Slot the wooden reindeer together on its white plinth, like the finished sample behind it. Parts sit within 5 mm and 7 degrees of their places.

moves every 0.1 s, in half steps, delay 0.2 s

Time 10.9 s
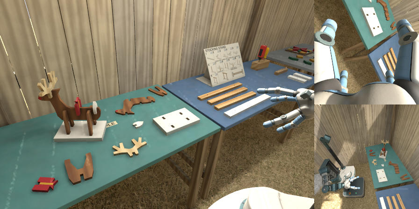C532 R615598409435560546553492584160t500407658i593500658m500593658r407500658e633542326

hold
R500494500
R500482500e500482500
R500466500e500464500
R500452500e500454500
R500446500e500456500
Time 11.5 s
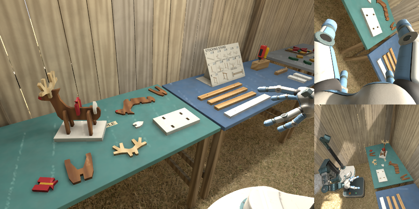C532 R615594409435560546553492584160t500407658i593500658m500593658r407500658e633539326

R500448500e500456500
R500454500e500456500
R500458500e500456500
R500462500e500456500
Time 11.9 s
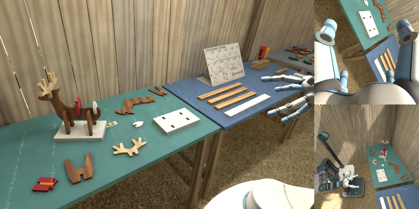C532 R615584409435561546553492584160t500407658i593500658m500593658r407500658e633530326

R500472500e502458501
hold
hold
hold
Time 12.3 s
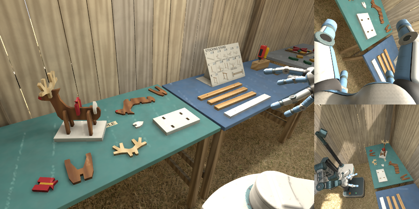C532 R615578409435560546553492585160t500407658i593500658m500593658r407500658e633522326

hold
hold
R501500517496506499500
R501502536494512498500t500501500i499500500m500499500r501500500
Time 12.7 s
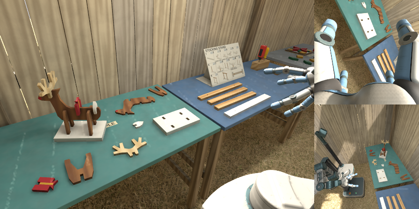C532 R615578409435560546553492584160t500407658i593500658m500593658r407500658e633522326

R502510558491518497500t500504501i493500502m500493502r507500502
R504520571488526498500t500504500i496500500m500496500r504500500
R509528587487534500500t500508503i488500504m500488504r512500504
R511534601490540505500t500503499i498500499m500498499r502500499
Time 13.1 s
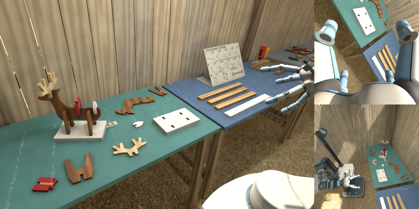C532 R616580419442564550563497578160t500410658i589500659m500589659r411500659e632522330

R515538613491542514500t500503499i498500499m500498499r502500499
R521542621493544521500t500506498i496500497m500496497r504500497
R524542624497542528500t500503501i495500501m500495501r505500501
R526540623501540534500t500512502i481500503m500481503r519500503
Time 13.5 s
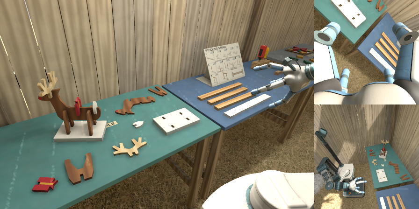C532 R619588442451564560582509557150t500416658i584500658m500584658r416500658e634523343

R530536620501536540500t500504500i497500500m500497500r503500500
R533532616503530541500t500507499i494500498m500494498r506500498
R534530606504522537500t500499499i502500499m500502499r498500499
R534526594505516529500t500509501i486500501m500486501r514500501e545550585
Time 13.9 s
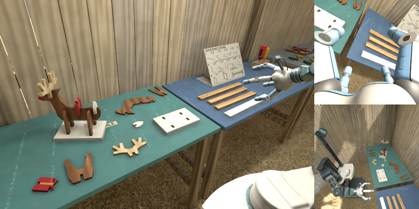C532 R624595467452552571587532536132t500424658i575500659m500575659r425500659e642527365

R530522580504510518500t500503499i498500499m500498499r502500499
R528522566t500502499i500500498m500500498r500500498
R523524552503502503500t500499499i503500499m500503499r497500499
R516526535t500510500i485500500m500485500r515500500
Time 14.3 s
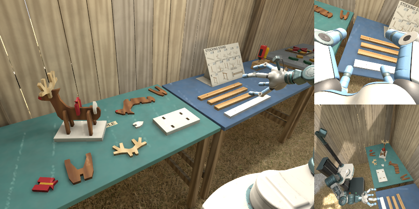C532 R630600484450543575584544530122t500429658i570500658m500570658r430500658e649537381

R509518516t500501500i500500499m500500499r500500499
Ri502500499m500502499r497500499
R500500500i508500499m500508499r492500499
hold
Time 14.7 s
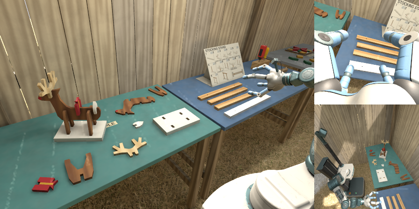C532 R632603489450542576584545531117t500431658i567500658m500567658r433500658e651541386

hold
B503500504
B511500515
B522501531
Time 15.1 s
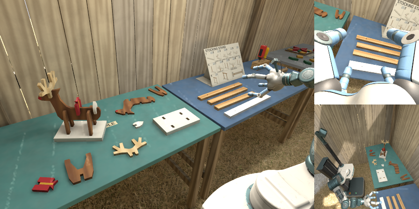C532 R632603489450542576584545531122t500429658i571500657m500571657r429500657e651541386

R494502506 B532501548
B541502559
R496500501 B547503566
B550503570
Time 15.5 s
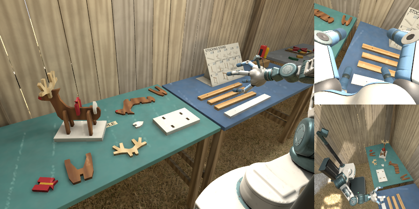C532 R603603504441542569579545541123t500429658i571500657m500571657r429500657e635541404

B549503568
B546503564
B541502556
B532502543
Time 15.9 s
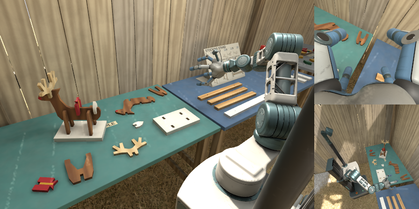C532 R553603520428542555569545557123t500429658i571500657m500571657r429500657e606540428

R504498499 B522501529
B510501513
R508498501500500500500
hold
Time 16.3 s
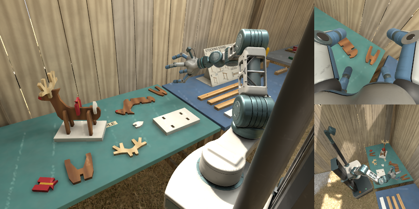C532 R529604524423543548564544563123t500429658i571500657m500571657r429500657e590540438

hold
hold
hold
hold
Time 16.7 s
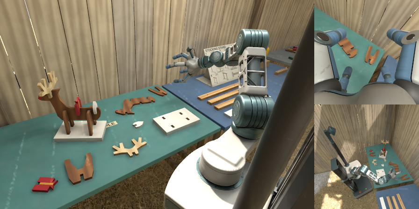C532 R530603524423543548564544563123t500429658i571500657m500571657r429500657e591541438

R492506510497504501500 B500500500
R484514522496508505500
R477530532494514506500
R474546540493518508500
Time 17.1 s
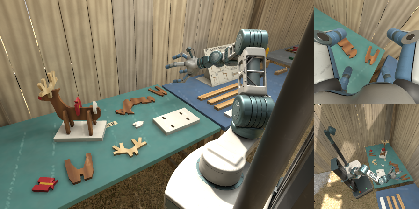C532 R529605526424542549565546561123t500429658i571500657m500571657r429500657e589541439

R469560549491522509500
R466570558490524511500
R463576561490524511500
R465574560491524509500
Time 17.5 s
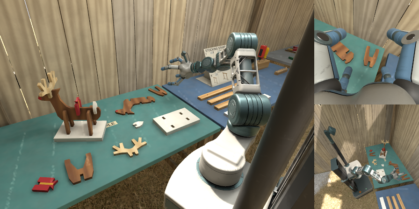C532 R523616536428541557569555548123t500429658i571500657m500571657r429500657e583548448

R467568554492522510500
R472560547495518509500
R478552541496514507500
R480542534496512505500
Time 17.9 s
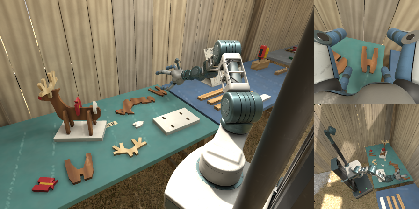C532 R516630548434540564571562534123t500429658i571500657m500571657r429500657e574558457

R485534525497510503500
R488528517
R497516509
R497506503
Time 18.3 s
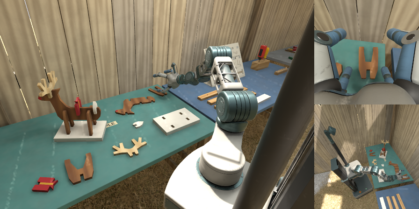C532 R513638553437539567571565528123t500429658i571500657m500571657r429500657e569564462

hold
hold
R494510511499502502500
R487522521499504502500
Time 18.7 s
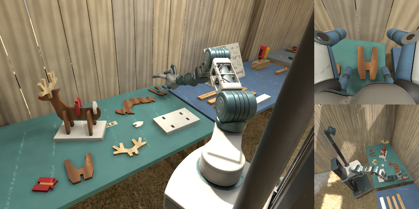C532 R512639554437539567571565528123t500429658i571500657m500571657r429500657e569565462

R481532525
R482534521502502501500
R491534516
R492532510500502500500i499500500m500499500r501500500
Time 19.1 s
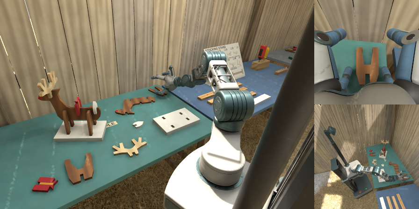C532 R509644558438539568571565527123t500429658i571500657m500571657r429500657e565572465

R496522505t500504500i493500500m500493500r507500500
R498512499i495500500m500496500r505500500
R501512498t500505500i495500500m500496500r505500500
R501510496t500505500i495500500m500495500r505500500
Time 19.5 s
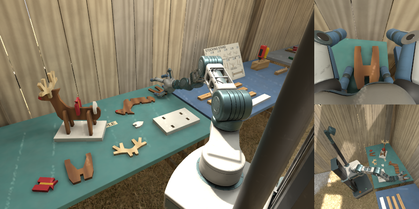C532 R508649560439539569571565526114t500432658i567500657m500565657r434500657e564576466

R501510496t500505500i495500500
R501510496t500510500i489500500m500500501r501500500
Rt500512500i488500500m500501500r499500500
Rt500512500i488500500
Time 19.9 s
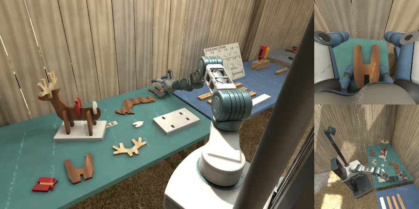C532 R508649560439538569571565527104t500438658i561500657m500562657r438500657e564577467

R501506498t500507500i494500500m500499500r501500500
R501502498t500500499m500493500r507500500
R501490498t500503499i492500498m500486499r515500499
R501474498t500508498i484500497m500478498r523500498e505480491
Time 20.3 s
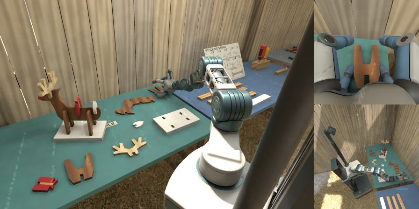C532 R509649560439538569571565527093t500449657i551500657m500561658r438500657e564576467

R501458498t500509498i484500496m500477497r523500497e507470485
R501454498i489500498
R500456500r522500497
R499462502i499500500
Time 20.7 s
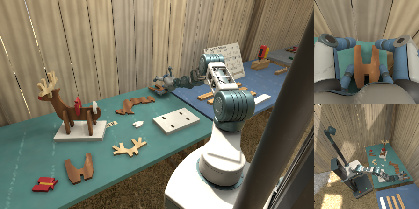C532 R509642559439539569571566526084t500457655i536500654m500560658r440500657e565571464

R500476500
hold
hold
hold
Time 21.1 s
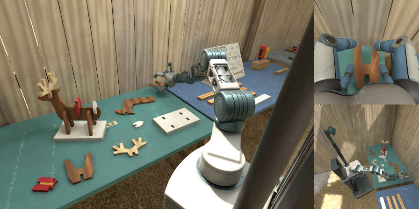C532 R509637559439539569571565526084t500457655i535500654m500560658r440500657e565567463

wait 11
R503492491500498494500
R507486479501496485500
R511480466501492477500
R515480454501488471500
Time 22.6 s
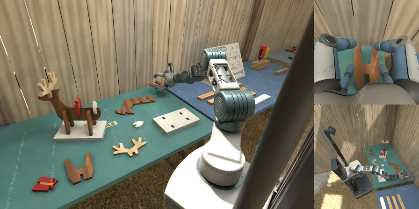C532 R509637558439540568572563527084t500457655i535500654m500560658r440500657e565564462

R519480443500484462500
R522480436501482454500
R520478427500478449500
R522478423499476445500
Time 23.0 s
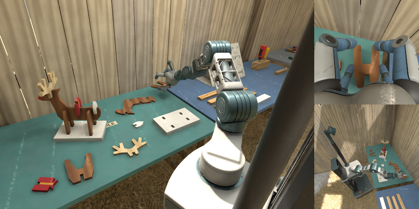C532 R513633548444553564582545535084t500457655i535500654m500560658r440500657e566551454

R525480420499476445500
R523482419498474444500
R521484418496474444500
R519484418496472444500
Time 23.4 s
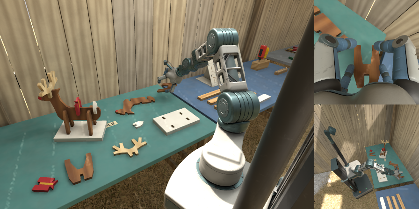C532 R518629532458571556586512549084t500457655i535500654m500560658r440500657e565537440

R517486417493472445500
R520488416491472444500
R520490416489472446500e485478451
R518492413486472447500
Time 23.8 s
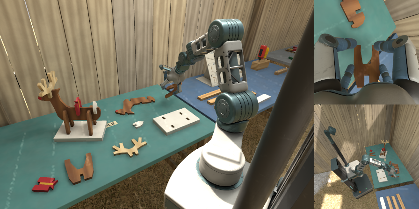C532 R523627515478585548574482565084t500457655i535500654m500560658r440500657e561529428

R519494411485472449500
R515498412483474450500
R513500416480476453500
R513504422478478459500
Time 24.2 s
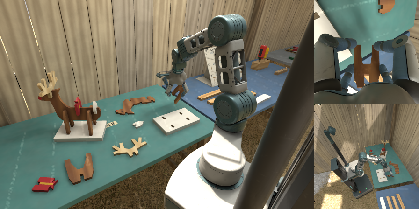C532 R528625497502592539549465580084t500457655i535500654m500560658r440500657e558526419

R513510430480482466500
R510514438480486470500
R509520448483488475500
R506526458485490480500
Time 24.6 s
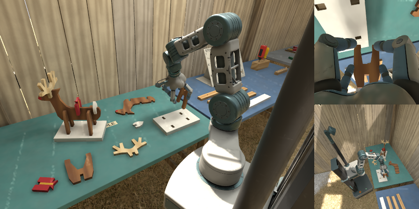C532 R532627481522593528527467590084t500457655i535500654m500560658r440500657e552525417

R505528472489494488500
R501524484
R500516494
R501506498
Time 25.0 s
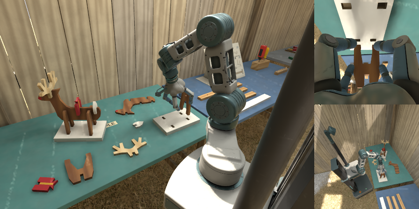C532 R534632473531593521517472594084t500457655i535500654m500560658r440500657e548526418

hold
hold
hold
R501510503
R503520505498500499500
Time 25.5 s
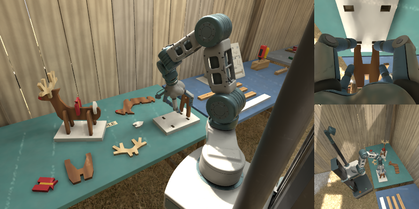C532 R534633473531593521517473595084t500457655i535500654m500560658r440500657e548527418

R503518505
R499512502
R500510500
R500514500
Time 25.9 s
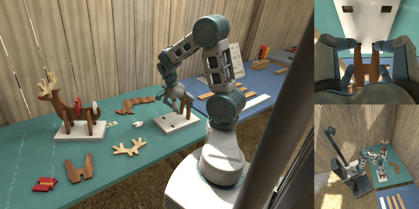C532 R534636474532593520517473595084t500457655i535500654m500560658r440500657e546528421

R500516500
R500516500
R500518500
R500518500
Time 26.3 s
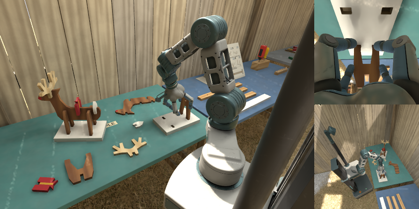C532 R534639474532593520517473595084t500457655i535500654m500560658r440500657e544529422

hold
hold
hold
hold
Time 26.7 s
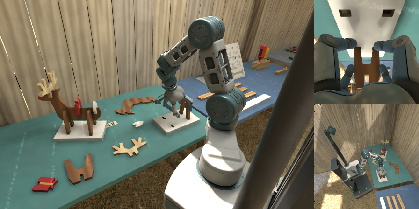C532 R534641474532592521517473595083t500457655i535500654m500560657r440500657e543529423

R500504500
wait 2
R500502500t500493502i509500502m500486499r514500499
R498500499t500478503i527500504m500503501r497500501
Rt500469502i539500503m500515500r484500500
R498500499t500473501i535500502m500517500r482500500
Rt500484499i522500499m500517499r483500499
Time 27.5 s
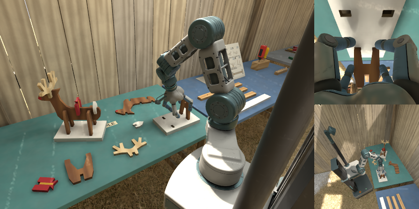C532 R534641473532592521517473595099t500444658i549500657m500562658r439500658e543529422

Rm500508499r492500499
Rm500502499r498500499
Ri501500500m500499500r501500500
hold
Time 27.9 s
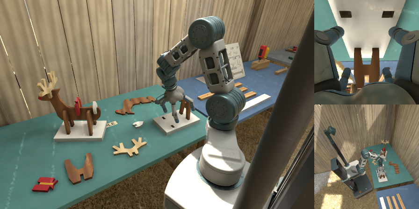C532 R534641473532593520517473595137t500423657i577500657m500579657r422500657e543529422

R500494500
R500486500
R500472500
R500456500
R500444500
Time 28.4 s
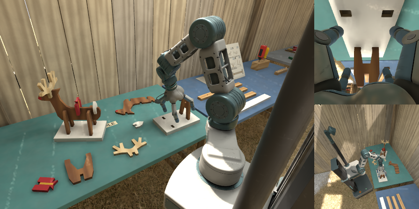C532 R534639473531593520517473595136t500423657i577500658m500578657r423500657e545528421

R500440500
R495450496501498498500
R489468490500490494500
R479484482497482491500
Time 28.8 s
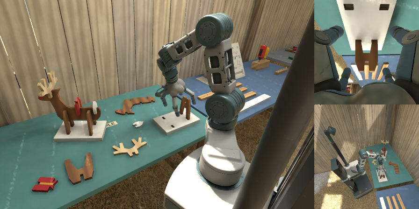C532 R534628473531593521517473595136t500422657i577500658m500578657r423500657e549525416

R473492474496474488500
R466494468495464484500
R461496460492456478500
R452498454491452476500t500499500i501500500m500501500r499500500
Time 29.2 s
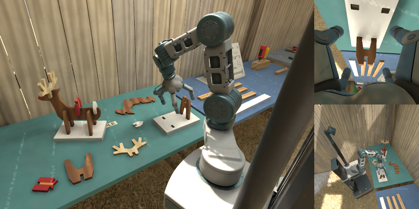C532 R529624469534591524501474597136t500423657i577500658m500578657r423500657e546525413

R449498451490448473500
R449498451490446473500i502500500r498500500
R449500451489446471500t500499500i501500500m500501500r499500500
R449500451489446471500t500498500i502500500m500502500r498500500
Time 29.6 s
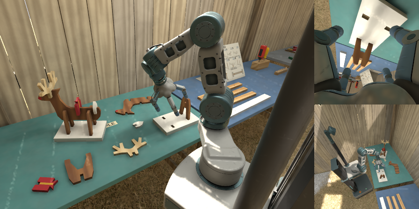C532 R520623460539586532463483591137t500422657i578500658m500578657r422500657e538525409

R447502451489446471500i501500500r499500500
R449502451489446471500i502500500r498500500
R451502452487446468500i501500500r499500500e453514472
R449502451487448468500t500499500i502500500m500501500r498500500e449514468
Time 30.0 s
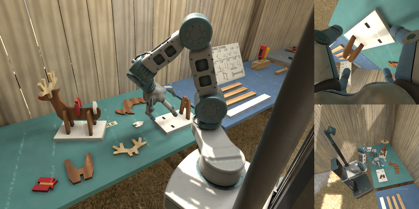C532 R509623450542580542429501570141t500420657i580500658m500580657r420500657e527526404

R451502452487448468500i501500500r499500500
R449504451489448469500t500498500i502500500m500502500r498500500
R449504451490448467500i501500500r499500500
R451504452490448467500t500498500i501500500m500502500r499500500
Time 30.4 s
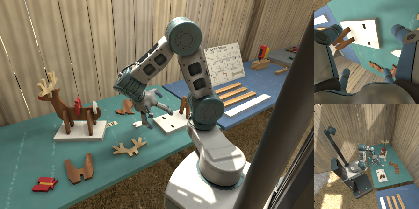C532 R499624440542575551411525537142t500419657i581500658m500581657r419500657e516528397

R448504453490448467500r499500500
R450504454490448467500t500499500i501500500m500501500
R450506454492448466500m500501500r499500500
R448506453492448466500t500499500i502500500m500501500r499500500
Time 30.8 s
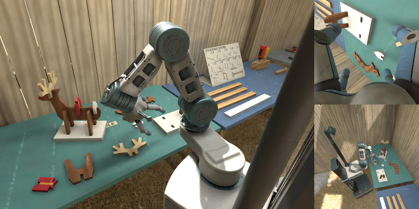C532 R488624430538569562412548501147t500417657i582500658m500583657r417500657e506531387

R448506453493450464500m500501500r499500500
R450506454495450465500t500499500i502500500m500502500r498500500
R450506454497448465500i501500500m500501500
R451506452497448463500t500499500i501500500m500501500
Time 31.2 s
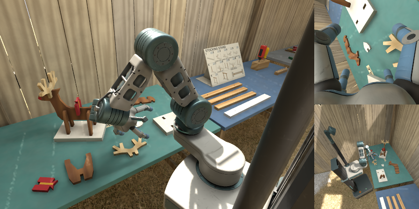C532 R478625421530564571433567469149t500416657i584500657m500584657r416500657e498534376

R450506454499450464500
R448508453499450464500t500498500i501500500m500501500r499500500
R448508455501450465500
R448508455504448463500i501500500m500501500r499500500
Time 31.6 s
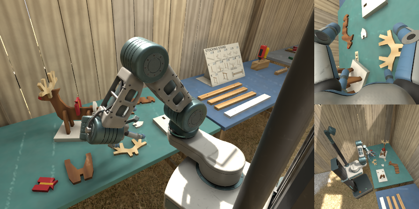C532 R467626411518558579468580449151t500415657i586500657m500585657r415500657e492537364

R448508453504448463500
R448508453506448464500i501500500m500501500r499500500
R448510455508450465500
R448512455511450466500e489526450
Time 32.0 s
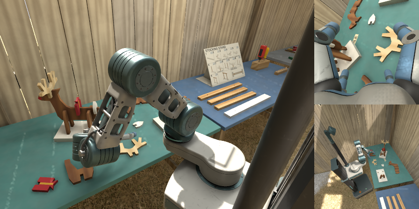C532 R456628401503553585510584447154t500413657i587500657m500586657r413500657e488541353

R448512455513450466500e492528453
R448510455515450467500t500499500
R450512460515454469500
R453512463515458473500
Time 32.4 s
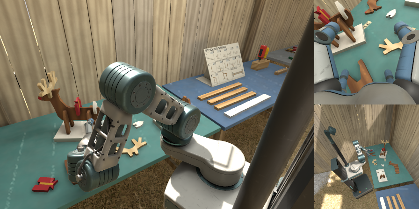C532 R445630392485547587547580464155t500413657i587500657m500587657r413500657e486546342

R458512467514462477500
R463512471513466481500
R468512477512472483500
R470512482511478487500
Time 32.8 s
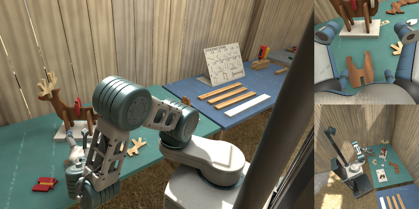C532 R435632384469543585569572490156t500412657i587500657m500587657r413500657e484550335

R477514486507484492500
R484512492506490496500
R492506497503494499500
hold
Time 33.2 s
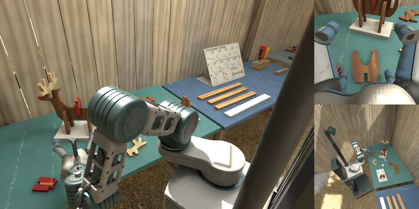C532 R429635380460540583575566505156t500412657i587500657m500587657r413500657e482554332

R500500500
hold
R499502502
R497512509
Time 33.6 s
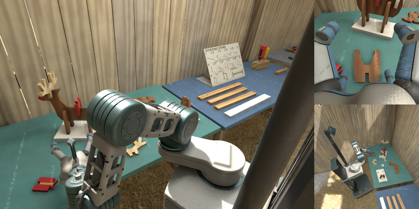C532 R428636380459539582575565507156t500412657i587500657m500587657r413500657e482554332

R493522521501500498500
R489532526
R490536524
R492536518
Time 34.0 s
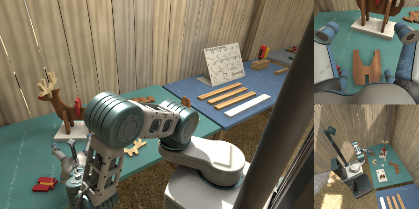C532 R427640384459539582576565507156t500412657i587500657m500587657r413500657e479557333

R494532513t500502501i499500501m500498501r501500501
R497522508t500506502i493500502m500492502r507500502
R501514503t500510502i486500503m500486503r513500503
R501514503t500513502i480500503m500481503r519500503
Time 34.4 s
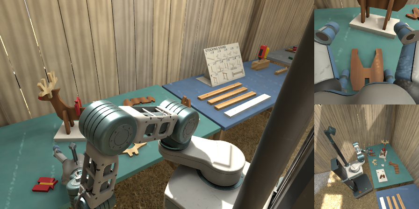C532 R425645386459539582576565507151t500414658i586500658m500584658r416500658e476562333

Rr515500502
R500510500t500507501i487500501m500484502r516500502
R500512500t500502501i495500501m500487502r513500502
Rt500502501i496500501m500485502r515500502
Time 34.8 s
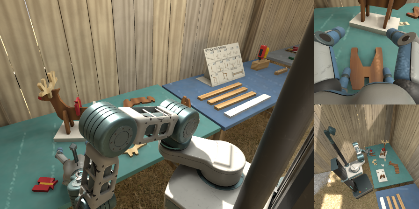C532 R426646386459539582576565507132t500427660i567500661m500578659r422500659e476562332

R500510500t500502500i496500500m500483502r517500502
R500508500t500503500i496500500
R500506500i497500500m500482502
R500494500
R500478500
R501462503
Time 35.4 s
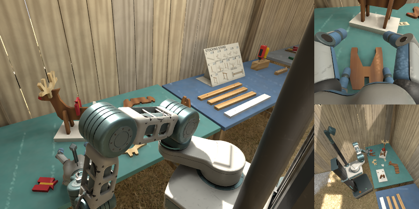C532 R425646386459539582576565507129t500430660i561500661m500578659r422500659e476562332

R502454501
R502454501
R500460500
R500476500
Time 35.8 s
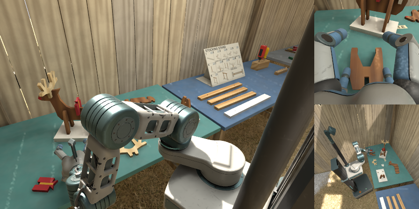C532 R426639386459540582576565507129t500430660i561500661m500578659r422500659e479555335

hold
hold
hold
hold
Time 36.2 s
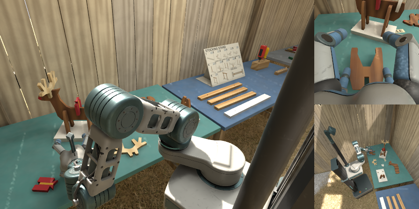C532 R426635386459539582576565507129t500430660i561500661m500578659r422500659e480553336

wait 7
R509486505499502504500
R517474512497508508500e516482516
R528472518495516515500e516484516
R535480522492524523500e513488513
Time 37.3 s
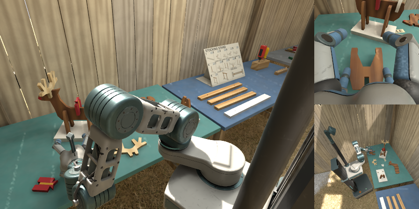C532 R427633386459539582575566506129t500430660i561500661m500578659r422500659e481551337

R540486526490530530500e510494514
R543488529490536537500
R546492534489540540500
R546494532490542543500
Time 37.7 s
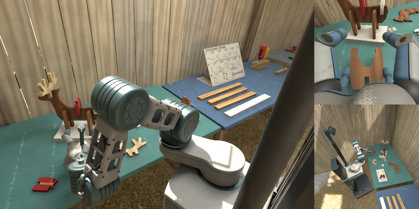C532 R434629391467538587561578489129t500430660i561500661m500578659r422500659e484549340

R546494534491542546500
R544496534492542548500
R542498533492542548500
R542498533492540548500
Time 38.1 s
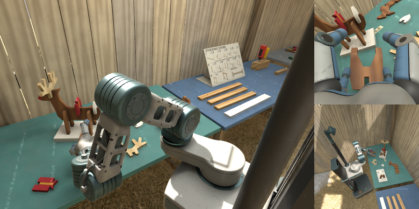C532 R444628399482537591527591469129t500430660i561500661m500578659r422500659e484549344

R542498533494538551500
R542500533496538551500
R540500532496540549500
R537500534496540549500
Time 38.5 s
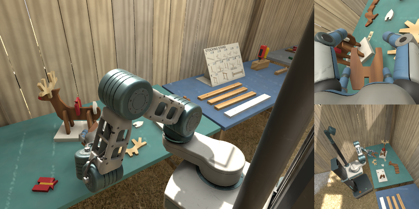C532 R453627406494537593484591462129t500430660i561500661m500578659r422500659e485548349

R537500534496538549500
R537500534496538549500e520494547
R537500534496538549500
R539500534498540550500
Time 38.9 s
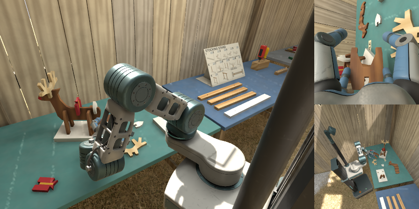C532 R461628412506540591444577470129t500430660i561500661m500578659r422500659e488547357

R537500534498540550500
R535500533498540550500
R537502535498540550500
R539502536499542548500
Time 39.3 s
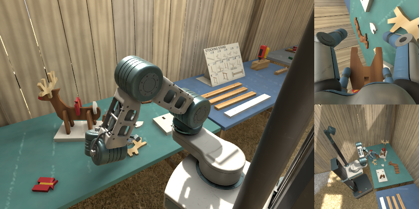C532 R469628419516546587414550489129t500430660i561500661m500578659r422500659e493545367

R537502535497542546500
R537500535497542546500
R537502535497544546500
R539502536499546546500
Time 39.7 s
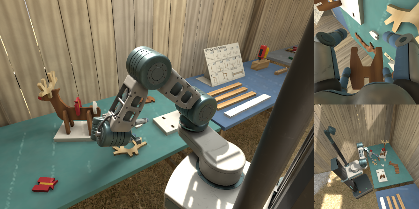C532 R476629427524555580403518516129t500430660i561500661m500578659r422500659e499541377

R538502538498546544500
R538502538497546541500
R538502538497548541500
R538502538497550539500
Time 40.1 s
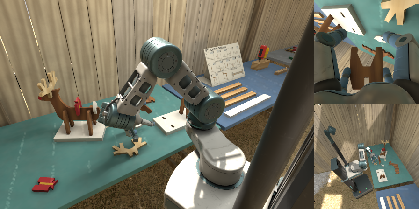C532 R484629434529564571412489547129t500430660i561500661m500578659r422500659e508538388

R538502538496550537500
R539504540495552534500
R539504540495554534500e556492546
R539504540494552532500e555498544
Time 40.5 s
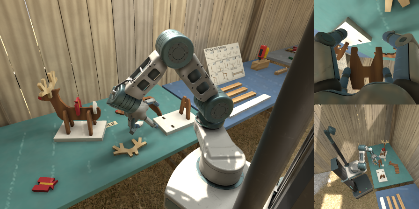C532 R492630442533575557440470574129t500430660i561500661m500578659r422500659e518535398

R536504537493550527500
R535504535492546523500
R530506531494542519500
R527504528493538515500
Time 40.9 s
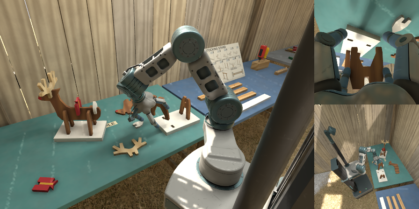C532 R500632449535585540479465591129t500430660i561500661m500578659r422500659e528534407

R521504524494532511500
R520506522495526509500
R516508516496520507500
R511508510497514503500
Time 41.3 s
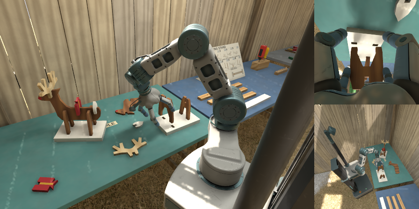C532 R505633455535590527507468595129t500430660i561500661m500578659r422500659e532534412

R504504506499508502500
hold
hold
hold
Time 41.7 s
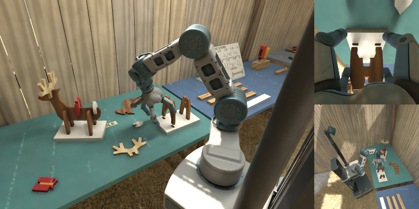C532 R507634457535591522517470594129t500430660i561500661m500578659r422500659e533535414

R500500500
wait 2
R502508501
R502518501
R502518501
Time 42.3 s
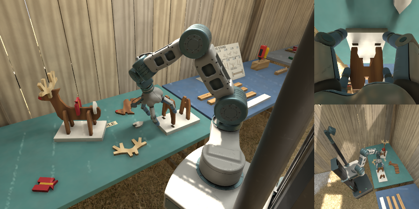C532 R507634457535591523516470594129t500430660i561500661m500578659r422500659e533535414

R500512500
R500510500
R500514500
R500516500
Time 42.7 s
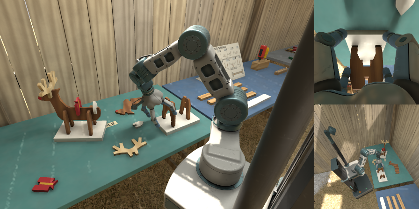C532 R507638457535591523516470594129t500430660i561500661m500578659r422500659e532536415

R500516500
R500518500
R500518500
R500512500
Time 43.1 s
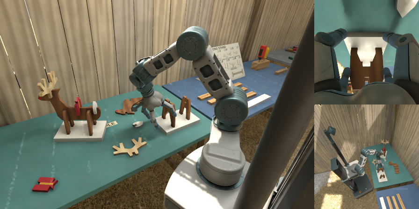C532 R507641457535591523516470594129t500430660i561500661m500578659r422500659e531537415

hold
hold
hold
hold
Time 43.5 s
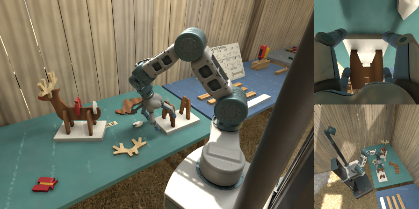C532 R507642457536591523516470594129t500430660i561500661m500578659r422500659e530538415

hold
R501502498
R499500497t500496501i506500501m500488503r512500503
Rt500486500i519500500m500502502r498500502
Rt500481498i529500497m500513499r487500499
Rt500481496i527500495m500515497r485500497
Rm500514497r486500497
Rm500506498r494500498
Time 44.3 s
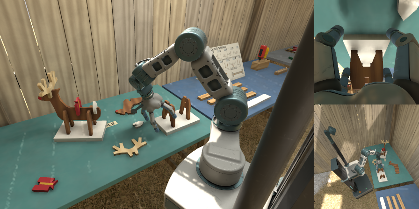C532 R507642456535591523516470594151t500415660i581500661m500585660r415500660e530538415

hold
Rm500499500
Ri502500499r499500499
Ri510500495r490500495
Ri515500492r485500492
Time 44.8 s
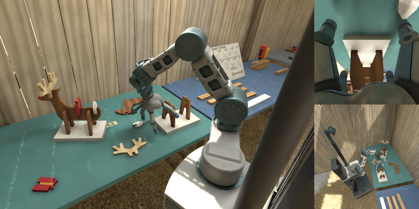C532 R507642456535591523516470594160t500407657i594500657m500594657r406500657e530537415

Ri520500488r479500488
Ri521500486r482500488
Ri518500487r486500490
Rr489500492
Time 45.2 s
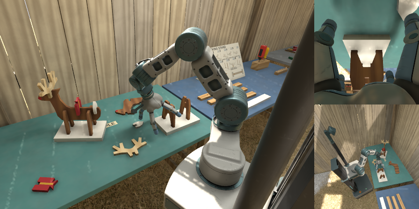C532 R507642456535591523516470594160t500407657i613500647m500594657r387500647e530537415

hold
Rr496500496
R500494500
R500486500
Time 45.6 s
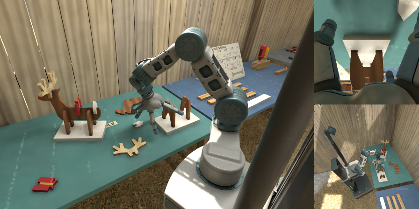C532 R507642456535591523516470594160t500407657i624500638m500594657r377500639e530537415

R500470500
R500454500
R500444500
R500440500
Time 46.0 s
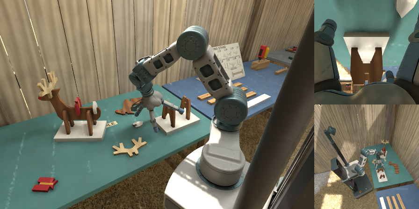C532 R507636456535591523516470594160t500407657i624500638m500594657r376500638e533535414

R493452502500504500500
R480472504499510504500
R466490508497516508500t500503501m500496501
R456502513499522510500t500508503i497500503m500489504r502500502
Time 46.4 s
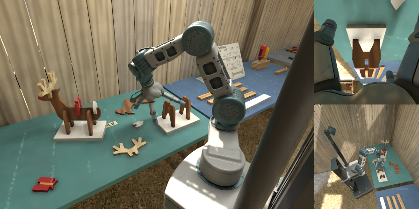C532 R505627457534592521520471594160t500407657i624500638m500594657r376500638e535532413

R453506516498524512500t500505500i501500500m500495500r500500499
R452508518498524512500t500503499m500497499
R455508521498524512500t500500499i501500499m500503499r499500499e482526521
R457510521498526512500t500504501i499500501m500493502r501500501
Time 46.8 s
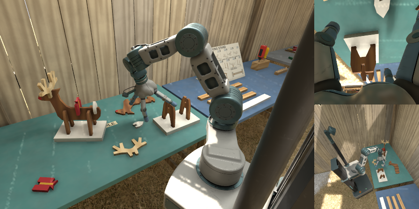C532 R496627459530594514537475589155t500413658i624500638m500587659r376500638e529535417

R458510524498526512500t500510500i500500499m500491500r501500500
R458510526500524513500t500502500i499500500m500497500
R460510525501522511500t500504501i496500503m500493501r503500503
R464508526499522510500t500505499i501500500m500496498r499500499
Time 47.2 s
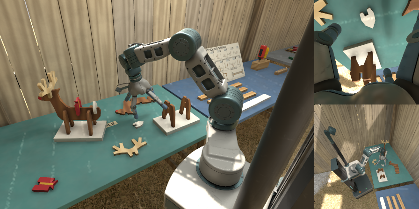C532 R486630464524597508554479581142t500420658i623500638m500581659r377500639e525541422

R465508528499524510500t500509499m500492498
R465510530499524508500t500508499m500494498
R466510531501524509500t500510499m500490499
R468510532501522509500t500511500m500488500
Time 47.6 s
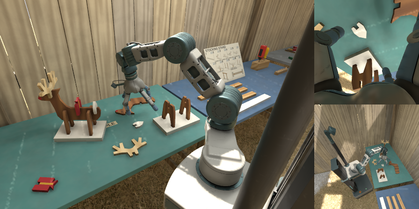C532 R479632469520598504569483571129t500426658i624500638m500574658r376500638e521545428

R470510532499524508500t500504500i499500501m500493501r501500501
R470512534499524508500t500504500i499500500m500496500r501500500
R471514537501524509500t500512500i500500499m500488500r500500499
R473512537501524509500t500512500i501500499m500489500r499500499
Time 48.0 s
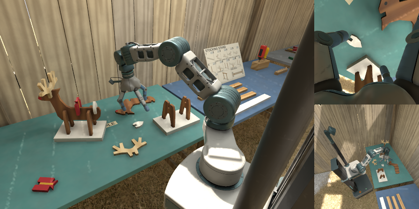C532 R472634476515599501581488558112t500434658i623500639m500565658r377500639e517551433

R474512540501526509500t500512500m500489500
R473514544502528507500t500505500m500495500e484542530
R474516546502528507500t500505500m500489500e486540529
R476518547501528509500t500505500m500495500e489538532
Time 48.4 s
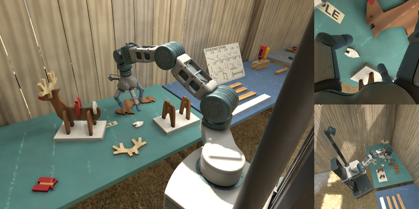C532 R466637484510600499591492541087t500448658i625500637m500554658r375500637e514557439

R479520550501528509500t500505500m500495500e489536534
R480522554502530507500t500505500m500494500e485542531
R482524555504530508500t500505500
R485526550504526508500t500503499i499500501m500496499r501500501
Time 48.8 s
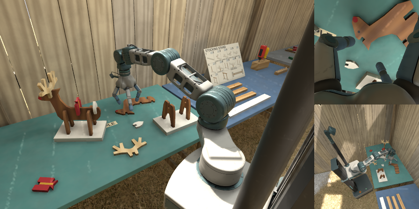C532 R461641494504600498598496522075t500453658i625500638m500548658r375500638e510566446

R491526539503520505500t500508498i496500504m500489497r504500504
R494526525503512503500t500501500i499500500m500499500r501500500
R496522513501506503500
hold
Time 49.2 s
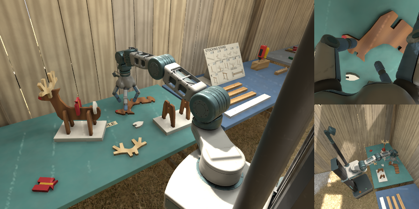C532 R459646503501600499600499507060t500460656i622500640m500539656r378500640e507573450

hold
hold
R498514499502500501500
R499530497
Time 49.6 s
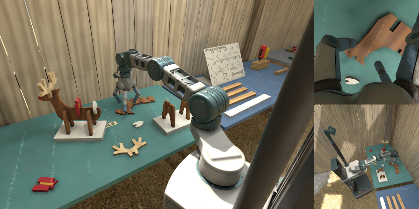C532 R459647503500600500600500506066t500457657i624500639m500542658r376500639e507574451

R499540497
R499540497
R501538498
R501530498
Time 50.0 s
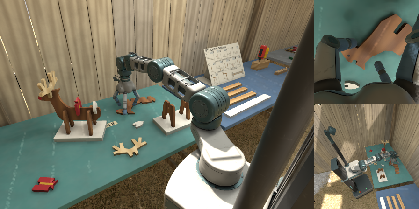C532 R458655503500600500600500505066t500457657i624500639m500542658r376500638e507576451

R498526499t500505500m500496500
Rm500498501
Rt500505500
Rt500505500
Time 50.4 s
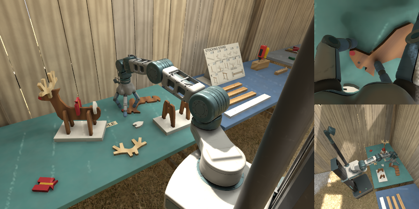C532 R459656503501600501600499505060t500461657i624500639m500540656r376500638e506577451

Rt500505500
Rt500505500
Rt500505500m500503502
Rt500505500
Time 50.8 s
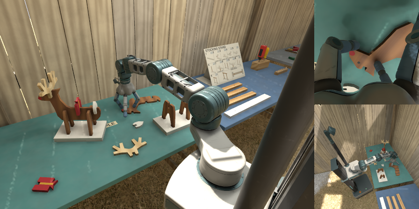C532 R459656503502600501600498505055t500467657i624500639m500540656r376500638e505577450

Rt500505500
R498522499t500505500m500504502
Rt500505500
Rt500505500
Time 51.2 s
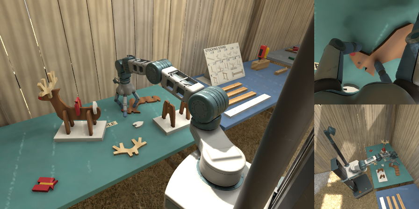C532 R458656503502600501600498505050t500473657i624500639m500542655r376500638e505577450

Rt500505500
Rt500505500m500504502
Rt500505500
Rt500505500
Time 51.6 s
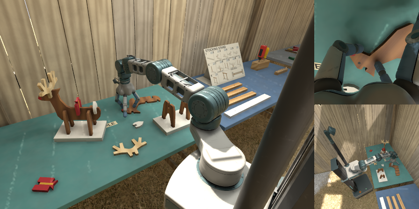C532 R458656503502600501600498506044t500479658i624500639m500542655r376500638e505577450

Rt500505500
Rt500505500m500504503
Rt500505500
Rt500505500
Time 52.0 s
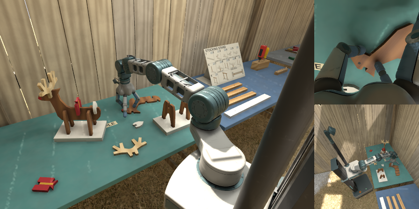C532 R458656503502600501600498506038t500485658i624500639m500542655r376500638e505577450

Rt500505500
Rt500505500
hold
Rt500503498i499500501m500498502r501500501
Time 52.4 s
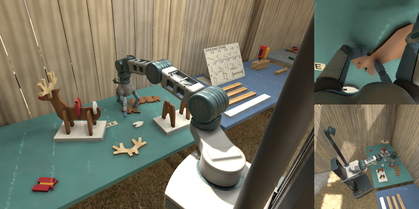C532 R458656503502600501600498505032t500491658i624500639m500542655r376500638e505577450

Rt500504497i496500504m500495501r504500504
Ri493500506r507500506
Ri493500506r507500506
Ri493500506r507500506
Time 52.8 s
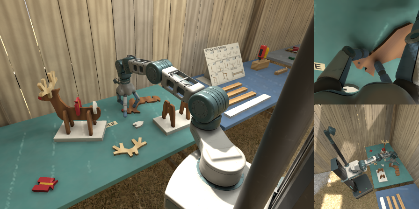C532 R459656503502600501600498505026t500495655i621500641m500540655r379500641e505577451

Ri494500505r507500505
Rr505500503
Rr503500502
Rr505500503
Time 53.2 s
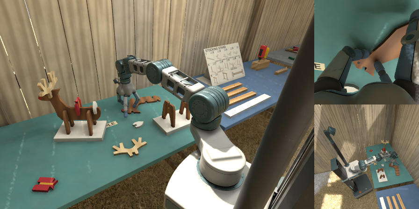C532 R459656503502600501600498505025t500496655i613500648m500540655r388500648e505577451

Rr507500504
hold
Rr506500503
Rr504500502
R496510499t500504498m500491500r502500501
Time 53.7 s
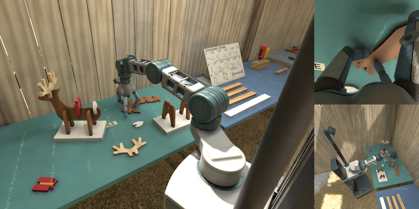C532 R459656503502600501600498505025t500496655i612500648m500540655r395500652e505577451

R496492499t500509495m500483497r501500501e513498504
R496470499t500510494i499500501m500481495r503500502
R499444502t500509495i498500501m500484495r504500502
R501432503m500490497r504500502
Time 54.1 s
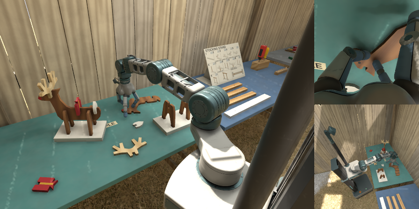C532 R458654502501600500600499506005t500503651i612500648m500527653r397500653e506576450

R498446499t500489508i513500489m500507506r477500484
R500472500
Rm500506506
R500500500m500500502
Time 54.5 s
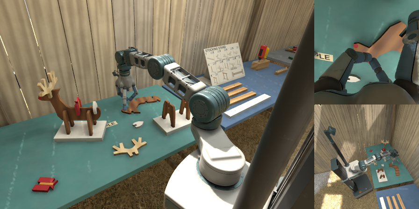C532 R458643503500600500600500505009t500498655i619500642m500526655r384500645e508571450

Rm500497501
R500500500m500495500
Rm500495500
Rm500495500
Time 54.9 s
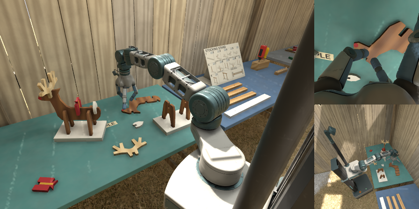C532 R458643503500600500600500505012t500494657i624500638m500526657r376500638e508571450

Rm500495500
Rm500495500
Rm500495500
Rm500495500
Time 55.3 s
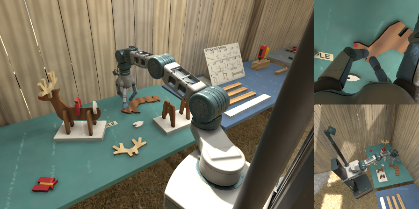C532 R458643503500600500600500505007t500494657i624500638m500520657r376500638e508571450

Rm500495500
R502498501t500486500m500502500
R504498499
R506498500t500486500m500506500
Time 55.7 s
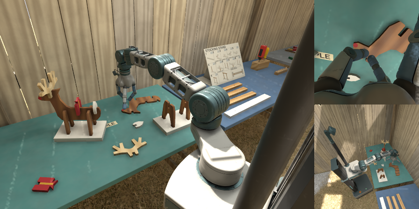C532 R458643503500600500600500505004t500492657i624500638m500516658r376500638e508571450

R506502500t500493500m500505500
R508504501t500492500m500508500
R508506501
R509506503t500491500m500509500
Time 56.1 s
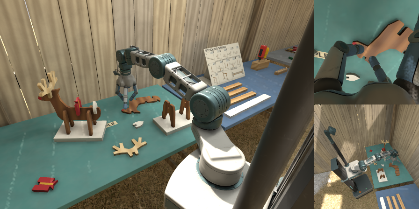C532 R460643503500600500600500505025t500478657i624500638m500522657r376500638e509570450

R509506503t500493500m500507500
R511506504t500491500m500509500
R511504504m500507500
R513504504t500492500m500508500
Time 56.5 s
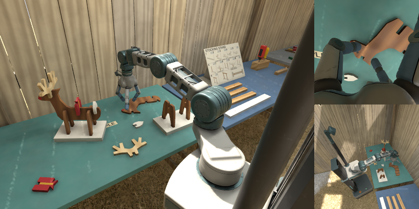C532 R462645504500600500600500505044t500468657i624500638m500531658r376500638e510570451

R511502504t500495500
R511502504t500494500m500506500
R509502503
R513506504m500503500
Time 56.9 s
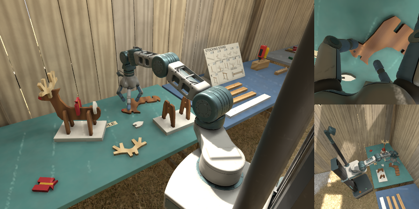C532 R464645504500600500600500505060t500460657i624500638m500539658r376500638e512570451

R515512505m500502500
R515514505
hold
hold
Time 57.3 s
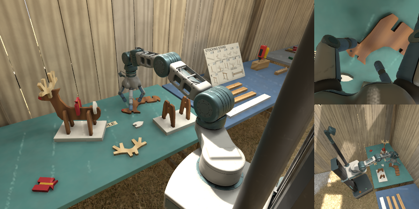C532 R467647505500600500600500505065t500458657i624500638m500542658r376500638e514570452

hold
R499514502500502500500
R499530502
R497540501
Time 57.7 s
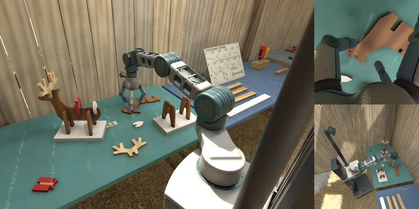C532 R467648506500600500600500505065t500458657i624500638m500542658r376500638e514570452

R498542499499500497500
R498536499
R500530500500500500500e499520504
R502516501e503512503
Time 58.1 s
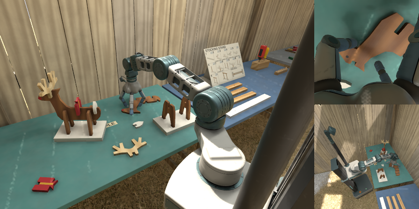C532 R467657506501600499600499505065t500458657i624500638m500542658r376500638e512574453

Re504508501
hold
Rt500505500m500495500
hold
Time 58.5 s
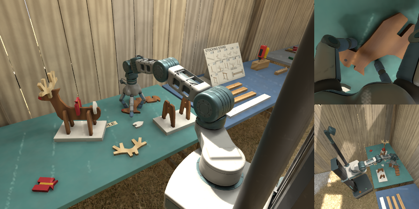C532 R467658506500600500600500504065t500458657i624500638m500542657r376500638e513576453

hold
Rt500505500m500495500
Rt500505500m500495500
Rm500495500
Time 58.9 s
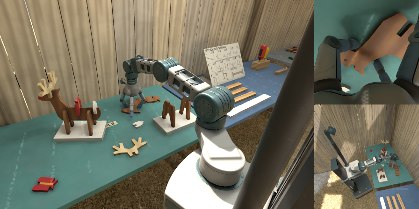C532 R467658506500600500600500504057t500462657i624500638m500538658r376500638e513576453

Rt500505500m500495500
Rt500505500m500495500
Rt500505500m500495500
Rt500499500m500498500
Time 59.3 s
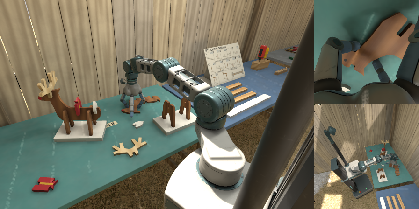C532 R467658506500600500600500504047t500468657i624500638m500533658r376500638e513576453

Rt500502499i499500501m500495498r501500501
Rt500505498i494500505m500491497r504500504
Ri493500506m500492497r507500506
Ri493500506r507500506
Ri493500505r507500506
Ri493500505r507500505
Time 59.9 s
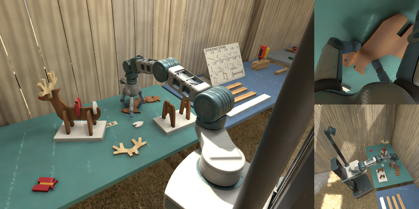C532 R467658506500600500600500504044t500469657i619500642m500532657r380500642e513576453

Ri493500505r506500504
Ri493500505
R501494498t500509497i493500504m500487495r505500503
R501476498t500514494i493500504m500479491r506500504
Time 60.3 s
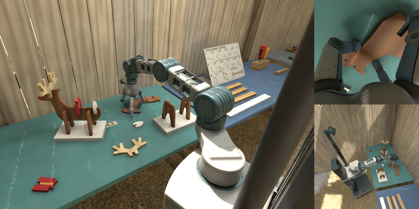C532 R467658506500600500600500504044t500469657i611500648m500532657r388500648e513576453

R498454499t500515494i493500504m500477490r507500504
R500438500i494500504r507500504
R500432500i494500503
R500432500i495500503r506500503
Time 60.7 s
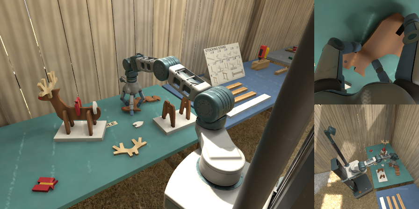C532 R467652506500600500600500504042t500470656i604500652m500531657r394500652e513572452

R498432499t500513495
R500432500
R500432500
R500432500r502500501e497484495
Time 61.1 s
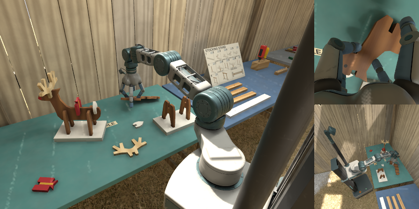C532 R467638506500600500600500504041t500471656i599500656m500531657r400500655e514566451

R500438500e495486496
R500444500e490478492
R501460498e490476492
R499480497e493488496
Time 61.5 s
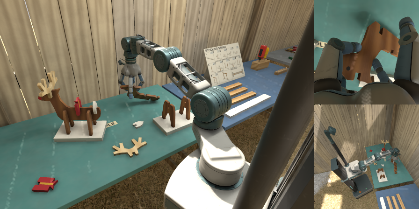C532 R467625506500600500600500504041t500471656i598500656m500531657r402500656e513562450

hold
hold
hold
R504490501503498499500t500516493m500473487
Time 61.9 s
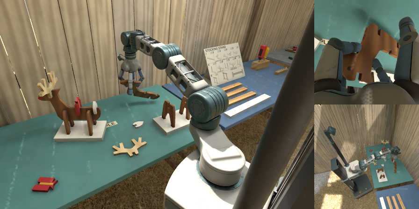C532 R467621506500600500600500504041t500471656i598500656m500531657r402500656e512560450

R508484503503494499500t500522489i500500499m500465480
R514478503503488499500t500523489m500463479
R522478503505482497500i499500500
R532470504509470497500
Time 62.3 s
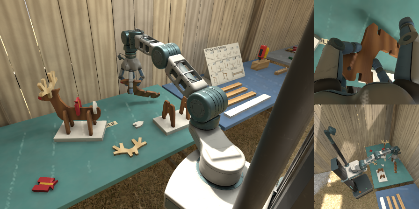C532 R468619506501600501600499507040t500472656i598500656m500531657r402500656e512558448

R546464503512458496500
R558460504513448494500
R564460504513442494500
R561464501513440492500
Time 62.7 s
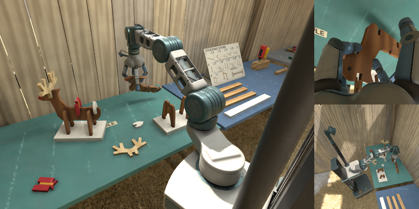C532 R475613508501600507595496531040t500472656i597500656m500531657r402500656e516546443

R561466499513440492500
R560468497511440491500
R561470495511440491500e565466469
R559472492511440491500e567468470
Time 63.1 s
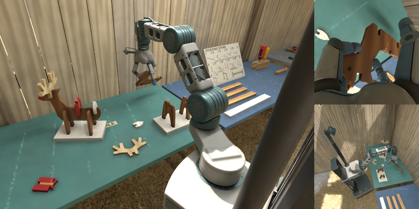C532 R488605509501599517573488567040t500472656i597500656m500531657r402500656e527536436

R559474492511440491500e564470467
R558476490511440491500
R557476487509440491500
R558476485509440491500
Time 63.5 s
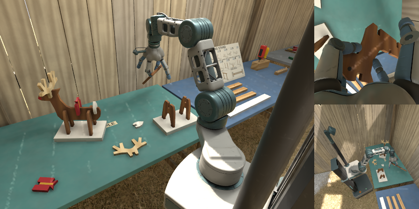C532 R501600508498597525537477590040t500472656i597500656m500531657r402500656e541530429

R556478485511440491500
R553480482513440492500
R553480480513440492500
R553482480514440490500
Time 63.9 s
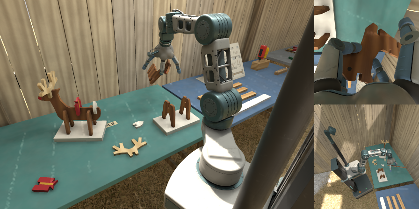C532 R512596505492595531495469595040t500472656i597500656m500531657r402500656e554525421

R551484479514442490500t500522490m500462478
R550486477515442492500
R550486477515442492500
R548486476517442493500
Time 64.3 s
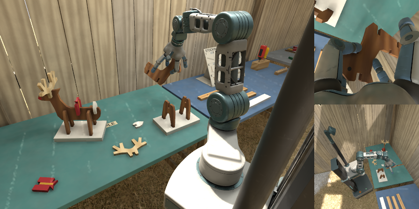C532 R523592501484592536454461580040t500472656i597500656m500530657r402500656e566523412

R544486475520442492500
R545488473522442492500
R545488473521442494500
R544490475523444495500
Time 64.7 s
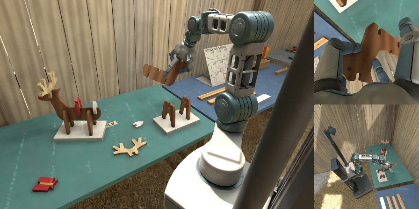C532 R532589496474588539424456548040t500471656i597500656m500530657r402500656e576522403

R542492474525444494500
R540494473527446494500
R539498473527448496500e539500477
R535500476527452496500
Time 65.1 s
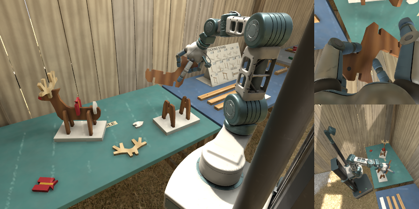C532 R541588491461583541411455506040t500471656i597500656m500530657r402500656e583522396

R533502477526456498500
R526506479524462497500
R525510481522468499500
R522516484517474499500
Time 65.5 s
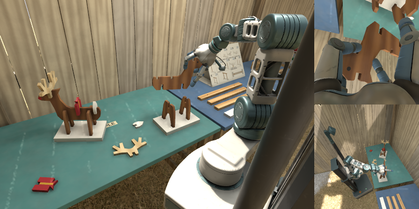C532 R548588486450576541414460468040t500471656i597500656m500530657r402500656e590522392

R520524485515480501500
R513528492508488501500
R508526494
R503516497
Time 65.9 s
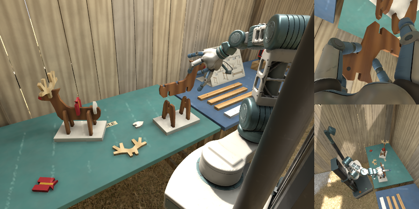C532 R552592483443571541421466449040t500471656i597500656m500530657r402500656e593522393

hold
hold
hold
hold
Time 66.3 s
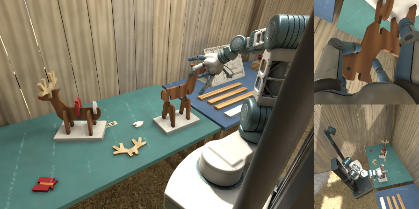C532 R552594482442571540422466448040t500471656i597500656m500530657r402500656e593522393

R501510503498498499500
R501520504496496499500
R500520506496496501500
R499512502
R499512497
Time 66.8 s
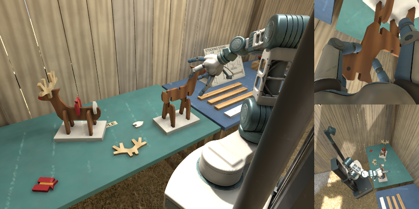C532 R553597483442572538422466447040t500471656i597500656m500530657r402500656e593523396

R499514497
R500514500501502496500
R500512500503502492500
R499514497503502491500
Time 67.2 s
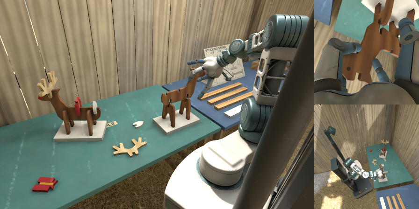C532 R553600483442572538422466447040t500471656i597500656m500530657r402500656e593523397

R496516499503502491500
R498514499503502492500
R498512499
R500508500
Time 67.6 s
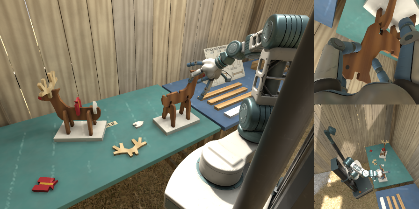C532 R552603483447574540420471447040t500470657i597500656m500529656r402500656e592523395

hold
hold
hold
R500506500499502497500
R500510500
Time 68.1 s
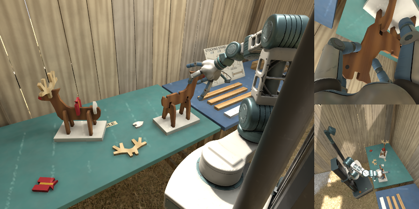C532 R552603483447575540420471448040t500470657i597500656m500529656r402500656e592523396

R500514500
R500512500500502500500
R500512500
R500512500
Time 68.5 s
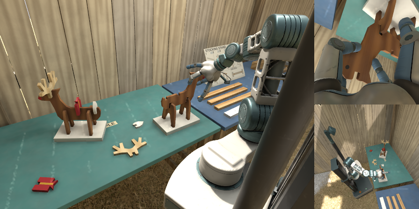C532 R552605483447575540419471449040t500470657i597500656m500529656r402500656e592523396

hold
hold
Rt500524488m500465479
hold
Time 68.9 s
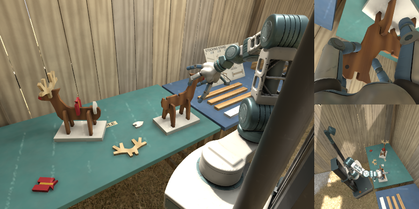C532 R552607483447575540419470449040t500470657i597500656m500529656r402500656e592523397

hold
R500502500501500496500t500513495m500481492
R500500500t500501500m500500501
Rt500498500m500502500
Rt500496500m500504500
Rt500490499i508500496m500511500r492500496
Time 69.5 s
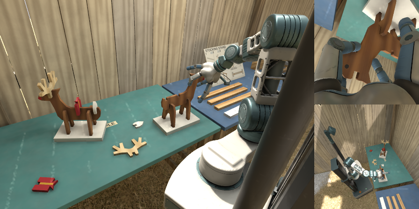C532 R552607483448575541419471449043t500468658i597500656m500530656r402500656e592523396

Rt500485500i517500490m500516501r485500491
Rt500489500i518500489m500512501r480500487
Rt500495501i517500488r484500489
Ri513500491r487500490
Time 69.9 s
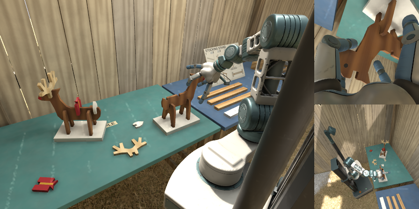C532 R552607483448575541419472449070t500455657i610500649m500543657r390500649e592523396

R506492496t500501500i509500493
R515478486r495500496
R506472475499500496500t500501500i503500498m500500501r497500497
R480482466497498484500t500501500
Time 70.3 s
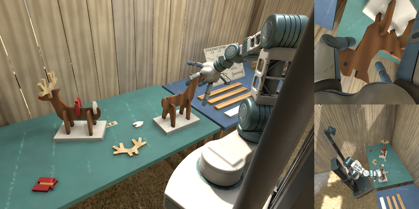C532 R554605482448575541419472449071t500455658i623500639m500545657r378500640e592522394

R449498462496496475500t500502500m500497500r499500500
R435506461497496472500t500501500m500499500
R435510461497498472500t500501500m500499500
R434510463495498471500
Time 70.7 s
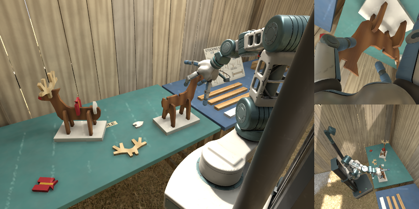C532 R546603474459583539416483448069t500456658i624500638m500544658r376500638e589522385

R436514470496498473500t500501500m500499500
R439520482497498478500
R452524499499498485500
R468524515498500493500
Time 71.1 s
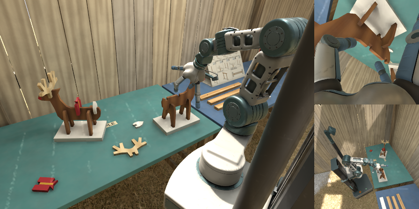C532 R534607467474590536415497447068t500457658i624500638m500543658r376500638e586523386

R484516518
R495508509500500500500
hold
hold
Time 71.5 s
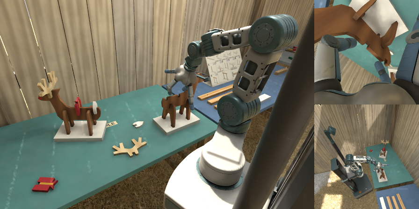C532 R529610470477591535415500447067t500457658i624500638m500543658r376500638e582523392

hold
R500502500
R500506500
R500510500
R500510500
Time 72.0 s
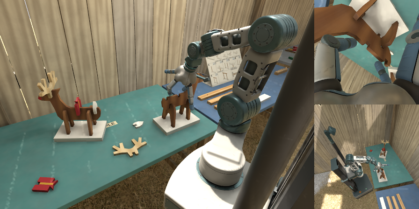C532 R529611470477591536415500447067t500457658i624500638m500543658r376500638e582522392

R499510497
R499512497
R499514497
R500516500
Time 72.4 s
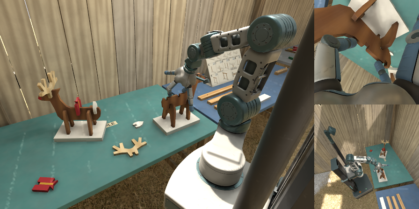C532 R529612470477590536415499447066t500457658i624500638m500542657r376500638e581522393

R498512499
R498512499
R498514499
R498514499
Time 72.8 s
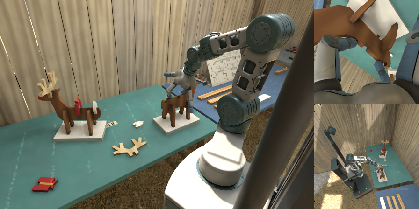C532 R529615469477591536415500447066t500457657i624500638m500542657r376500638e580522394

R498514499m500501500e503498511
R496514499t500501500
R499514497m500502500
R496514499
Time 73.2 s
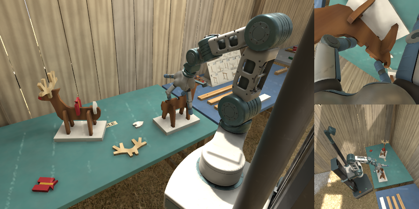C532 R529617469477591536415500447066t500456658i624500638m500541657r376500638e580522396

R497514497
R497514497m500503501
R497512497e501500511
Rt500501500m500503501
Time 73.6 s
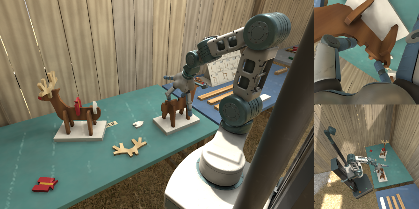C532 R528619469477590536415500447065t500457657i624500638m500542657r376500638e579522397

R500510500m500503501
hold
Rm500503501
hold
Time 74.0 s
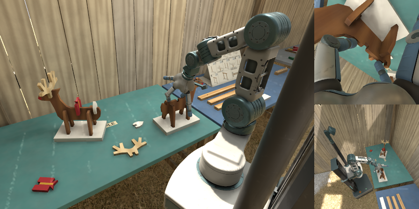C532 R528619469477590536415500447066t500458657i624500638m500543657r376500638e580522397

R498508499
R496506499
R496504499
R496498499t500497501m500506502
R498490499t500496501
R501480498m500506501
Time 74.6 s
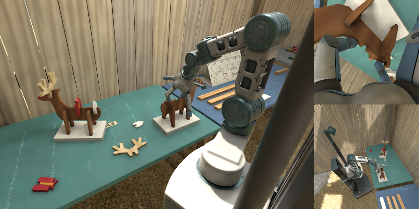C532 R528619469477591536415500447067t500457657i624500638m500544658r376500638e580522397

R505462491m500500499
R510446482m500498499
R515434475t500500499
R518432472
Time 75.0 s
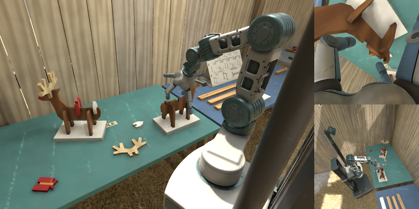C532 R529612467477591536415500447074t500454658i624500638m500547658r376500638e584522392

R515440475
R510454482
R506474489
hold
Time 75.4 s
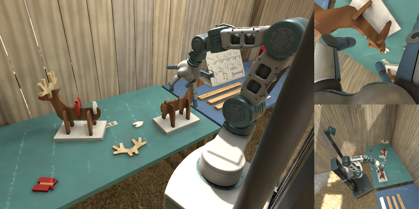C532 R532600462477590536415500447073t500454657i624500638m500546658r376500638e591524384

hold
hold
hold
hold
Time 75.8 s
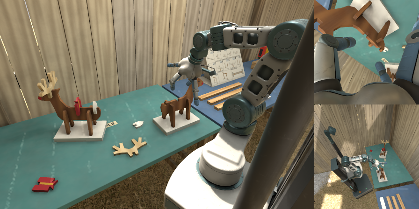C532 R532599462477591536415500447073t500454657i624500638m500546658r376500638e592524384

Rt500493502i496500503m500506501r504500503
Rt500478504i486500510m500522503r513500510
Rt500465503i476500516m500535502r523500516
Rt500464500i474500516m500536500r526500516
Rt500476497m500530497
Rt500485496
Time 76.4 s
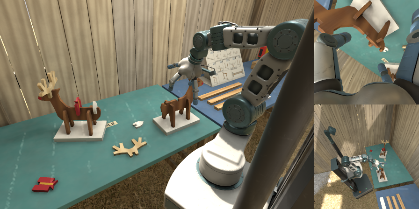C532 R532599462477591536415500447123t500427661i609500649m500570661r391500650e592524384

hold
hold
R489494490r501500500
R473490478501496498500i499500500
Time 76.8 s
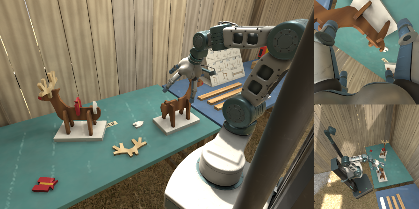C532 R532599462477591536415500447160t500407658i594500657m500593658r406500657e592524384

R457488465503490497500
R444488454506484496500t500501500i498500500m500499500r501500500
R430490439509474492500t500505502i493500503m500493502r507500503
R418492428512464489500t500505500i496500500m500496499r505500500e506504565
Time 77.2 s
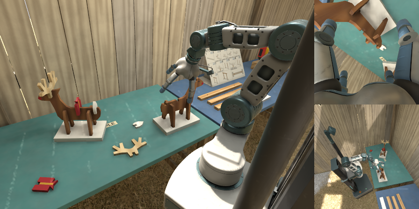C532 R526597456477590536418502443160t500407657i593500658m500593658r407500658e594526386

R408494421515456488500t500508503i488500504m500488504r512500504e486496580
R406498414517450487500t500502499i499500498m500499498r501500498e460492582
R405500413520446485500t500503499i499500498m500498498r501500498e436490571
R406502414522444484500t500500498m500502497e419488553
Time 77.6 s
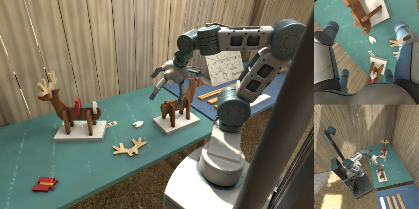C532 R509595441473589538436513424153t500413659i586500660m500585660r415500660e592526401

R410504415524444485500t500503499i498500499m500498499r502500499
R413508418523444487500t500504500i496500500m500495500r504500500
R417508422523444487500t500505500i495500500r505500500
R422510423525444487500t500505500i495500500m500495500r505500500
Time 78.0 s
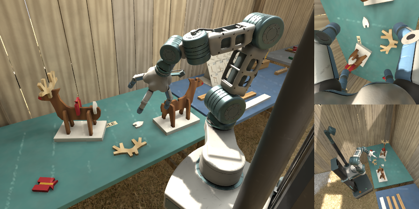C532 R490596423467585540473532409150t500416657i585500657m500585657r415500658e574523409

R426512425527444490500t500505500i496500500m500495500r504500500
R427512427528446492500t500505500i495500500m500495500r504500500
R430514430528446492500t500505500i495500500m500496500r504500500
R432516433530446493500t500505500i490500500m500495500r510500500
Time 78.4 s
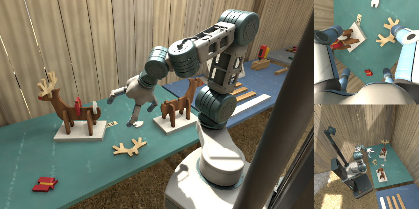C532 R474598407458581541512550414137t500422658i579500658m500578658r421500658e557522406

R436518434530446493500t500505500i495500500m500495500r504500500e431502473
R437520435531448496500t500505500i495500500m500495500r504500500
R439522437532448498500t500505500i495500500m500495500r504500500
R442522439534448499500t500505500m500495500
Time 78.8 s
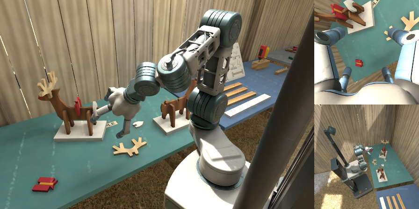C532 R460601393447575539545564438126t500428657i572500658m500573658r427500658e542522399

R444522439534448499500t500505500i495500500m500495500r504500500
R444526441535448501500t500505500i495500500m500495500r504500500
R447528444535450503500t500505500i495500500m500495500r504500500
R449530445536450506500t500505500i495500500m500495500r505500500
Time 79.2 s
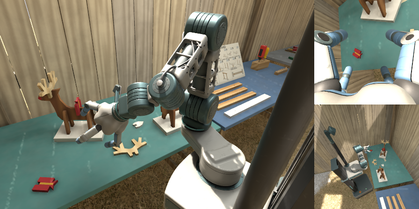C532 R447605380434566535562575476114t500434657i567500658m500568658r431500658e532523389

R451534446536450506500t500503500i496500500m500495500r505500500
R453536446538452506500t500502500i496500500m500496500r505500500
R455540451537454508500i499500500m500499500r501500500
R456542454537456510500t500506500i493500500m500493500r507500500
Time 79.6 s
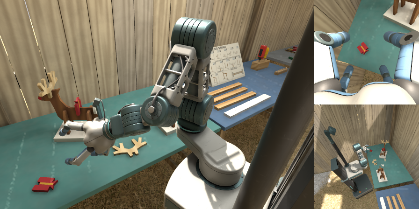C532 R436612368421556525561577519104t500439657i562500658m500562658r436500658e522526377

R461542460532460511500t500501500i499500500m500499500r502500500
R468544464530466510500r502500500
R475544473524472510500
R480544478520476509500e467550455
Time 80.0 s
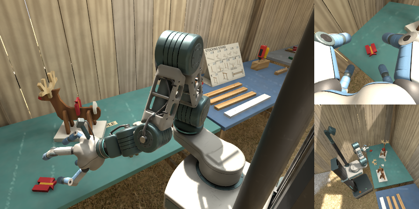C532 R428620357412546512544571554097t500442657i558500658m500559658r440500658e512534363

R486540485513484506500t500499500
R494536492507492504500
R497522495504496501500
R500508500
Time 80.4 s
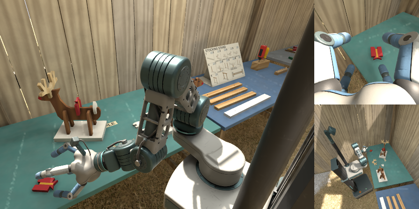C532 R424628353408539505532565569100t500440657i559500658m500560658r440500658e506543354

hold
hold
hold
B504500500
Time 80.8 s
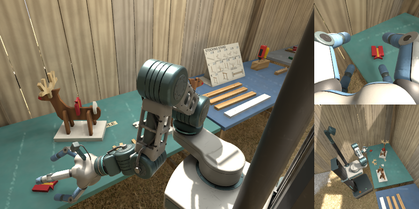C532 R424630353408539504531565570101t500440657i559500658m500560658r440500658e506544354

B517500500
B533500500
B543500500
B544500500
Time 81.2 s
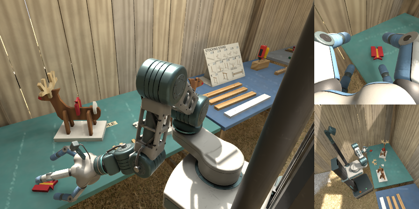C532 R421630355408539504531565570101t500440657i559500658m500560658r440500658e500544358

B537500500
B522500500
hold
hold
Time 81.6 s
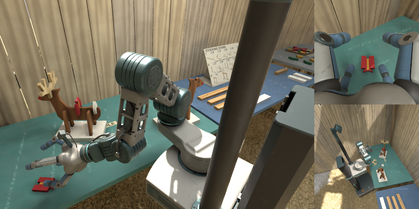C532 R407631367408539504531565570101t500440657i560500658m500560658r440500658e488544368

hold
hold
hold
hold
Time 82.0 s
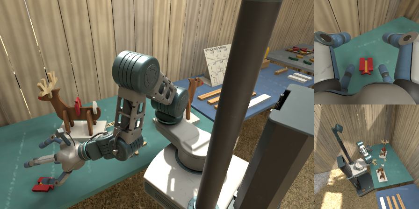C532 R407630367408539504531565570101t500440657i560500658m500560658r440500658e489544368

hold
hold
R503508499
R505520497
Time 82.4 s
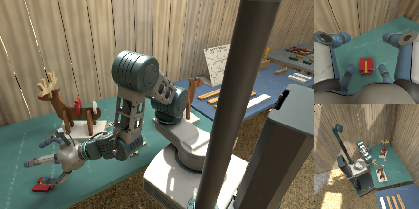C532 R407630367408539504531565570101t500440657i560500658m500560658r440500658e489544368

R505532497
R505540497
R500538500
R495530503
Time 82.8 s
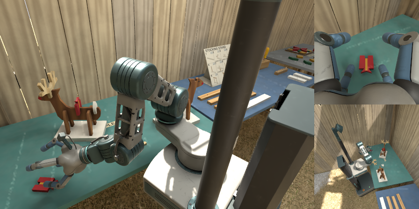C532 R408636367408539504531565570101t500440657i560500658m500560658r440500658e487550364

R495518503498500499500
hold
hold
hold
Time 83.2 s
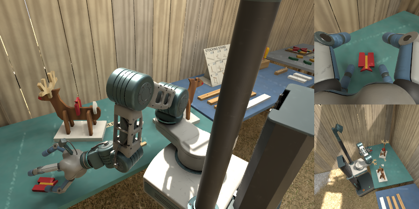C532 R407640367408539504531565569101t500440657i560500658m500560658r440500658e485554362

R487510500
R475522500
R470534501
R472536501501500503500
R481534500
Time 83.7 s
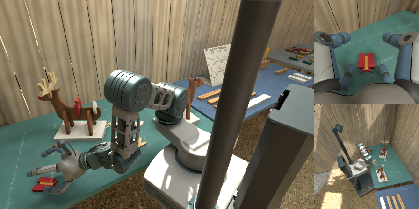C532 R403643367408539504531565569101t500440657i560500658m500560658r440500658e481557361

R487530500i499500500m500499500
R496520501t500504500i494500500m500494500r506500500
R500512500t500505500i495500500m500495500r504500500
R502510501t500505500i495500500m500495500r505500500
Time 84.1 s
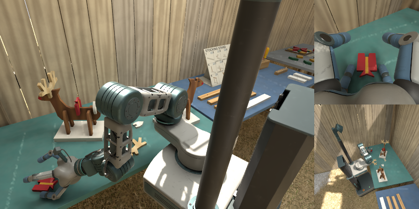C532 R400650367408538504530565570100t500440657i559500658m500559657r442500658e478564359

R502510501t500505500i495500500m500495500r505500500
R504510501t500505500i495500500m500495500r504500500
R504510501t500510500i490500500m500501500r499500500
R502508501t500512500i488500500m500501500
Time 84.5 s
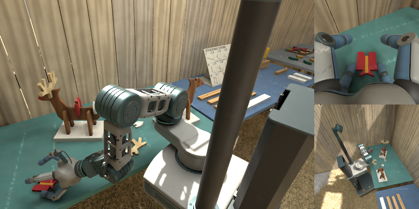C532 R400651367408538504530565570086t500446657i553500658m500551657r449500657e478565359

R502506501t500512500i488500500r498500500
R502504501t500502500i499500500m500499500r502500500
R502502501t500500499i497500498m500493499r507500499
R502490501t500503498i491500497m500485498r515500498e506484513
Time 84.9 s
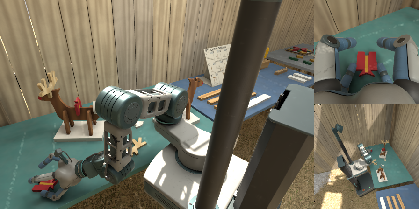C532 R400651367408538504530565570072t500459658i541500658m500551657r450500657e478565359

R502474501t500510496i483500494m500478495r522500495
R502458501t500509497m500478495r522500495
R502454501i491500497
R500456500i497500499
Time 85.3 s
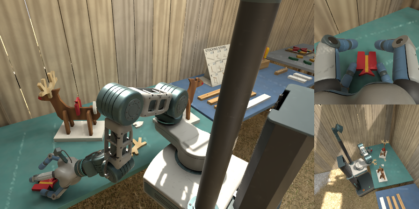C532 R400648367408538504530565570066t500464655i531500654m500549657r452500657e479560361

R500462500
R500478500
R500492500
hold
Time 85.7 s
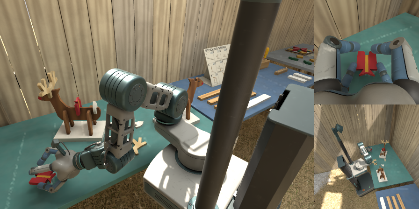C532 R400640367408538504530565570063t500467654i526500652m500549657r452500657e481553364

hold
hold
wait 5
R504492506494504498500
R508484513486510497500
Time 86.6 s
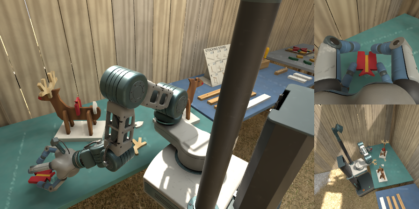C532 R400639367408538504530565570063t500467654i526500652m500549657r452500657e481553364

R512480521480518496500
R515478524474524496500
R520476530468530496500
R524476535463536496500
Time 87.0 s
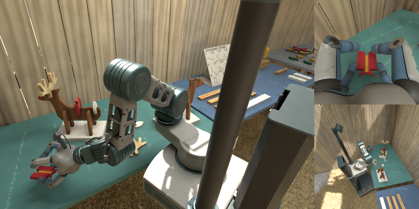C532 R403636370410542509539572557063t500467654i526500652m500549657r452500657e484547368

R529476539461540497500
R532474542459544497500
R534474543458546499500
R534476543460546501500
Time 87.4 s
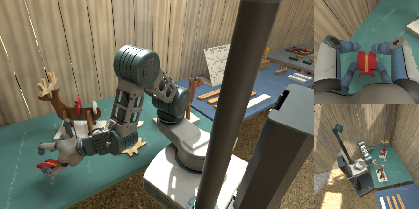C532 R408631379415548521552582522063t500467654i526500652m500549657r452500657e491540375

R536478544461548502500
R538478544461548502500
R540480545463550504500
R540480543464550507500e534484532
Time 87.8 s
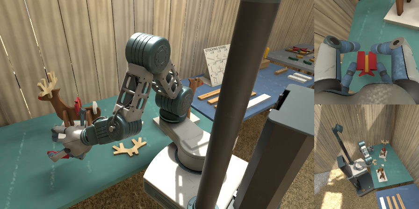C532 R416626388424556533552583479063t500467654i526500652m500549657r452500657e498534383

R539480540466552508500e534488530
R542480544466552508500
R542482544468552508500
R543484542469552511500
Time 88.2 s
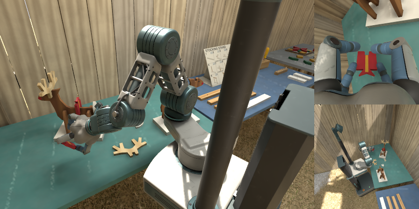C532 R425622398435562544533575443063t500467654i526500652m500549657r452500657e505531390

R545484542471554511500e517484525
R547484541473554512500
R546484541475554513500
R547484541475554513500
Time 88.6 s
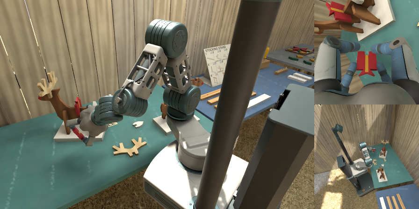C532 R435619407448568552501561421063t500467654i526500652m500549657r452500657e509528396

R547484541476556515500
R547486541478556516500
R550486540480556515500
R551486538480556515500
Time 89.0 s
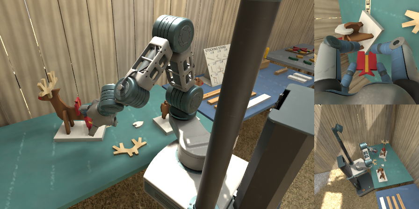C532 R445616415462573557463545419063t500467654i526500652m500549657r452500657e515526401

R551486538482556517500
R552486539484558518500
R552488539484558518500
R552488539486558516500
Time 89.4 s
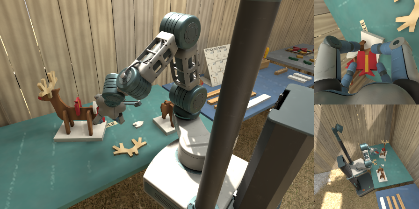C532 R456613423477577559428528436063t500467654i526500652m500549657r452500657e520525406

R552488539488558517500
R553488537488558517500
R553490537490558518500
R553490537492558518500
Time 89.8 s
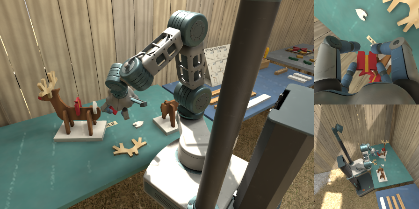C532 R467611431491581558406512469063t500467654i526500652m500549657r452500657e527524410

R554490535492558518500
R556490535492558516500
R556490535494560517500
R556490535497560516500
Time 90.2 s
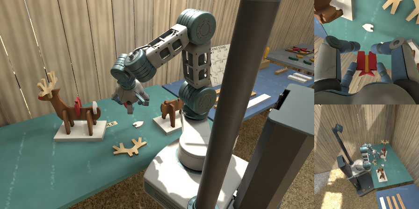C532 R479609439504585553401498510063t500467654i526500652m500549657r452500657e534523413

R556492535499560516500
R556492535499560516500
R558492536499560516500
R558492536499558515500
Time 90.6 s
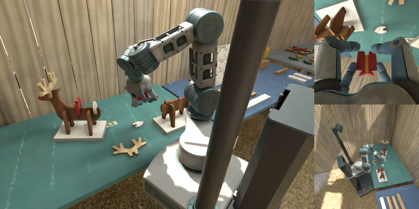C532 R491607446515587547415487551063t500467654i526500652m500549657r452500657e540523415

R558494536501558515500
R556496535502560513500
R556496534502560513500
R554498533503558511500
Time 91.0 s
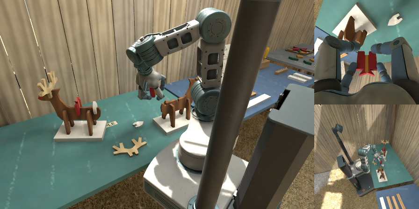C532 R503606454524589538446479582063t500467654i526500652m500549657r452500657e546522416

R552498532503554509500
R549500531504550508500
R542502527506544508500
R537506523504538508500
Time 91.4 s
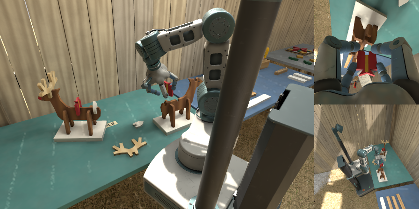C532 R514606460531591529484475596063t500467654i526500652m500549657r452500657e550522416

R532508519503532505500
R526510517503526503500
R521512513503520503500
R514514509501514503500
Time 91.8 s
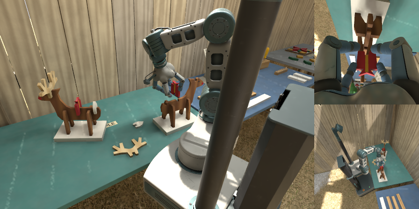C532 R520607464533591523509473596063t500467654i526500652m500549657r452500657e551523416

R507510504
hold
hold
R501500498
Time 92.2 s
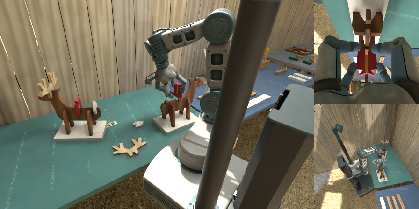C532 R522609466534592521515472595063t500467654i526500652m500549657r452500657e551523417

hold
R500500500
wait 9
R500504500
R499508502
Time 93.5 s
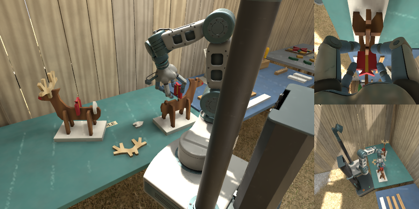C532 R522609466533592521515472595063t500467654i526500652m500549657r452500657e552523417

R501510503499500502500
R501512503
R499510502
R499510502
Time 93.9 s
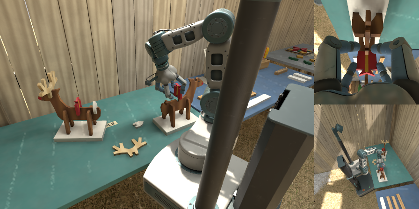C532 R523612466533592521515473595063t500467654i526500652m500549657r452500657e552523417

R500510500
R500510500
R500510500
R500512500
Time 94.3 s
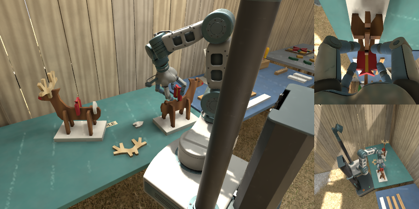C532 R522614466533592521515473595063t500467654i526500652m500549657r452500657e551523417

R501512498
R500512500499500502500
R500514500
R500514500
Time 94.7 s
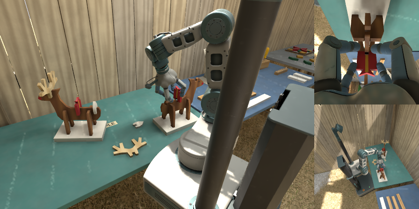C532 R522616466533592521515473595063t500467654i526500652m500549657r452500657e550523417

R500514500499500502500
R500512500496500507500
R502510501494500513500
R501510503491500514500
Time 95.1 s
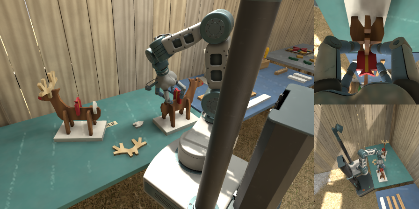C532 R522618466531593520516474595063t500467654i526500652m500549657r452500657e551523417

R501510503491500514500
R499510502491500514500
R500508500494500513500
hold
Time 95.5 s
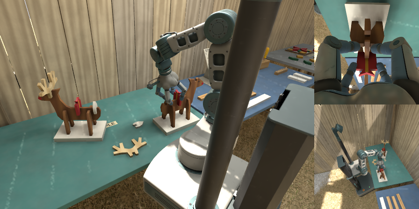C532 R522620466523596515518481596063t500467654i526500652m500549657r452500657e555523417

hold
hold
hold
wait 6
R498504499t500498501i502500501m500481496r519500496
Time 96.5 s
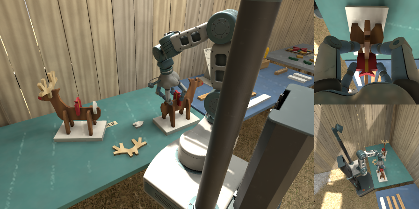C532 R522620466521597514519482597063t500467654i526500652m500549657r452500657e556523416

R496500499t500488503i514500504m500492499r507500499
Rt500474504i531500506m500509501r490500501
Rt500470502i537500504m500516500r483500500
Rt500478501m500518500r482500500
R500500500m500512500
Rm500505500r495500500
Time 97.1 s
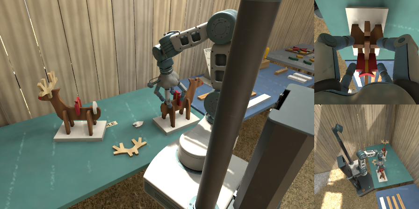C532 R522620466520597514519482597099t500441658i556500658m500559658r442500658e556523416

hold
hold
R500490500
R500478500
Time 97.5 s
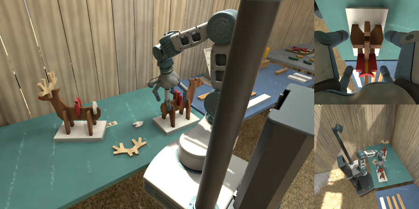C532 R522620466520597513519483597113t500434658i565500657m500567658r433500658e556523416

R500460500
R500448500
R500442500
R496444499
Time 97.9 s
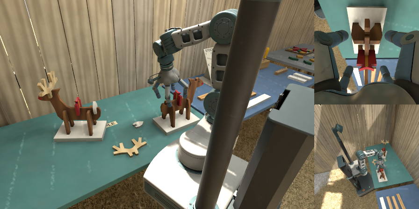C532 R522612466520597514518483597113t500434658i565500657m500567658r433500658e559522414

R485464493
R473486485500502500500i499500501
R457504477499502502500t500504500i493500500m500494500r506500500
R444516473500502506500i497500500m500496500r504500500
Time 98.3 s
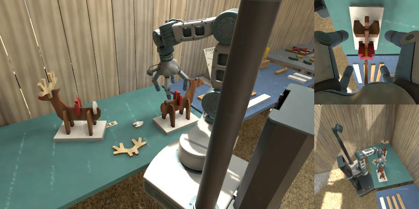C532 R519604464519597513519483597113t500434658i565500657m500567658r434500658e559522414

R429528468499502508500t500501500i499500500m500499500r501500500
R421536465500504513500t500505500i493500500m500493500r507500500
R412546466497502516500i496500500m500496500r504500500e466510508
R410554472493498521500i495500500m500490500r510500500
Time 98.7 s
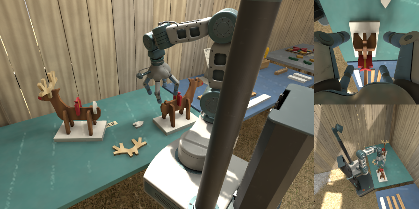C532 R505610458515598513522484596106t500437658i561500658m500563658r437500658e554522416

R417560483490494524500t500505500i495500500m500495500r505500500
R423564496487492525500t500505500i495500500m500495500r505500500
R434568508483490526500t500505500i495500500m500495500r505500500
R445570513479488525500t500505500i495500500m500495500r505500500
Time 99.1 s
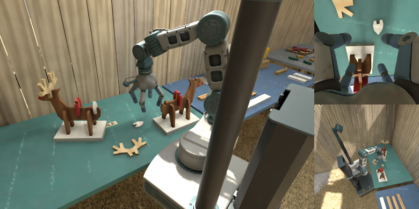C532 R488622453501600507521493598092t500444658i555500658m500555658r445500658e545525419

R457568521478486522500t500505500i495500500m500495500r505500500
R468564527478488520500t500501500i498500500m500498500r502500500
R480556527482490517500t500505499i492500499m500492499r508500499
R487550525487492513500t500501500i499500500m500499500r501500500
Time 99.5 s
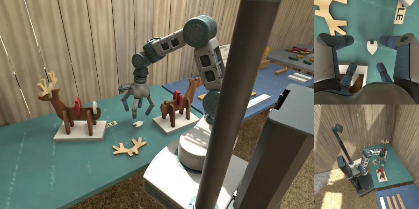C532 R478635456487599492512510599082t500449658i550500658m500550658r450500658e537531430

R494542519491494508500t500507499i491500499m500491498r509500498
R496532511t500501500i501500500m500501500r499500500
R498518506
R499506502499500502500
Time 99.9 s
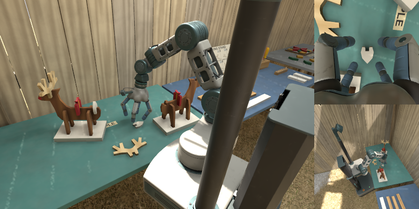C532 R475644460482597484507517598071t500454657i545500657m500544657r456500657e533536438

hold
Rt500499500
hold
R499508497
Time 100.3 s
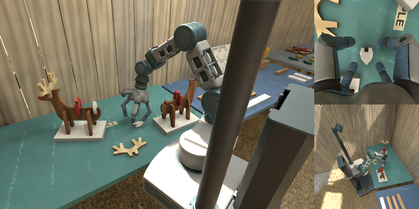C532 R475645460481597484507518598076t500453657i547500657m500547657r453500657e533537439

R497524497
R496538494
R496544494502498501500e485524508
R497544495
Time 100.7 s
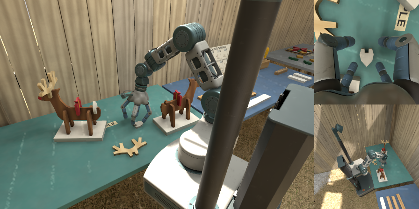C532 R475649460481597484507518598076t500452657i548500657m500547657r453500657e531538440

R499538497502500501500
R500528500t500501500i498500500m500497500r502500500
Rt500506499i491500498m500491498r509500498
R505512504t500509498i486500497m500485497r514500497
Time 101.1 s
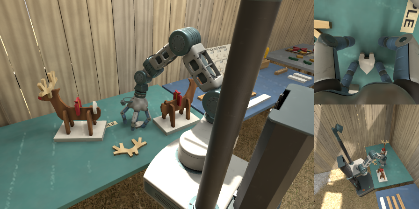C532 R474656459481597485506517598076t500452657i547500657m500547657r453500657e528542441

R505510504t500513497i480500495m500480495r520500495
R505508504i486500497m500486497r514500497
R506506502t500508498i489500497m500486496r514500496
R505506504t500502500i498500500m500490498r511500498
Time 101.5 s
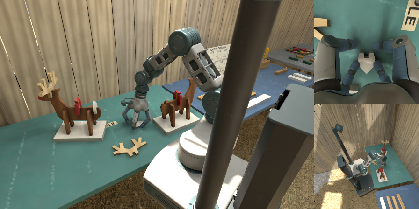C532 R475657460482597485506516598054t500464655i530500653m500537655r462500655e528542441

Rt500502500i498500500m500487497r513500497
R503504503i498500499m500486496r514500496
R503502503r514500496
R503494503i498500499
R502478501
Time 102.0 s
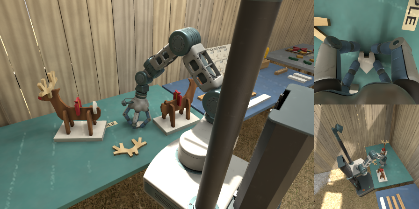C532 R475657460481597485506517598050t500468654i526500652m500537656r463500655e529542441

R500462500
R500454500
R500466500
R500484500
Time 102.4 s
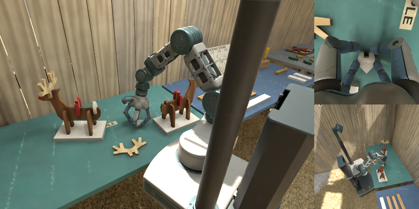C532 R476652460481597485507517598050t500468654i524500652m500537656r463500656e531539440

R500496500
hold
hold
hold
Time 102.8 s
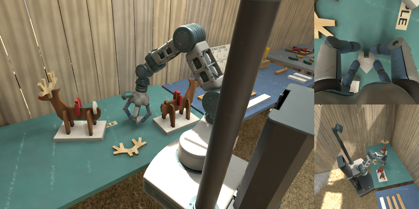C532 R476648460481597485506517598050t500468654i524500652m500537656r463500656e532538439

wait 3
R497498501
R489492509501504498500
R475486517501508498500
R458486530500512500500
R442490540500518500500
R424494551501524498500
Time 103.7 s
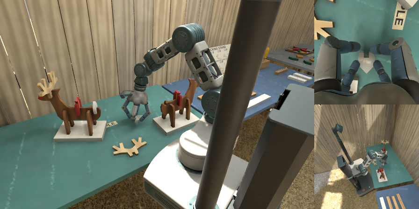C532 R472647463481597486510517598050t500468654i524500652m500537656r463500656e529539441

R410496556501528498500e439534532
R396500558503530499500e431540530
R391504556502532501500e422546533
R389506549502534501500
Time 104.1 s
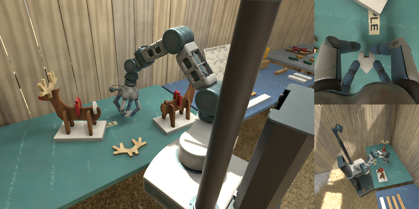C532 R456645473480597489527517595050t500468654i524500652m500537656r463500656e517545447

R392508544502534501500
R402508535501530503500
R413510526501528503500
R424514519501524503500
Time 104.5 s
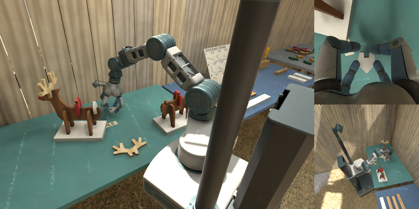C532 R433647483479598494549516586050t500468654i524500652m500537656r463500656e500554452

R436516515501520503500
R452518511501516503500
R466520506501512503500
R482528503
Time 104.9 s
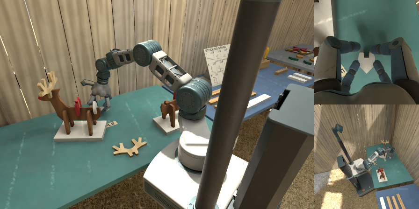C532 R418650486477597497562517577050t500468654i524500652m500537656r463500656e489560453

R494532500e495524503
R500528500
R502518501
R500510500
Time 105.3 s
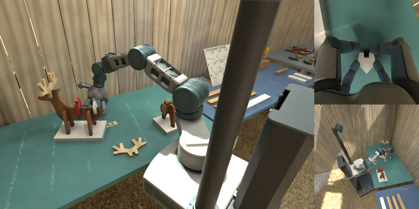C532 R415655487476597498565517574050t500468654i524500652m500537656r463500656e487564454

R500504500i501500501
R500500500t500495501i507500502m500493498r507500498
R500498500t500485503i520500505m500507501r494500501
Rt500479503i527500505m500516502r485500502
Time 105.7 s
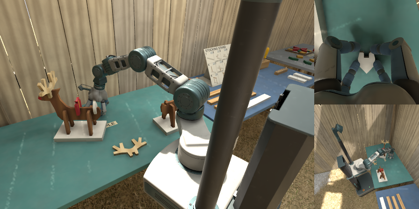C532 R415657487476597498565517575051t500467654i526500652m500537656r462500656e487565454

Rt500483502i524500504m500517502r483500502
Rm500517501r483500501
Rm500514500r486500500
Rm500512500r489500500
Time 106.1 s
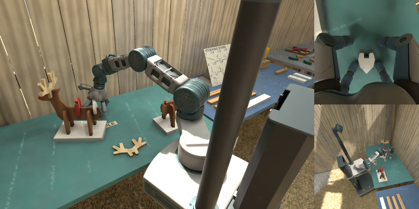C532 R415656487476597499564517575084t500447657i552500658m500550657r450500657e487564454

Rr491500501
Rm500507501
hold
Rm500504501r495500501
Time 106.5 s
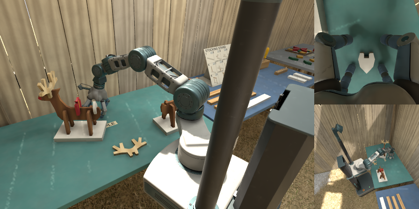C532 R415656487476597499564517575092t500446657i554500658m500558657r443500657e487564454

Rm500503501r496500501
R503504499m500502501r497500501
R503496499m500501501
R502488501r498500500
R500480500m500498500r501500500
R502480501499498504500m500496499r504500499
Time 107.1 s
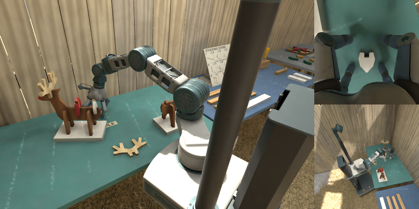C532 R415655487476597498564517575094t500446657i554500658m500559658r441500658e487564453

R506482502499496510500m500496499r504500499
R511484504498496518500t500501500i499500499m500496499r505500499
R520486503495494528500t500504500i494500499m500496500
R525488502494492536500t500502500i497500500r503500500
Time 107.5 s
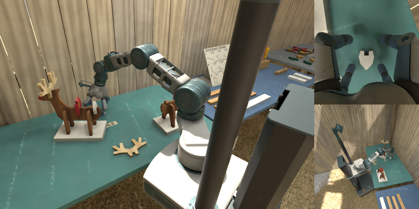C532 R416651487470595497562522576090t500446657i554500658m500555657r445500657e492561454

R529490501493492546500t500504500i494500500m500494500r506500500
R530488497494494551500t500502500i499500500m500497500r503500500
R528484497493498552500t500504499i494500499m500494499r506500499
R527482496494502551500t500502500i499500500m500498500r502500500
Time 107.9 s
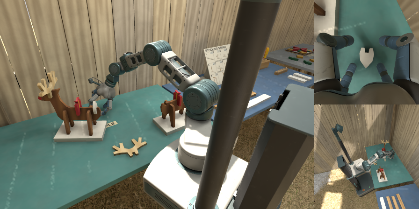C532 R421648487444582491549541577081t500450657i549500657m500550657r450500657e507559458

R523482499495504547500t500504500i494500500m500494500r506500500
R521484501497506541500t500500501i502500501m500500501r500500501e551524511
R516486501497508533500e540528507
R512492502498506525500i503500500e528522505
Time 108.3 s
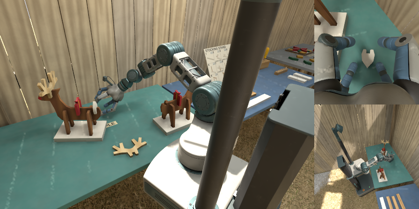C532 R425644487420560491534557574073t500453657i545500657m500546657r454500657e519562461

R506498502500506519500t500499500
R502506501500504513500
hold
hold
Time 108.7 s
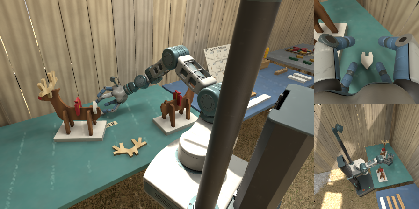C532 R426643487412548494529562573077t500452658i548500657m500548658r452500658e523565462

hold
R487510500
R475522500
R468532500
R475536500
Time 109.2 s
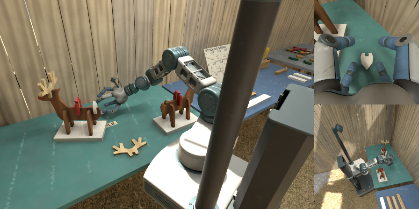C532 R425644487412547494529562573077t500452658i548500657m500548658r452500658e521568463

R483534501
R487530500t500504500i496500500m500497500r504500500
R494522500t500504499i495500499m500493499r506500499
R500512500t500505500i496500500m500495500r504500500
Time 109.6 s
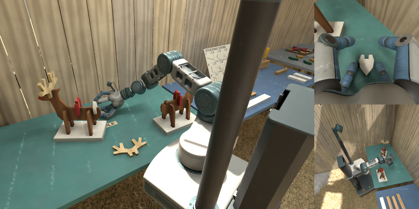C532 R420651487412547494529563573077t500452658i548500657m500548658r452500658e517573464

R503510499t500505500i496500500m500496500r504500500
R504510499i496500501m500496501r503500501
R504510499t500505500i496500500m500496500r503500500
R504512499t500510500i491500500m500501500r498500500
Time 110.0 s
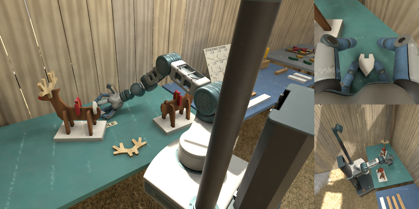C532 R420653487412547494528562573063t500458657i543500657m500540657r460500657e516574465

R502510501500500500500t500512500i488500500m500502500r497500500
R502508501t500512500i488500500
Rt500505500i490500500r497500501
R502504501t500504500i495500500
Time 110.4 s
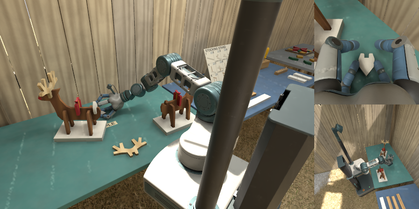C532 R420653487412546494528563573051t500469658i534500657m500539657r461500657e517575465

R502492501t500501500i499500500m500499500r500500501
R503476499t500505498i494500497m500492498r507500499
R503460499t500509496i488500494m500484495r515500496
R501454498t500512494i483500492m500479493r520500493
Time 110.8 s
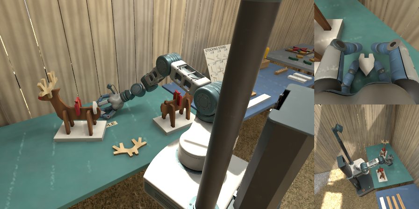C532 R420652488412547494529563573047t500474657i527500657m500540657r460500657e517573464

R499456502r519500493
R500462500t500504498i493500496
R500476500i498500499
hold
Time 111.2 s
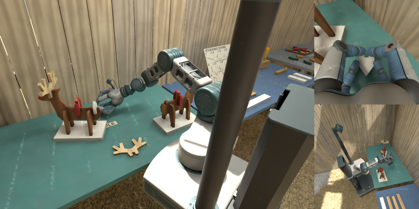C532 R420643487412547494529562573032t500485652i512500650m500536657r462500657e519566463

hold
hold
hold
hold
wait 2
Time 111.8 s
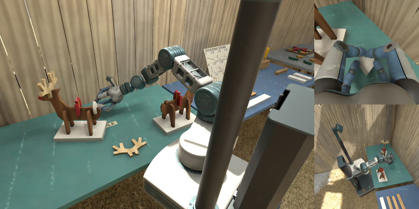C532 R420641487412547494528562573032t500485652i511500650m500536657r462500657e519565462

R509488499503502497500e510490489
R520478498507502492500
R534470494512500483500
R545470492520500473500
R563470487525500462500
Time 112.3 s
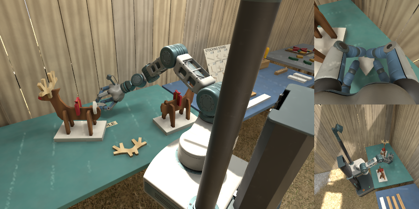C532 R424638487415552497532557575032t500485652i511500650m500536657r462500657e522560458

R578466482528500454500
R587464479530498447500
R593464474530496442500
R601462470527496439500
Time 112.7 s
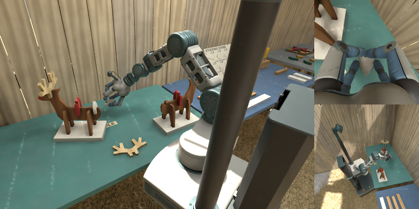C532 R440632484433574510545530584032t500485652i511500650m500536657r462500657e529542444

R604462467525496439500
R606462461521494437500
R608460456516494434500
R609460452511492434500
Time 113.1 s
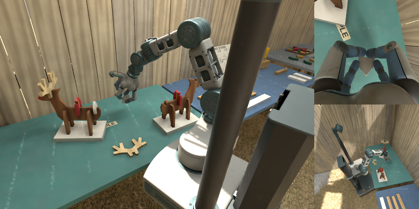C532 R462625478467592523546494588032t500485652i511500650m500536657r462500657e536530429

R608462449507492435500
R601466449501492439500
R590470450499494445500
R578476455497494453500
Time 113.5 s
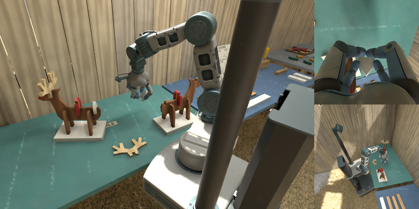C532 R485617469507596529533471590032t500485652i511500650m500536657r462500657e538525421

R571480458495494458500
R561486463495494465500
R548492470496496469500
R535502476495498477500
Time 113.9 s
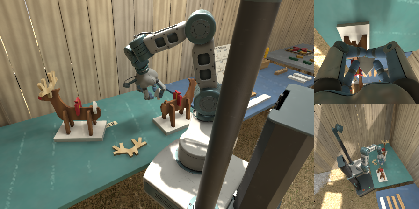C532 R501612461532591528520465592032t500485652i511500650m500536657r462500657e537524419

R524510485495498484500
R513510492
R503504497499500496500
hold
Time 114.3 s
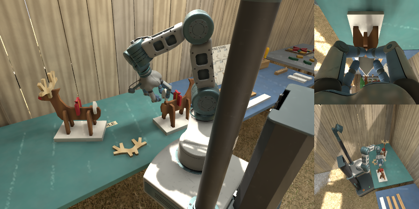C532 R507613457542587526514466593032t500485652i511500650m500536657r462500657e534524419

hold
hold
hold
hold
hold
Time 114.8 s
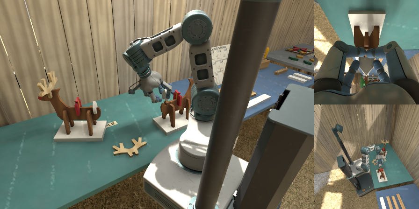C532 R507613457543587526514465593032t500485652i511500650m500536657r462500657e533525419

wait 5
R500502500
R502506501
R502510501503498499500
R502512501e497508495
R500512500
R503510499
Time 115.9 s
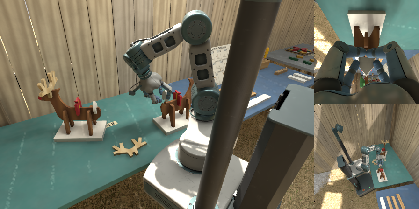C532 R507615457543586527513464592032t500485652i511500650m500536657r462500657e533525419

R500510500
R500510500
R500510500
R500512500
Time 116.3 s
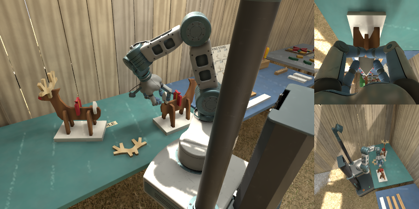C532 R508617457543586527513464592032t500485652i511500650m500536657r462500657e533526418

R500512500
R500512500
R500512500
R502514501
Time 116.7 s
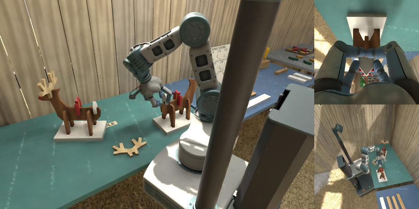C532 R508620457543586527513464592032t500485652i511500650m500536657r462500657e532526418

R502514501
R502514501
R499514502
R499514502
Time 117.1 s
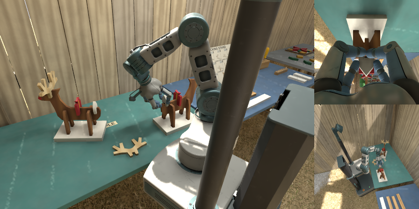C532 R508622457543586527513464592032t500485652i511500650m500536657r462500657e531527419

R502516501
R504518501
R503518503
R502500501500500500500
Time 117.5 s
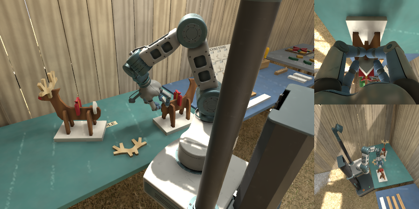C532 R507624457543586528513464592032t500485652i511500650m500537657r462500656e530527419

R501496503
hold
hold
hold
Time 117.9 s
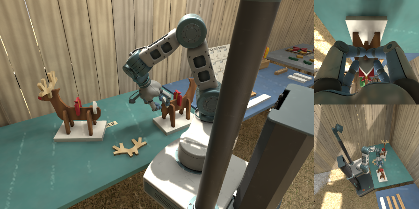C532 R507624457544586528513463592032t500485652i511500650m500536657r462500656e530528419

hold
hold
hold
hold
hold
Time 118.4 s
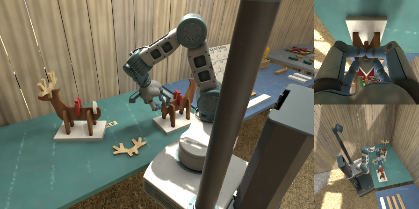C532 R507624457543586528513464592032t500485652i511500650m500536657r462500656e530527419

hold
R502500501
R505500504
R507502504
R506506502
R504512501
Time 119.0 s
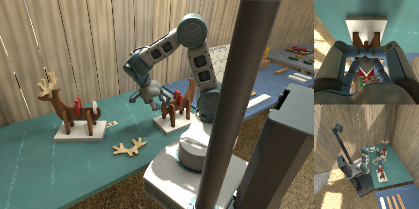C532 R508624457543586528513464592032t500485652i511500650m500536657r462500656e530527419

R504516501
R503518503497500501500
R503516503
R502510501
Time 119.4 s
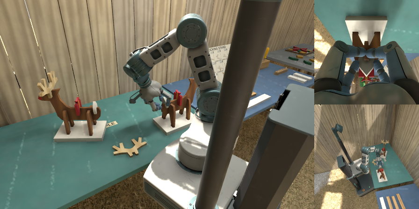C532 R508625457544586528513463592032t500485652i511500650m500537657r462500656e529528419

R502500501500500500500
hold
hold
hold
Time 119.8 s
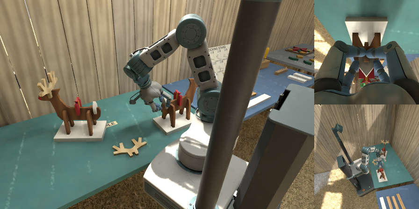C532 R508625457544586528513463592032t500485652i511500650m500536657r462500656e530528419

hold
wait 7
R500502500
R499502497497498501500t500493502i507500503m500488496r512500496
Rt500477505i525500507m500502500r498500500
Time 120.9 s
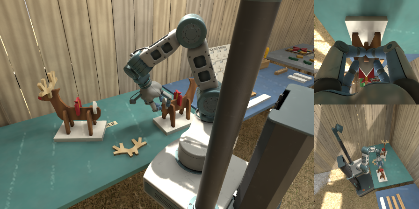C532 R508625457543586528514463592032t500485652i511500650m500536657r462500656e530528419

R498502499500500500500t500470506i539500508m500515501r486500502
Rt500470503i536500505m500517500r484500501
Rt500480501i524500502m500517501r483500501
Rt500489500m500508500r492500500
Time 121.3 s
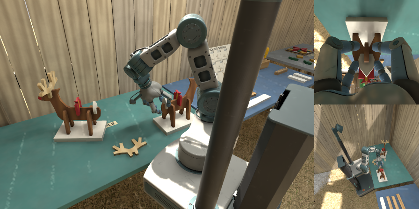C532 R508626457543586527513464592071t500457658i543500658m500547657r453500657e530528419

Rr498500500
hold
R500494500m500499500
R501486498
R500472500
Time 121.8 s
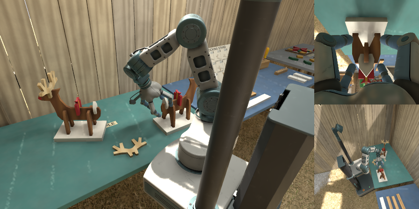C532 R508626457543586527513464592089t500446658i554500658m500555657r445500658e530528419

R500454500
R500442500
R498440499
R500454500
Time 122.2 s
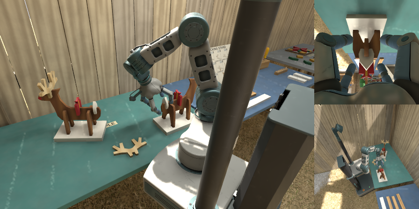C532 R508618457543586527513464592089t500446658i554500658m500554657r446500658e533525418

R500478500
hold
hold
B501500501
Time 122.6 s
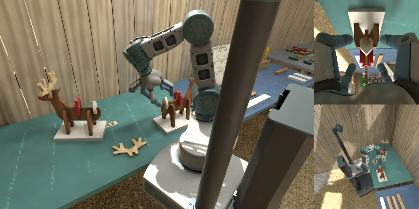C532 R508611457543586527513464592089t500446658i554500658m500554657r446500658e534524418

B505500511
B511500528
R496500501 B518501547
B523501556
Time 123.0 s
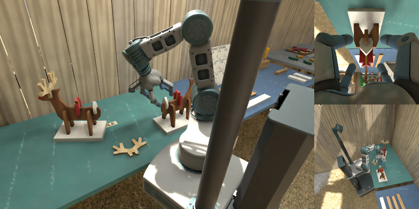C532 R505611457542586528512464593089t500446658i554500658m500554657r446500658e530525419

B523501555
B519501544
B511500528
hold
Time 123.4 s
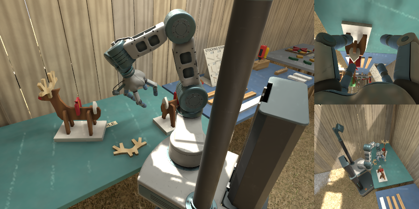C532 R483611454538586535497464593089t500446658i554500658m500554657r446500658e514525420

R504500501
R504500501
hold
hold
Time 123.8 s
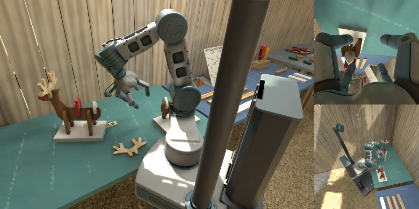C532 R480611453536586536494464593089t500446658i554500658m500554657r446500658e513525420

hold
R499496502496498499500
R498492506488494498500
R498496506480490496500
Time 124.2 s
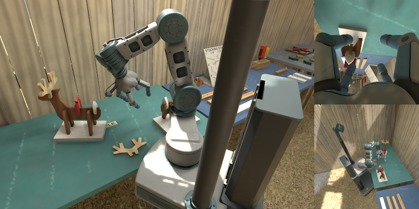C532 R480611453537586536494464593089t500446658i554500658m500554657r446500658e513525421

R500502506472484495500t500499500i501500500m500501500r499500500
R500506506465480492500
R498508506456476492500t500498500i503500500m500502500r498500500
R496512505453474490500i502500500
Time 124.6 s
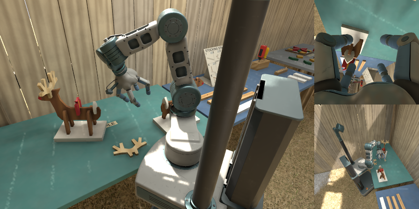C532 R480610454537590525484480597089t500446658i554500658m500554657r445500657e514524423

R496514505449472489500t500497500i503500500m500503500r498500500
R497514503448470491500r498500500
R495516503448470491500t500497500i503500500m500503500r497500500
R496516501448472493500
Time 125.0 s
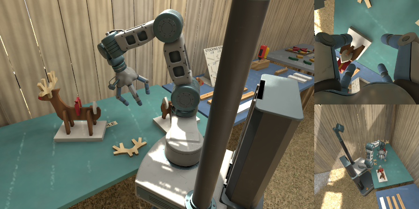C532 R479613454542591501465515593094t500444658i556500658m500556657r444500657e509527429

R494518500449474494500t500498500i503500500m500503500r497500500
R496516501458478494500i502500500m500502500
R496512501466482495500t500498500i502500500m500502500r498500500
R496510499470484496500
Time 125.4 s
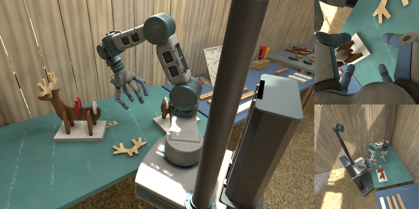C532 R478616453549584478450548572099t500441658i559500658m500559657r441500657e501532437

R496512499469484498500t500497500i503500500m500503500r498500500
R495516496463484498500r498500500
R492518493459482497500t500497500i504500500m500504500r496500500
R490520492454480497500r497500500
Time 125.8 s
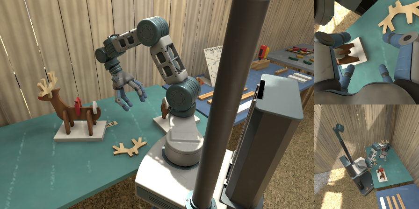C532 R478619453555576466444564553103t500439658i561500658m500561657r439500657e494534443

R491524491453482497500t500497500i504500500m500504500r496500500
R487526487452484499500
R486528485451488501500t500496500i504500500m500504500r496500500
R485528482455492502500
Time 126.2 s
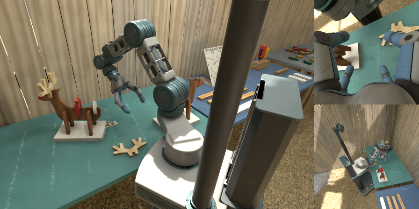C532 R476623450563560451441578521109t500436658i564500658m500564657r436500658e479540450

R485528482459498503500t500497500i503500500m500503500r496500500
R484526480465502505500t500498500
R484526480470506507500t500498500i502500500m500502500
R484524478478510509500i502500500m500502500
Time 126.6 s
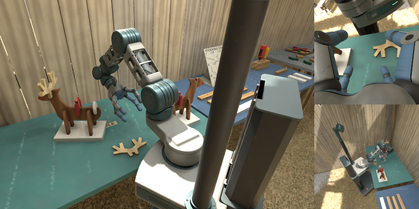C532 R472628446564543437439579492116t500432658i568500658m500568657r432500658e467550454

R482522477482514511500r499500500
R484520478488514511500
R486518478491512509500
R489516482495512509500
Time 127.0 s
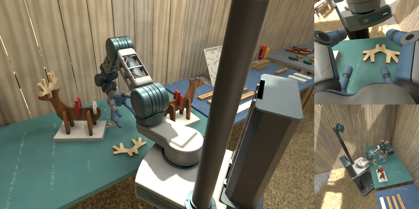C532 R469633441556536426433573485119t500431658i569500658m500569658r431500658e462556452

R489514484497512508500
R491512484499510508500
R492510485500508506500
R494512485501504504500
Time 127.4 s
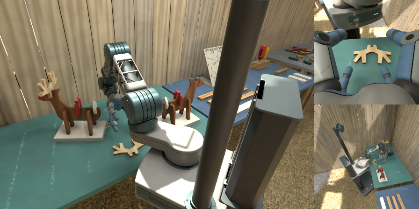C532 R466636437547536420428568488119t500431658i569500658m500569658r431500658e461560447

R494512487501502503500
R496510492
hold
hold
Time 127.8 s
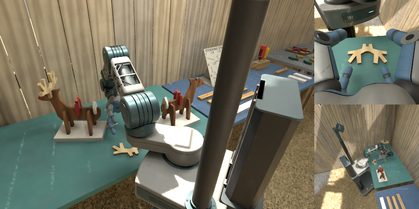C532 R465638434544538418425566490119t500431658i569500658m500569658r431500658e460561444

hold
hold
R506510487
R512522477498500499500
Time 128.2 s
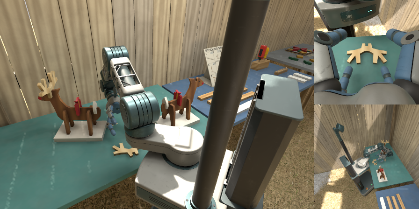C532 R465639434544538418425566490119t500431658i569500658m500569658r431500658e460561444

R514532471
R513536473
R511534480
R507530485
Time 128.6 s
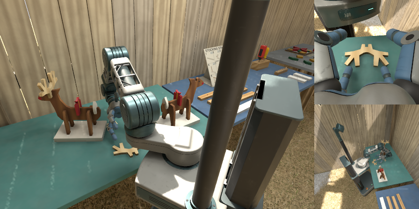C532 R468644429544537418425566490119t500431658i569500658m500569658r431500658e460562445

R506520487
R507508485
R508504484
R508504484m500499500r500500499
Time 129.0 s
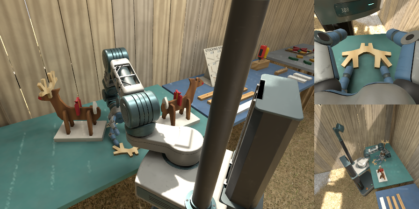C532 R469648426544537418425566490117t500431658i569500658m500567658r433500658e460563446

Rt500504500i494500500m500494500r506500500
R503506497t500508500i487500500m500487500r513500500
R500506500t500512500i481500500m500481500r519500500
R499506502t500508500i486500500m500484500r516500500
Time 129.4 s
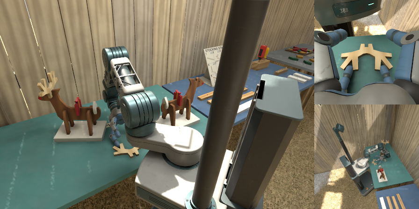C532 R470649424544537418425566490111t500434658i565500658m500564657r436500657e460563445

Rt500507500i489500499m500482499r518500499
R500502500i493500499m500481498r519500498
Rt500504499i495500499m500480498r520500498
R500498500
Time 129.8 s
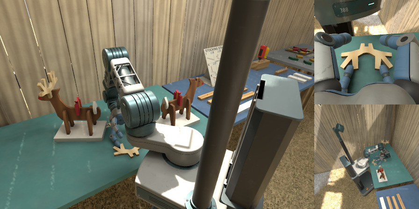C532 R470649424544537418425566490100t500444658i550500657m500563658r437500658e460563446

R500484500t500501500
R500470500
R500458500
R500456500
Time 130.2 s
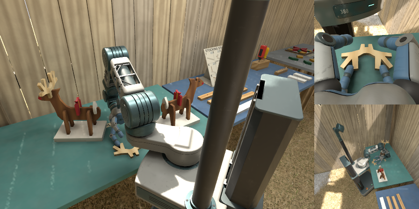C532 R470646424544537418425566490098t500446657i547500657m500563658r437500658e460561445

R500456500
R500462500
R500478500
R500492500
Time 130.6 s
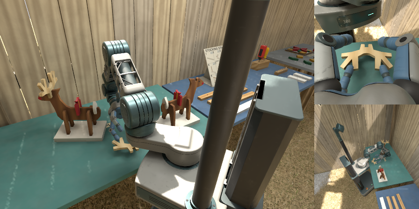C532 R470637424544537418425566490098t500446658i547500657m500563658r437500658e462554441

hold
hold
hold
hold
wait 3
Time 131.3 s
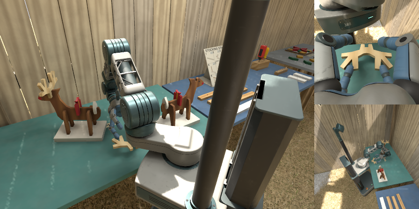C532 R470637424544537418425566490098t500446658i547500657m500563658r437500658e462554441

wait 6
R499486510502502501500
R499470521506504500500
R500460532518508497500
R499456540529514495500
R501454547538520494500
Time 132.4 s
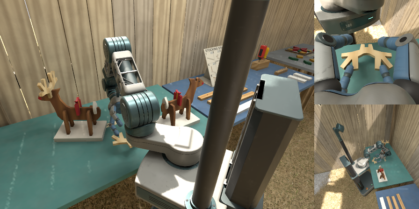C532 R470632428542542419425566496098t500446658i547500657m500563658r437500658e464549440

R504452550545524492500
R506452552550528489500
R507452555553530488500
R510454558553530488500
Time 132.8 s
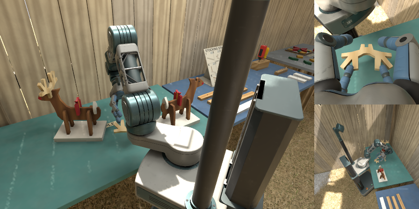C532 R470623439531564430431566529098t500446658i547500657m500563658r437500658e472537432

R514454559552532490500
R516454560550532489500
R520454559551534487500
R524454561551534487500
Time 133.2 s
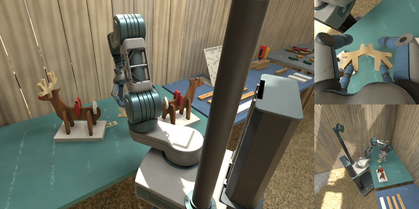C532 R472613451523585452447552567098t500446658i547500657m500563658r437500658e480528422

R530452563550534489500e524484466
R536450563550536489500
R542448565550536489500
R553444568550536489500
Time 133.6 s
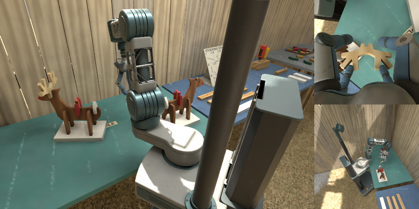C532 R478604465521596479471526592098t500446658i547500657m500563658r437500658e485524415

R565440570548536489500
R579436566546534490500
R590434559541532491500
R600434548534526492500
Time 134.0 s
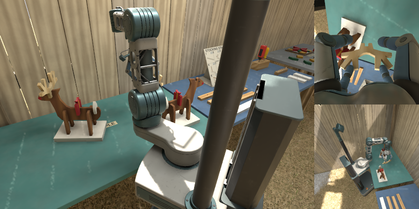C532 R491591480525597507497494600098t500446658i547500657m500563658r437500658e490523412

R606436537527522494500
R611440522520516496500
R614446506512512496500
R609454488505508497500
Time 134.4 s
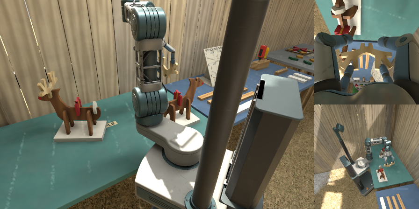C532 R512578489530593522513473596098t500446658i547500657m500563658r437500658e496522410

R601466477500506500500
R587480468498504499500
R573492465496502499500
R555504468
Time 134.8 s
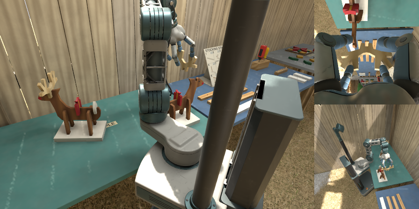C532 R534570485531593522517472594098t500446658i547500657m500563658r437500658e501522409

R538514475
R522518484
R509516491
R503510497
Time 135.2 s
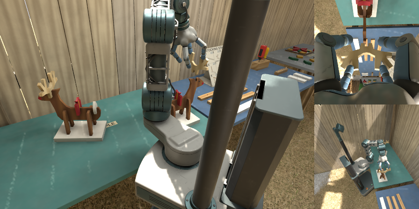C532 R543572480531593521517473595098t500446658i547500657m500563658r437500658e503523404

hold
hold
hold
R500500500
hold
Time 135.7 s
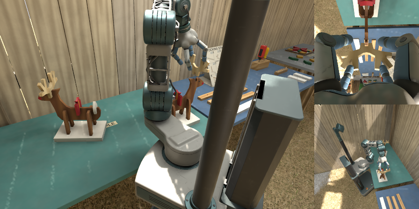C532 R543574479531593521517473595098t500446658i547500657m500563658r437500658e503523403

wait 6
R500506500
R502512501
R504516501
R504514501
R502512501
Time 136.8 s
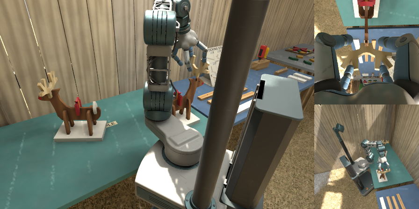C532 R543576479532593521517473595098t500446658i547500657m500563658r437500658e504523402

R500510500
R500512500
R500514500
R503514503499500502500
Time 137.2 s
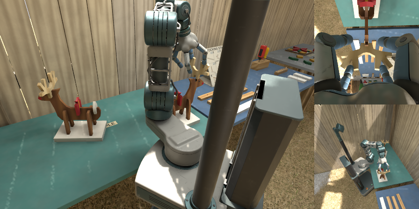C532 R544578480532593521517473595098t500446658i547500657m500563658r437500658e504524401

R505512504499500504500
R507514504
R509516505497500503500
R509516505496500505500
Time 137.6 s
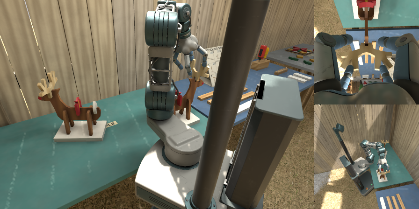C532 R544581480530593520518473595098t500446658i547500657m500563658r437500657e505524401

R509514505
R506510502
R502506501499500502500
hold
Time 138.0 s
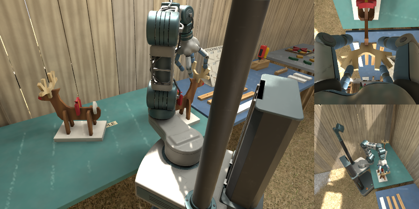C532 R546583481529594519518475595098t500446658i547500657m500563658r437500657e506524403

R500502500
hold
hold
hold
hold
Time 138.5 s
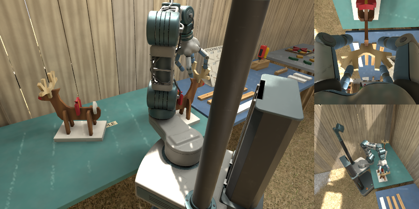C532 R546583481528594519518475595098t500446658i547500657m500563658r437500657e506524403

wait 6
R502502501
R503502503497500501500
R503504503
R503504503
R502506501
R500510500499500502500
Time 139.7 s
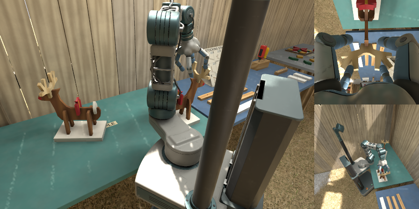C532 R546584482528594518518476595098t500446658i547500657m500563658r437500657e507524404

R500514500
R500516500
R501514498
R498514499
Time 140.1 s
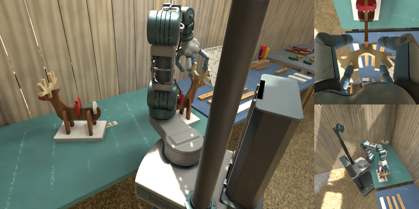C532 R547585482528594518518476595098t500446658i547500657m500563658r437500657e507524404

R498512499
hold
hold
hold
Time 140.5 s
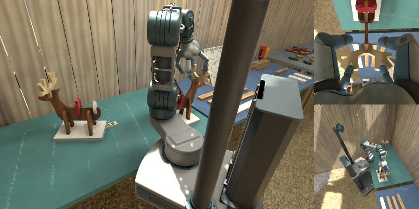C532 R547587482528594519519475595098t500446658i547500657m500563658r437500657e507524403

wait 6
R492504493500500500500
R485502489
R478502484501500498500
R477502486501500498500
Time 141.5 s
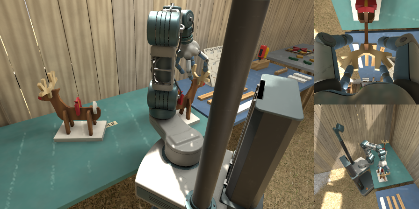C532 R546587481529594520518474595098t500446658i547500657m500563658r437500657e506524401

R477500486501500498500
R477500486501498498500
hold
R491502495498500499500
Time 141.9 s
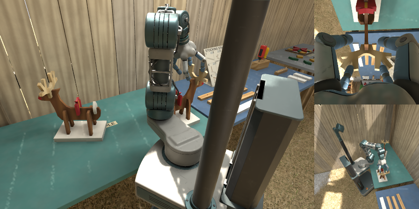C532 R542586479531593521518472594098t500446658i547500657m500563658r437500657e504525397

hold
hold
R497504497
hold
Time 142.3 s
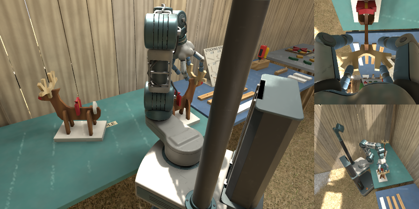C532 R541586478533592521517472594098t500446658i547500657m500563658r437500657e504525397

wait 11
Rm500481499r519500499
R493502496t500494500i507500501m500489500r512500500
Rt500486500i519500501m500502500r498500500
R493500496t500481500i526500501m500510500r490500500
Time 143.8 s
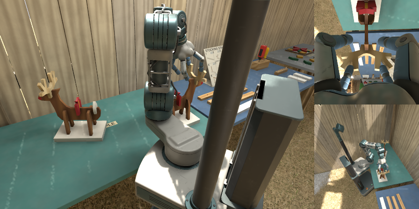C532 R541586478533592521517472594099t500445658i548500657m500563658r436500657e504525397

R495498496i521500500m500511500r489500500
R498494499m500510500r490500500
R500490500m500504500r496500500
R500488500
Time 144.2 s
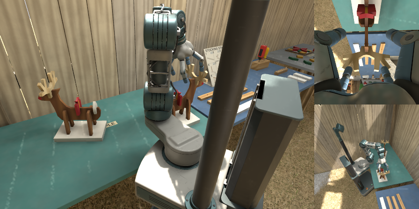C532 R539586477532592521517473595127t500427658i572500658m500573658r427500658e504525397

hold
hold
hold
R500490500
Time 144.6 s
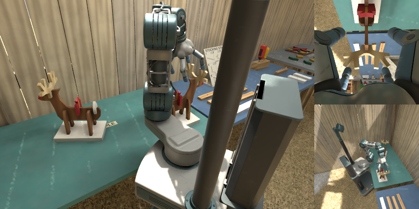C532 R539584477532592521517473595129t500426658i573500658m500574658r425500658e504525397

R500478500
R500466500
R499460502
R492458504502494501500
R488458504506490502500t500497500i504500500m500503500r497500500
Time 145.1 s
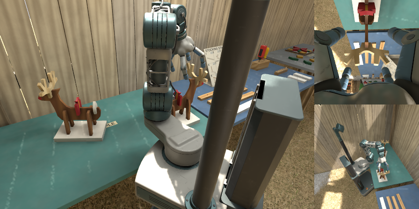C532 R540579477532593521517473595129t500426658i573500658m500574658r425500658e503524399

R481458506509484503500
R474456508511480504500t500494500i507500500m500506500r494500500
R471454511511476504500t500494500i506500500m500506500r495500500
R468454513512476502500t500494500i506500500m500506500r494500500
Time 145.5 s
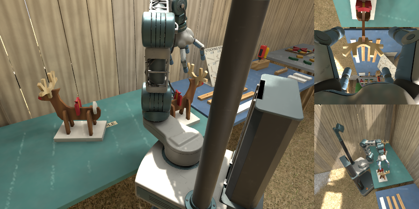C532 R536570478528592528510468594134t500424658i576500658m500576658r423500658e502524397

R469454511512478502500t500493500i507500500m500507500r493500500
R467454510514478503500t500494500i506500500m500506500r493500500
R470454509511480504500t500493500i507500500m500507500r493500500
R473458506509484503500t500494500i506500500m500506500r494500500
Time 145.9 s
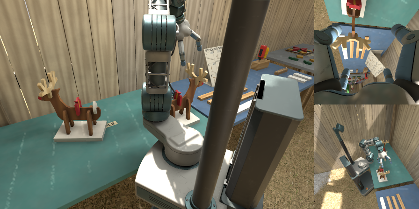C532 R530560481521589540495461592150t500415658i584500658m500584658r416500658e503525393

R473460506510486501500t500495500i506500500m500506500r494500500
R471462505510486501500t500496500i504500500
R473466504508488501500t500498500
R475476504506492500500i501500500
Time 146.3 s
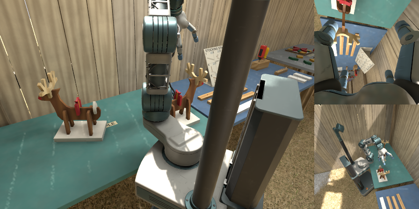C532 R523552482514586548485454587160t500408658i592500658m500592658r408500658e503526391

R482486503504496499500
hold
hold
hold
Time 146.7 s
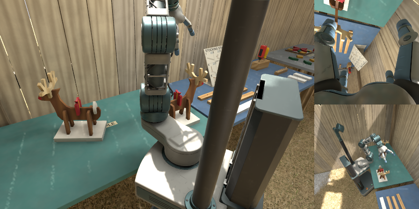C532 R519547483512584552480450585160t500406658i594500658m500593658r406500658e502526391

hold
hold
hold
hold
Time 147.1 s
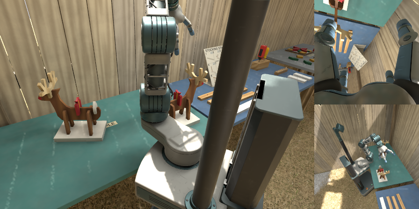C532 R519547483512584552480450585160t500406658i594500658m500593658r406500658e502526391

hold
hold
hold
hold
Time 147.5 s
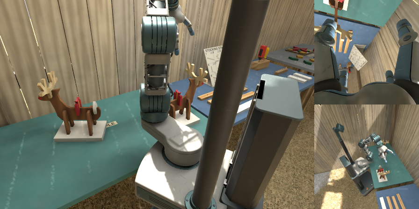C532 R519547483512584552480450585160t500406658i594500658m500593658r406500658e502526391

hold
hold
hold
hold
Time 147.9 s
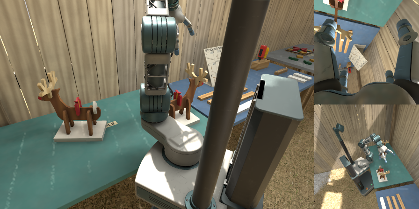C532 R519547483512584552480450585160t500406658i594500658m500593658r406500658e502526391

done
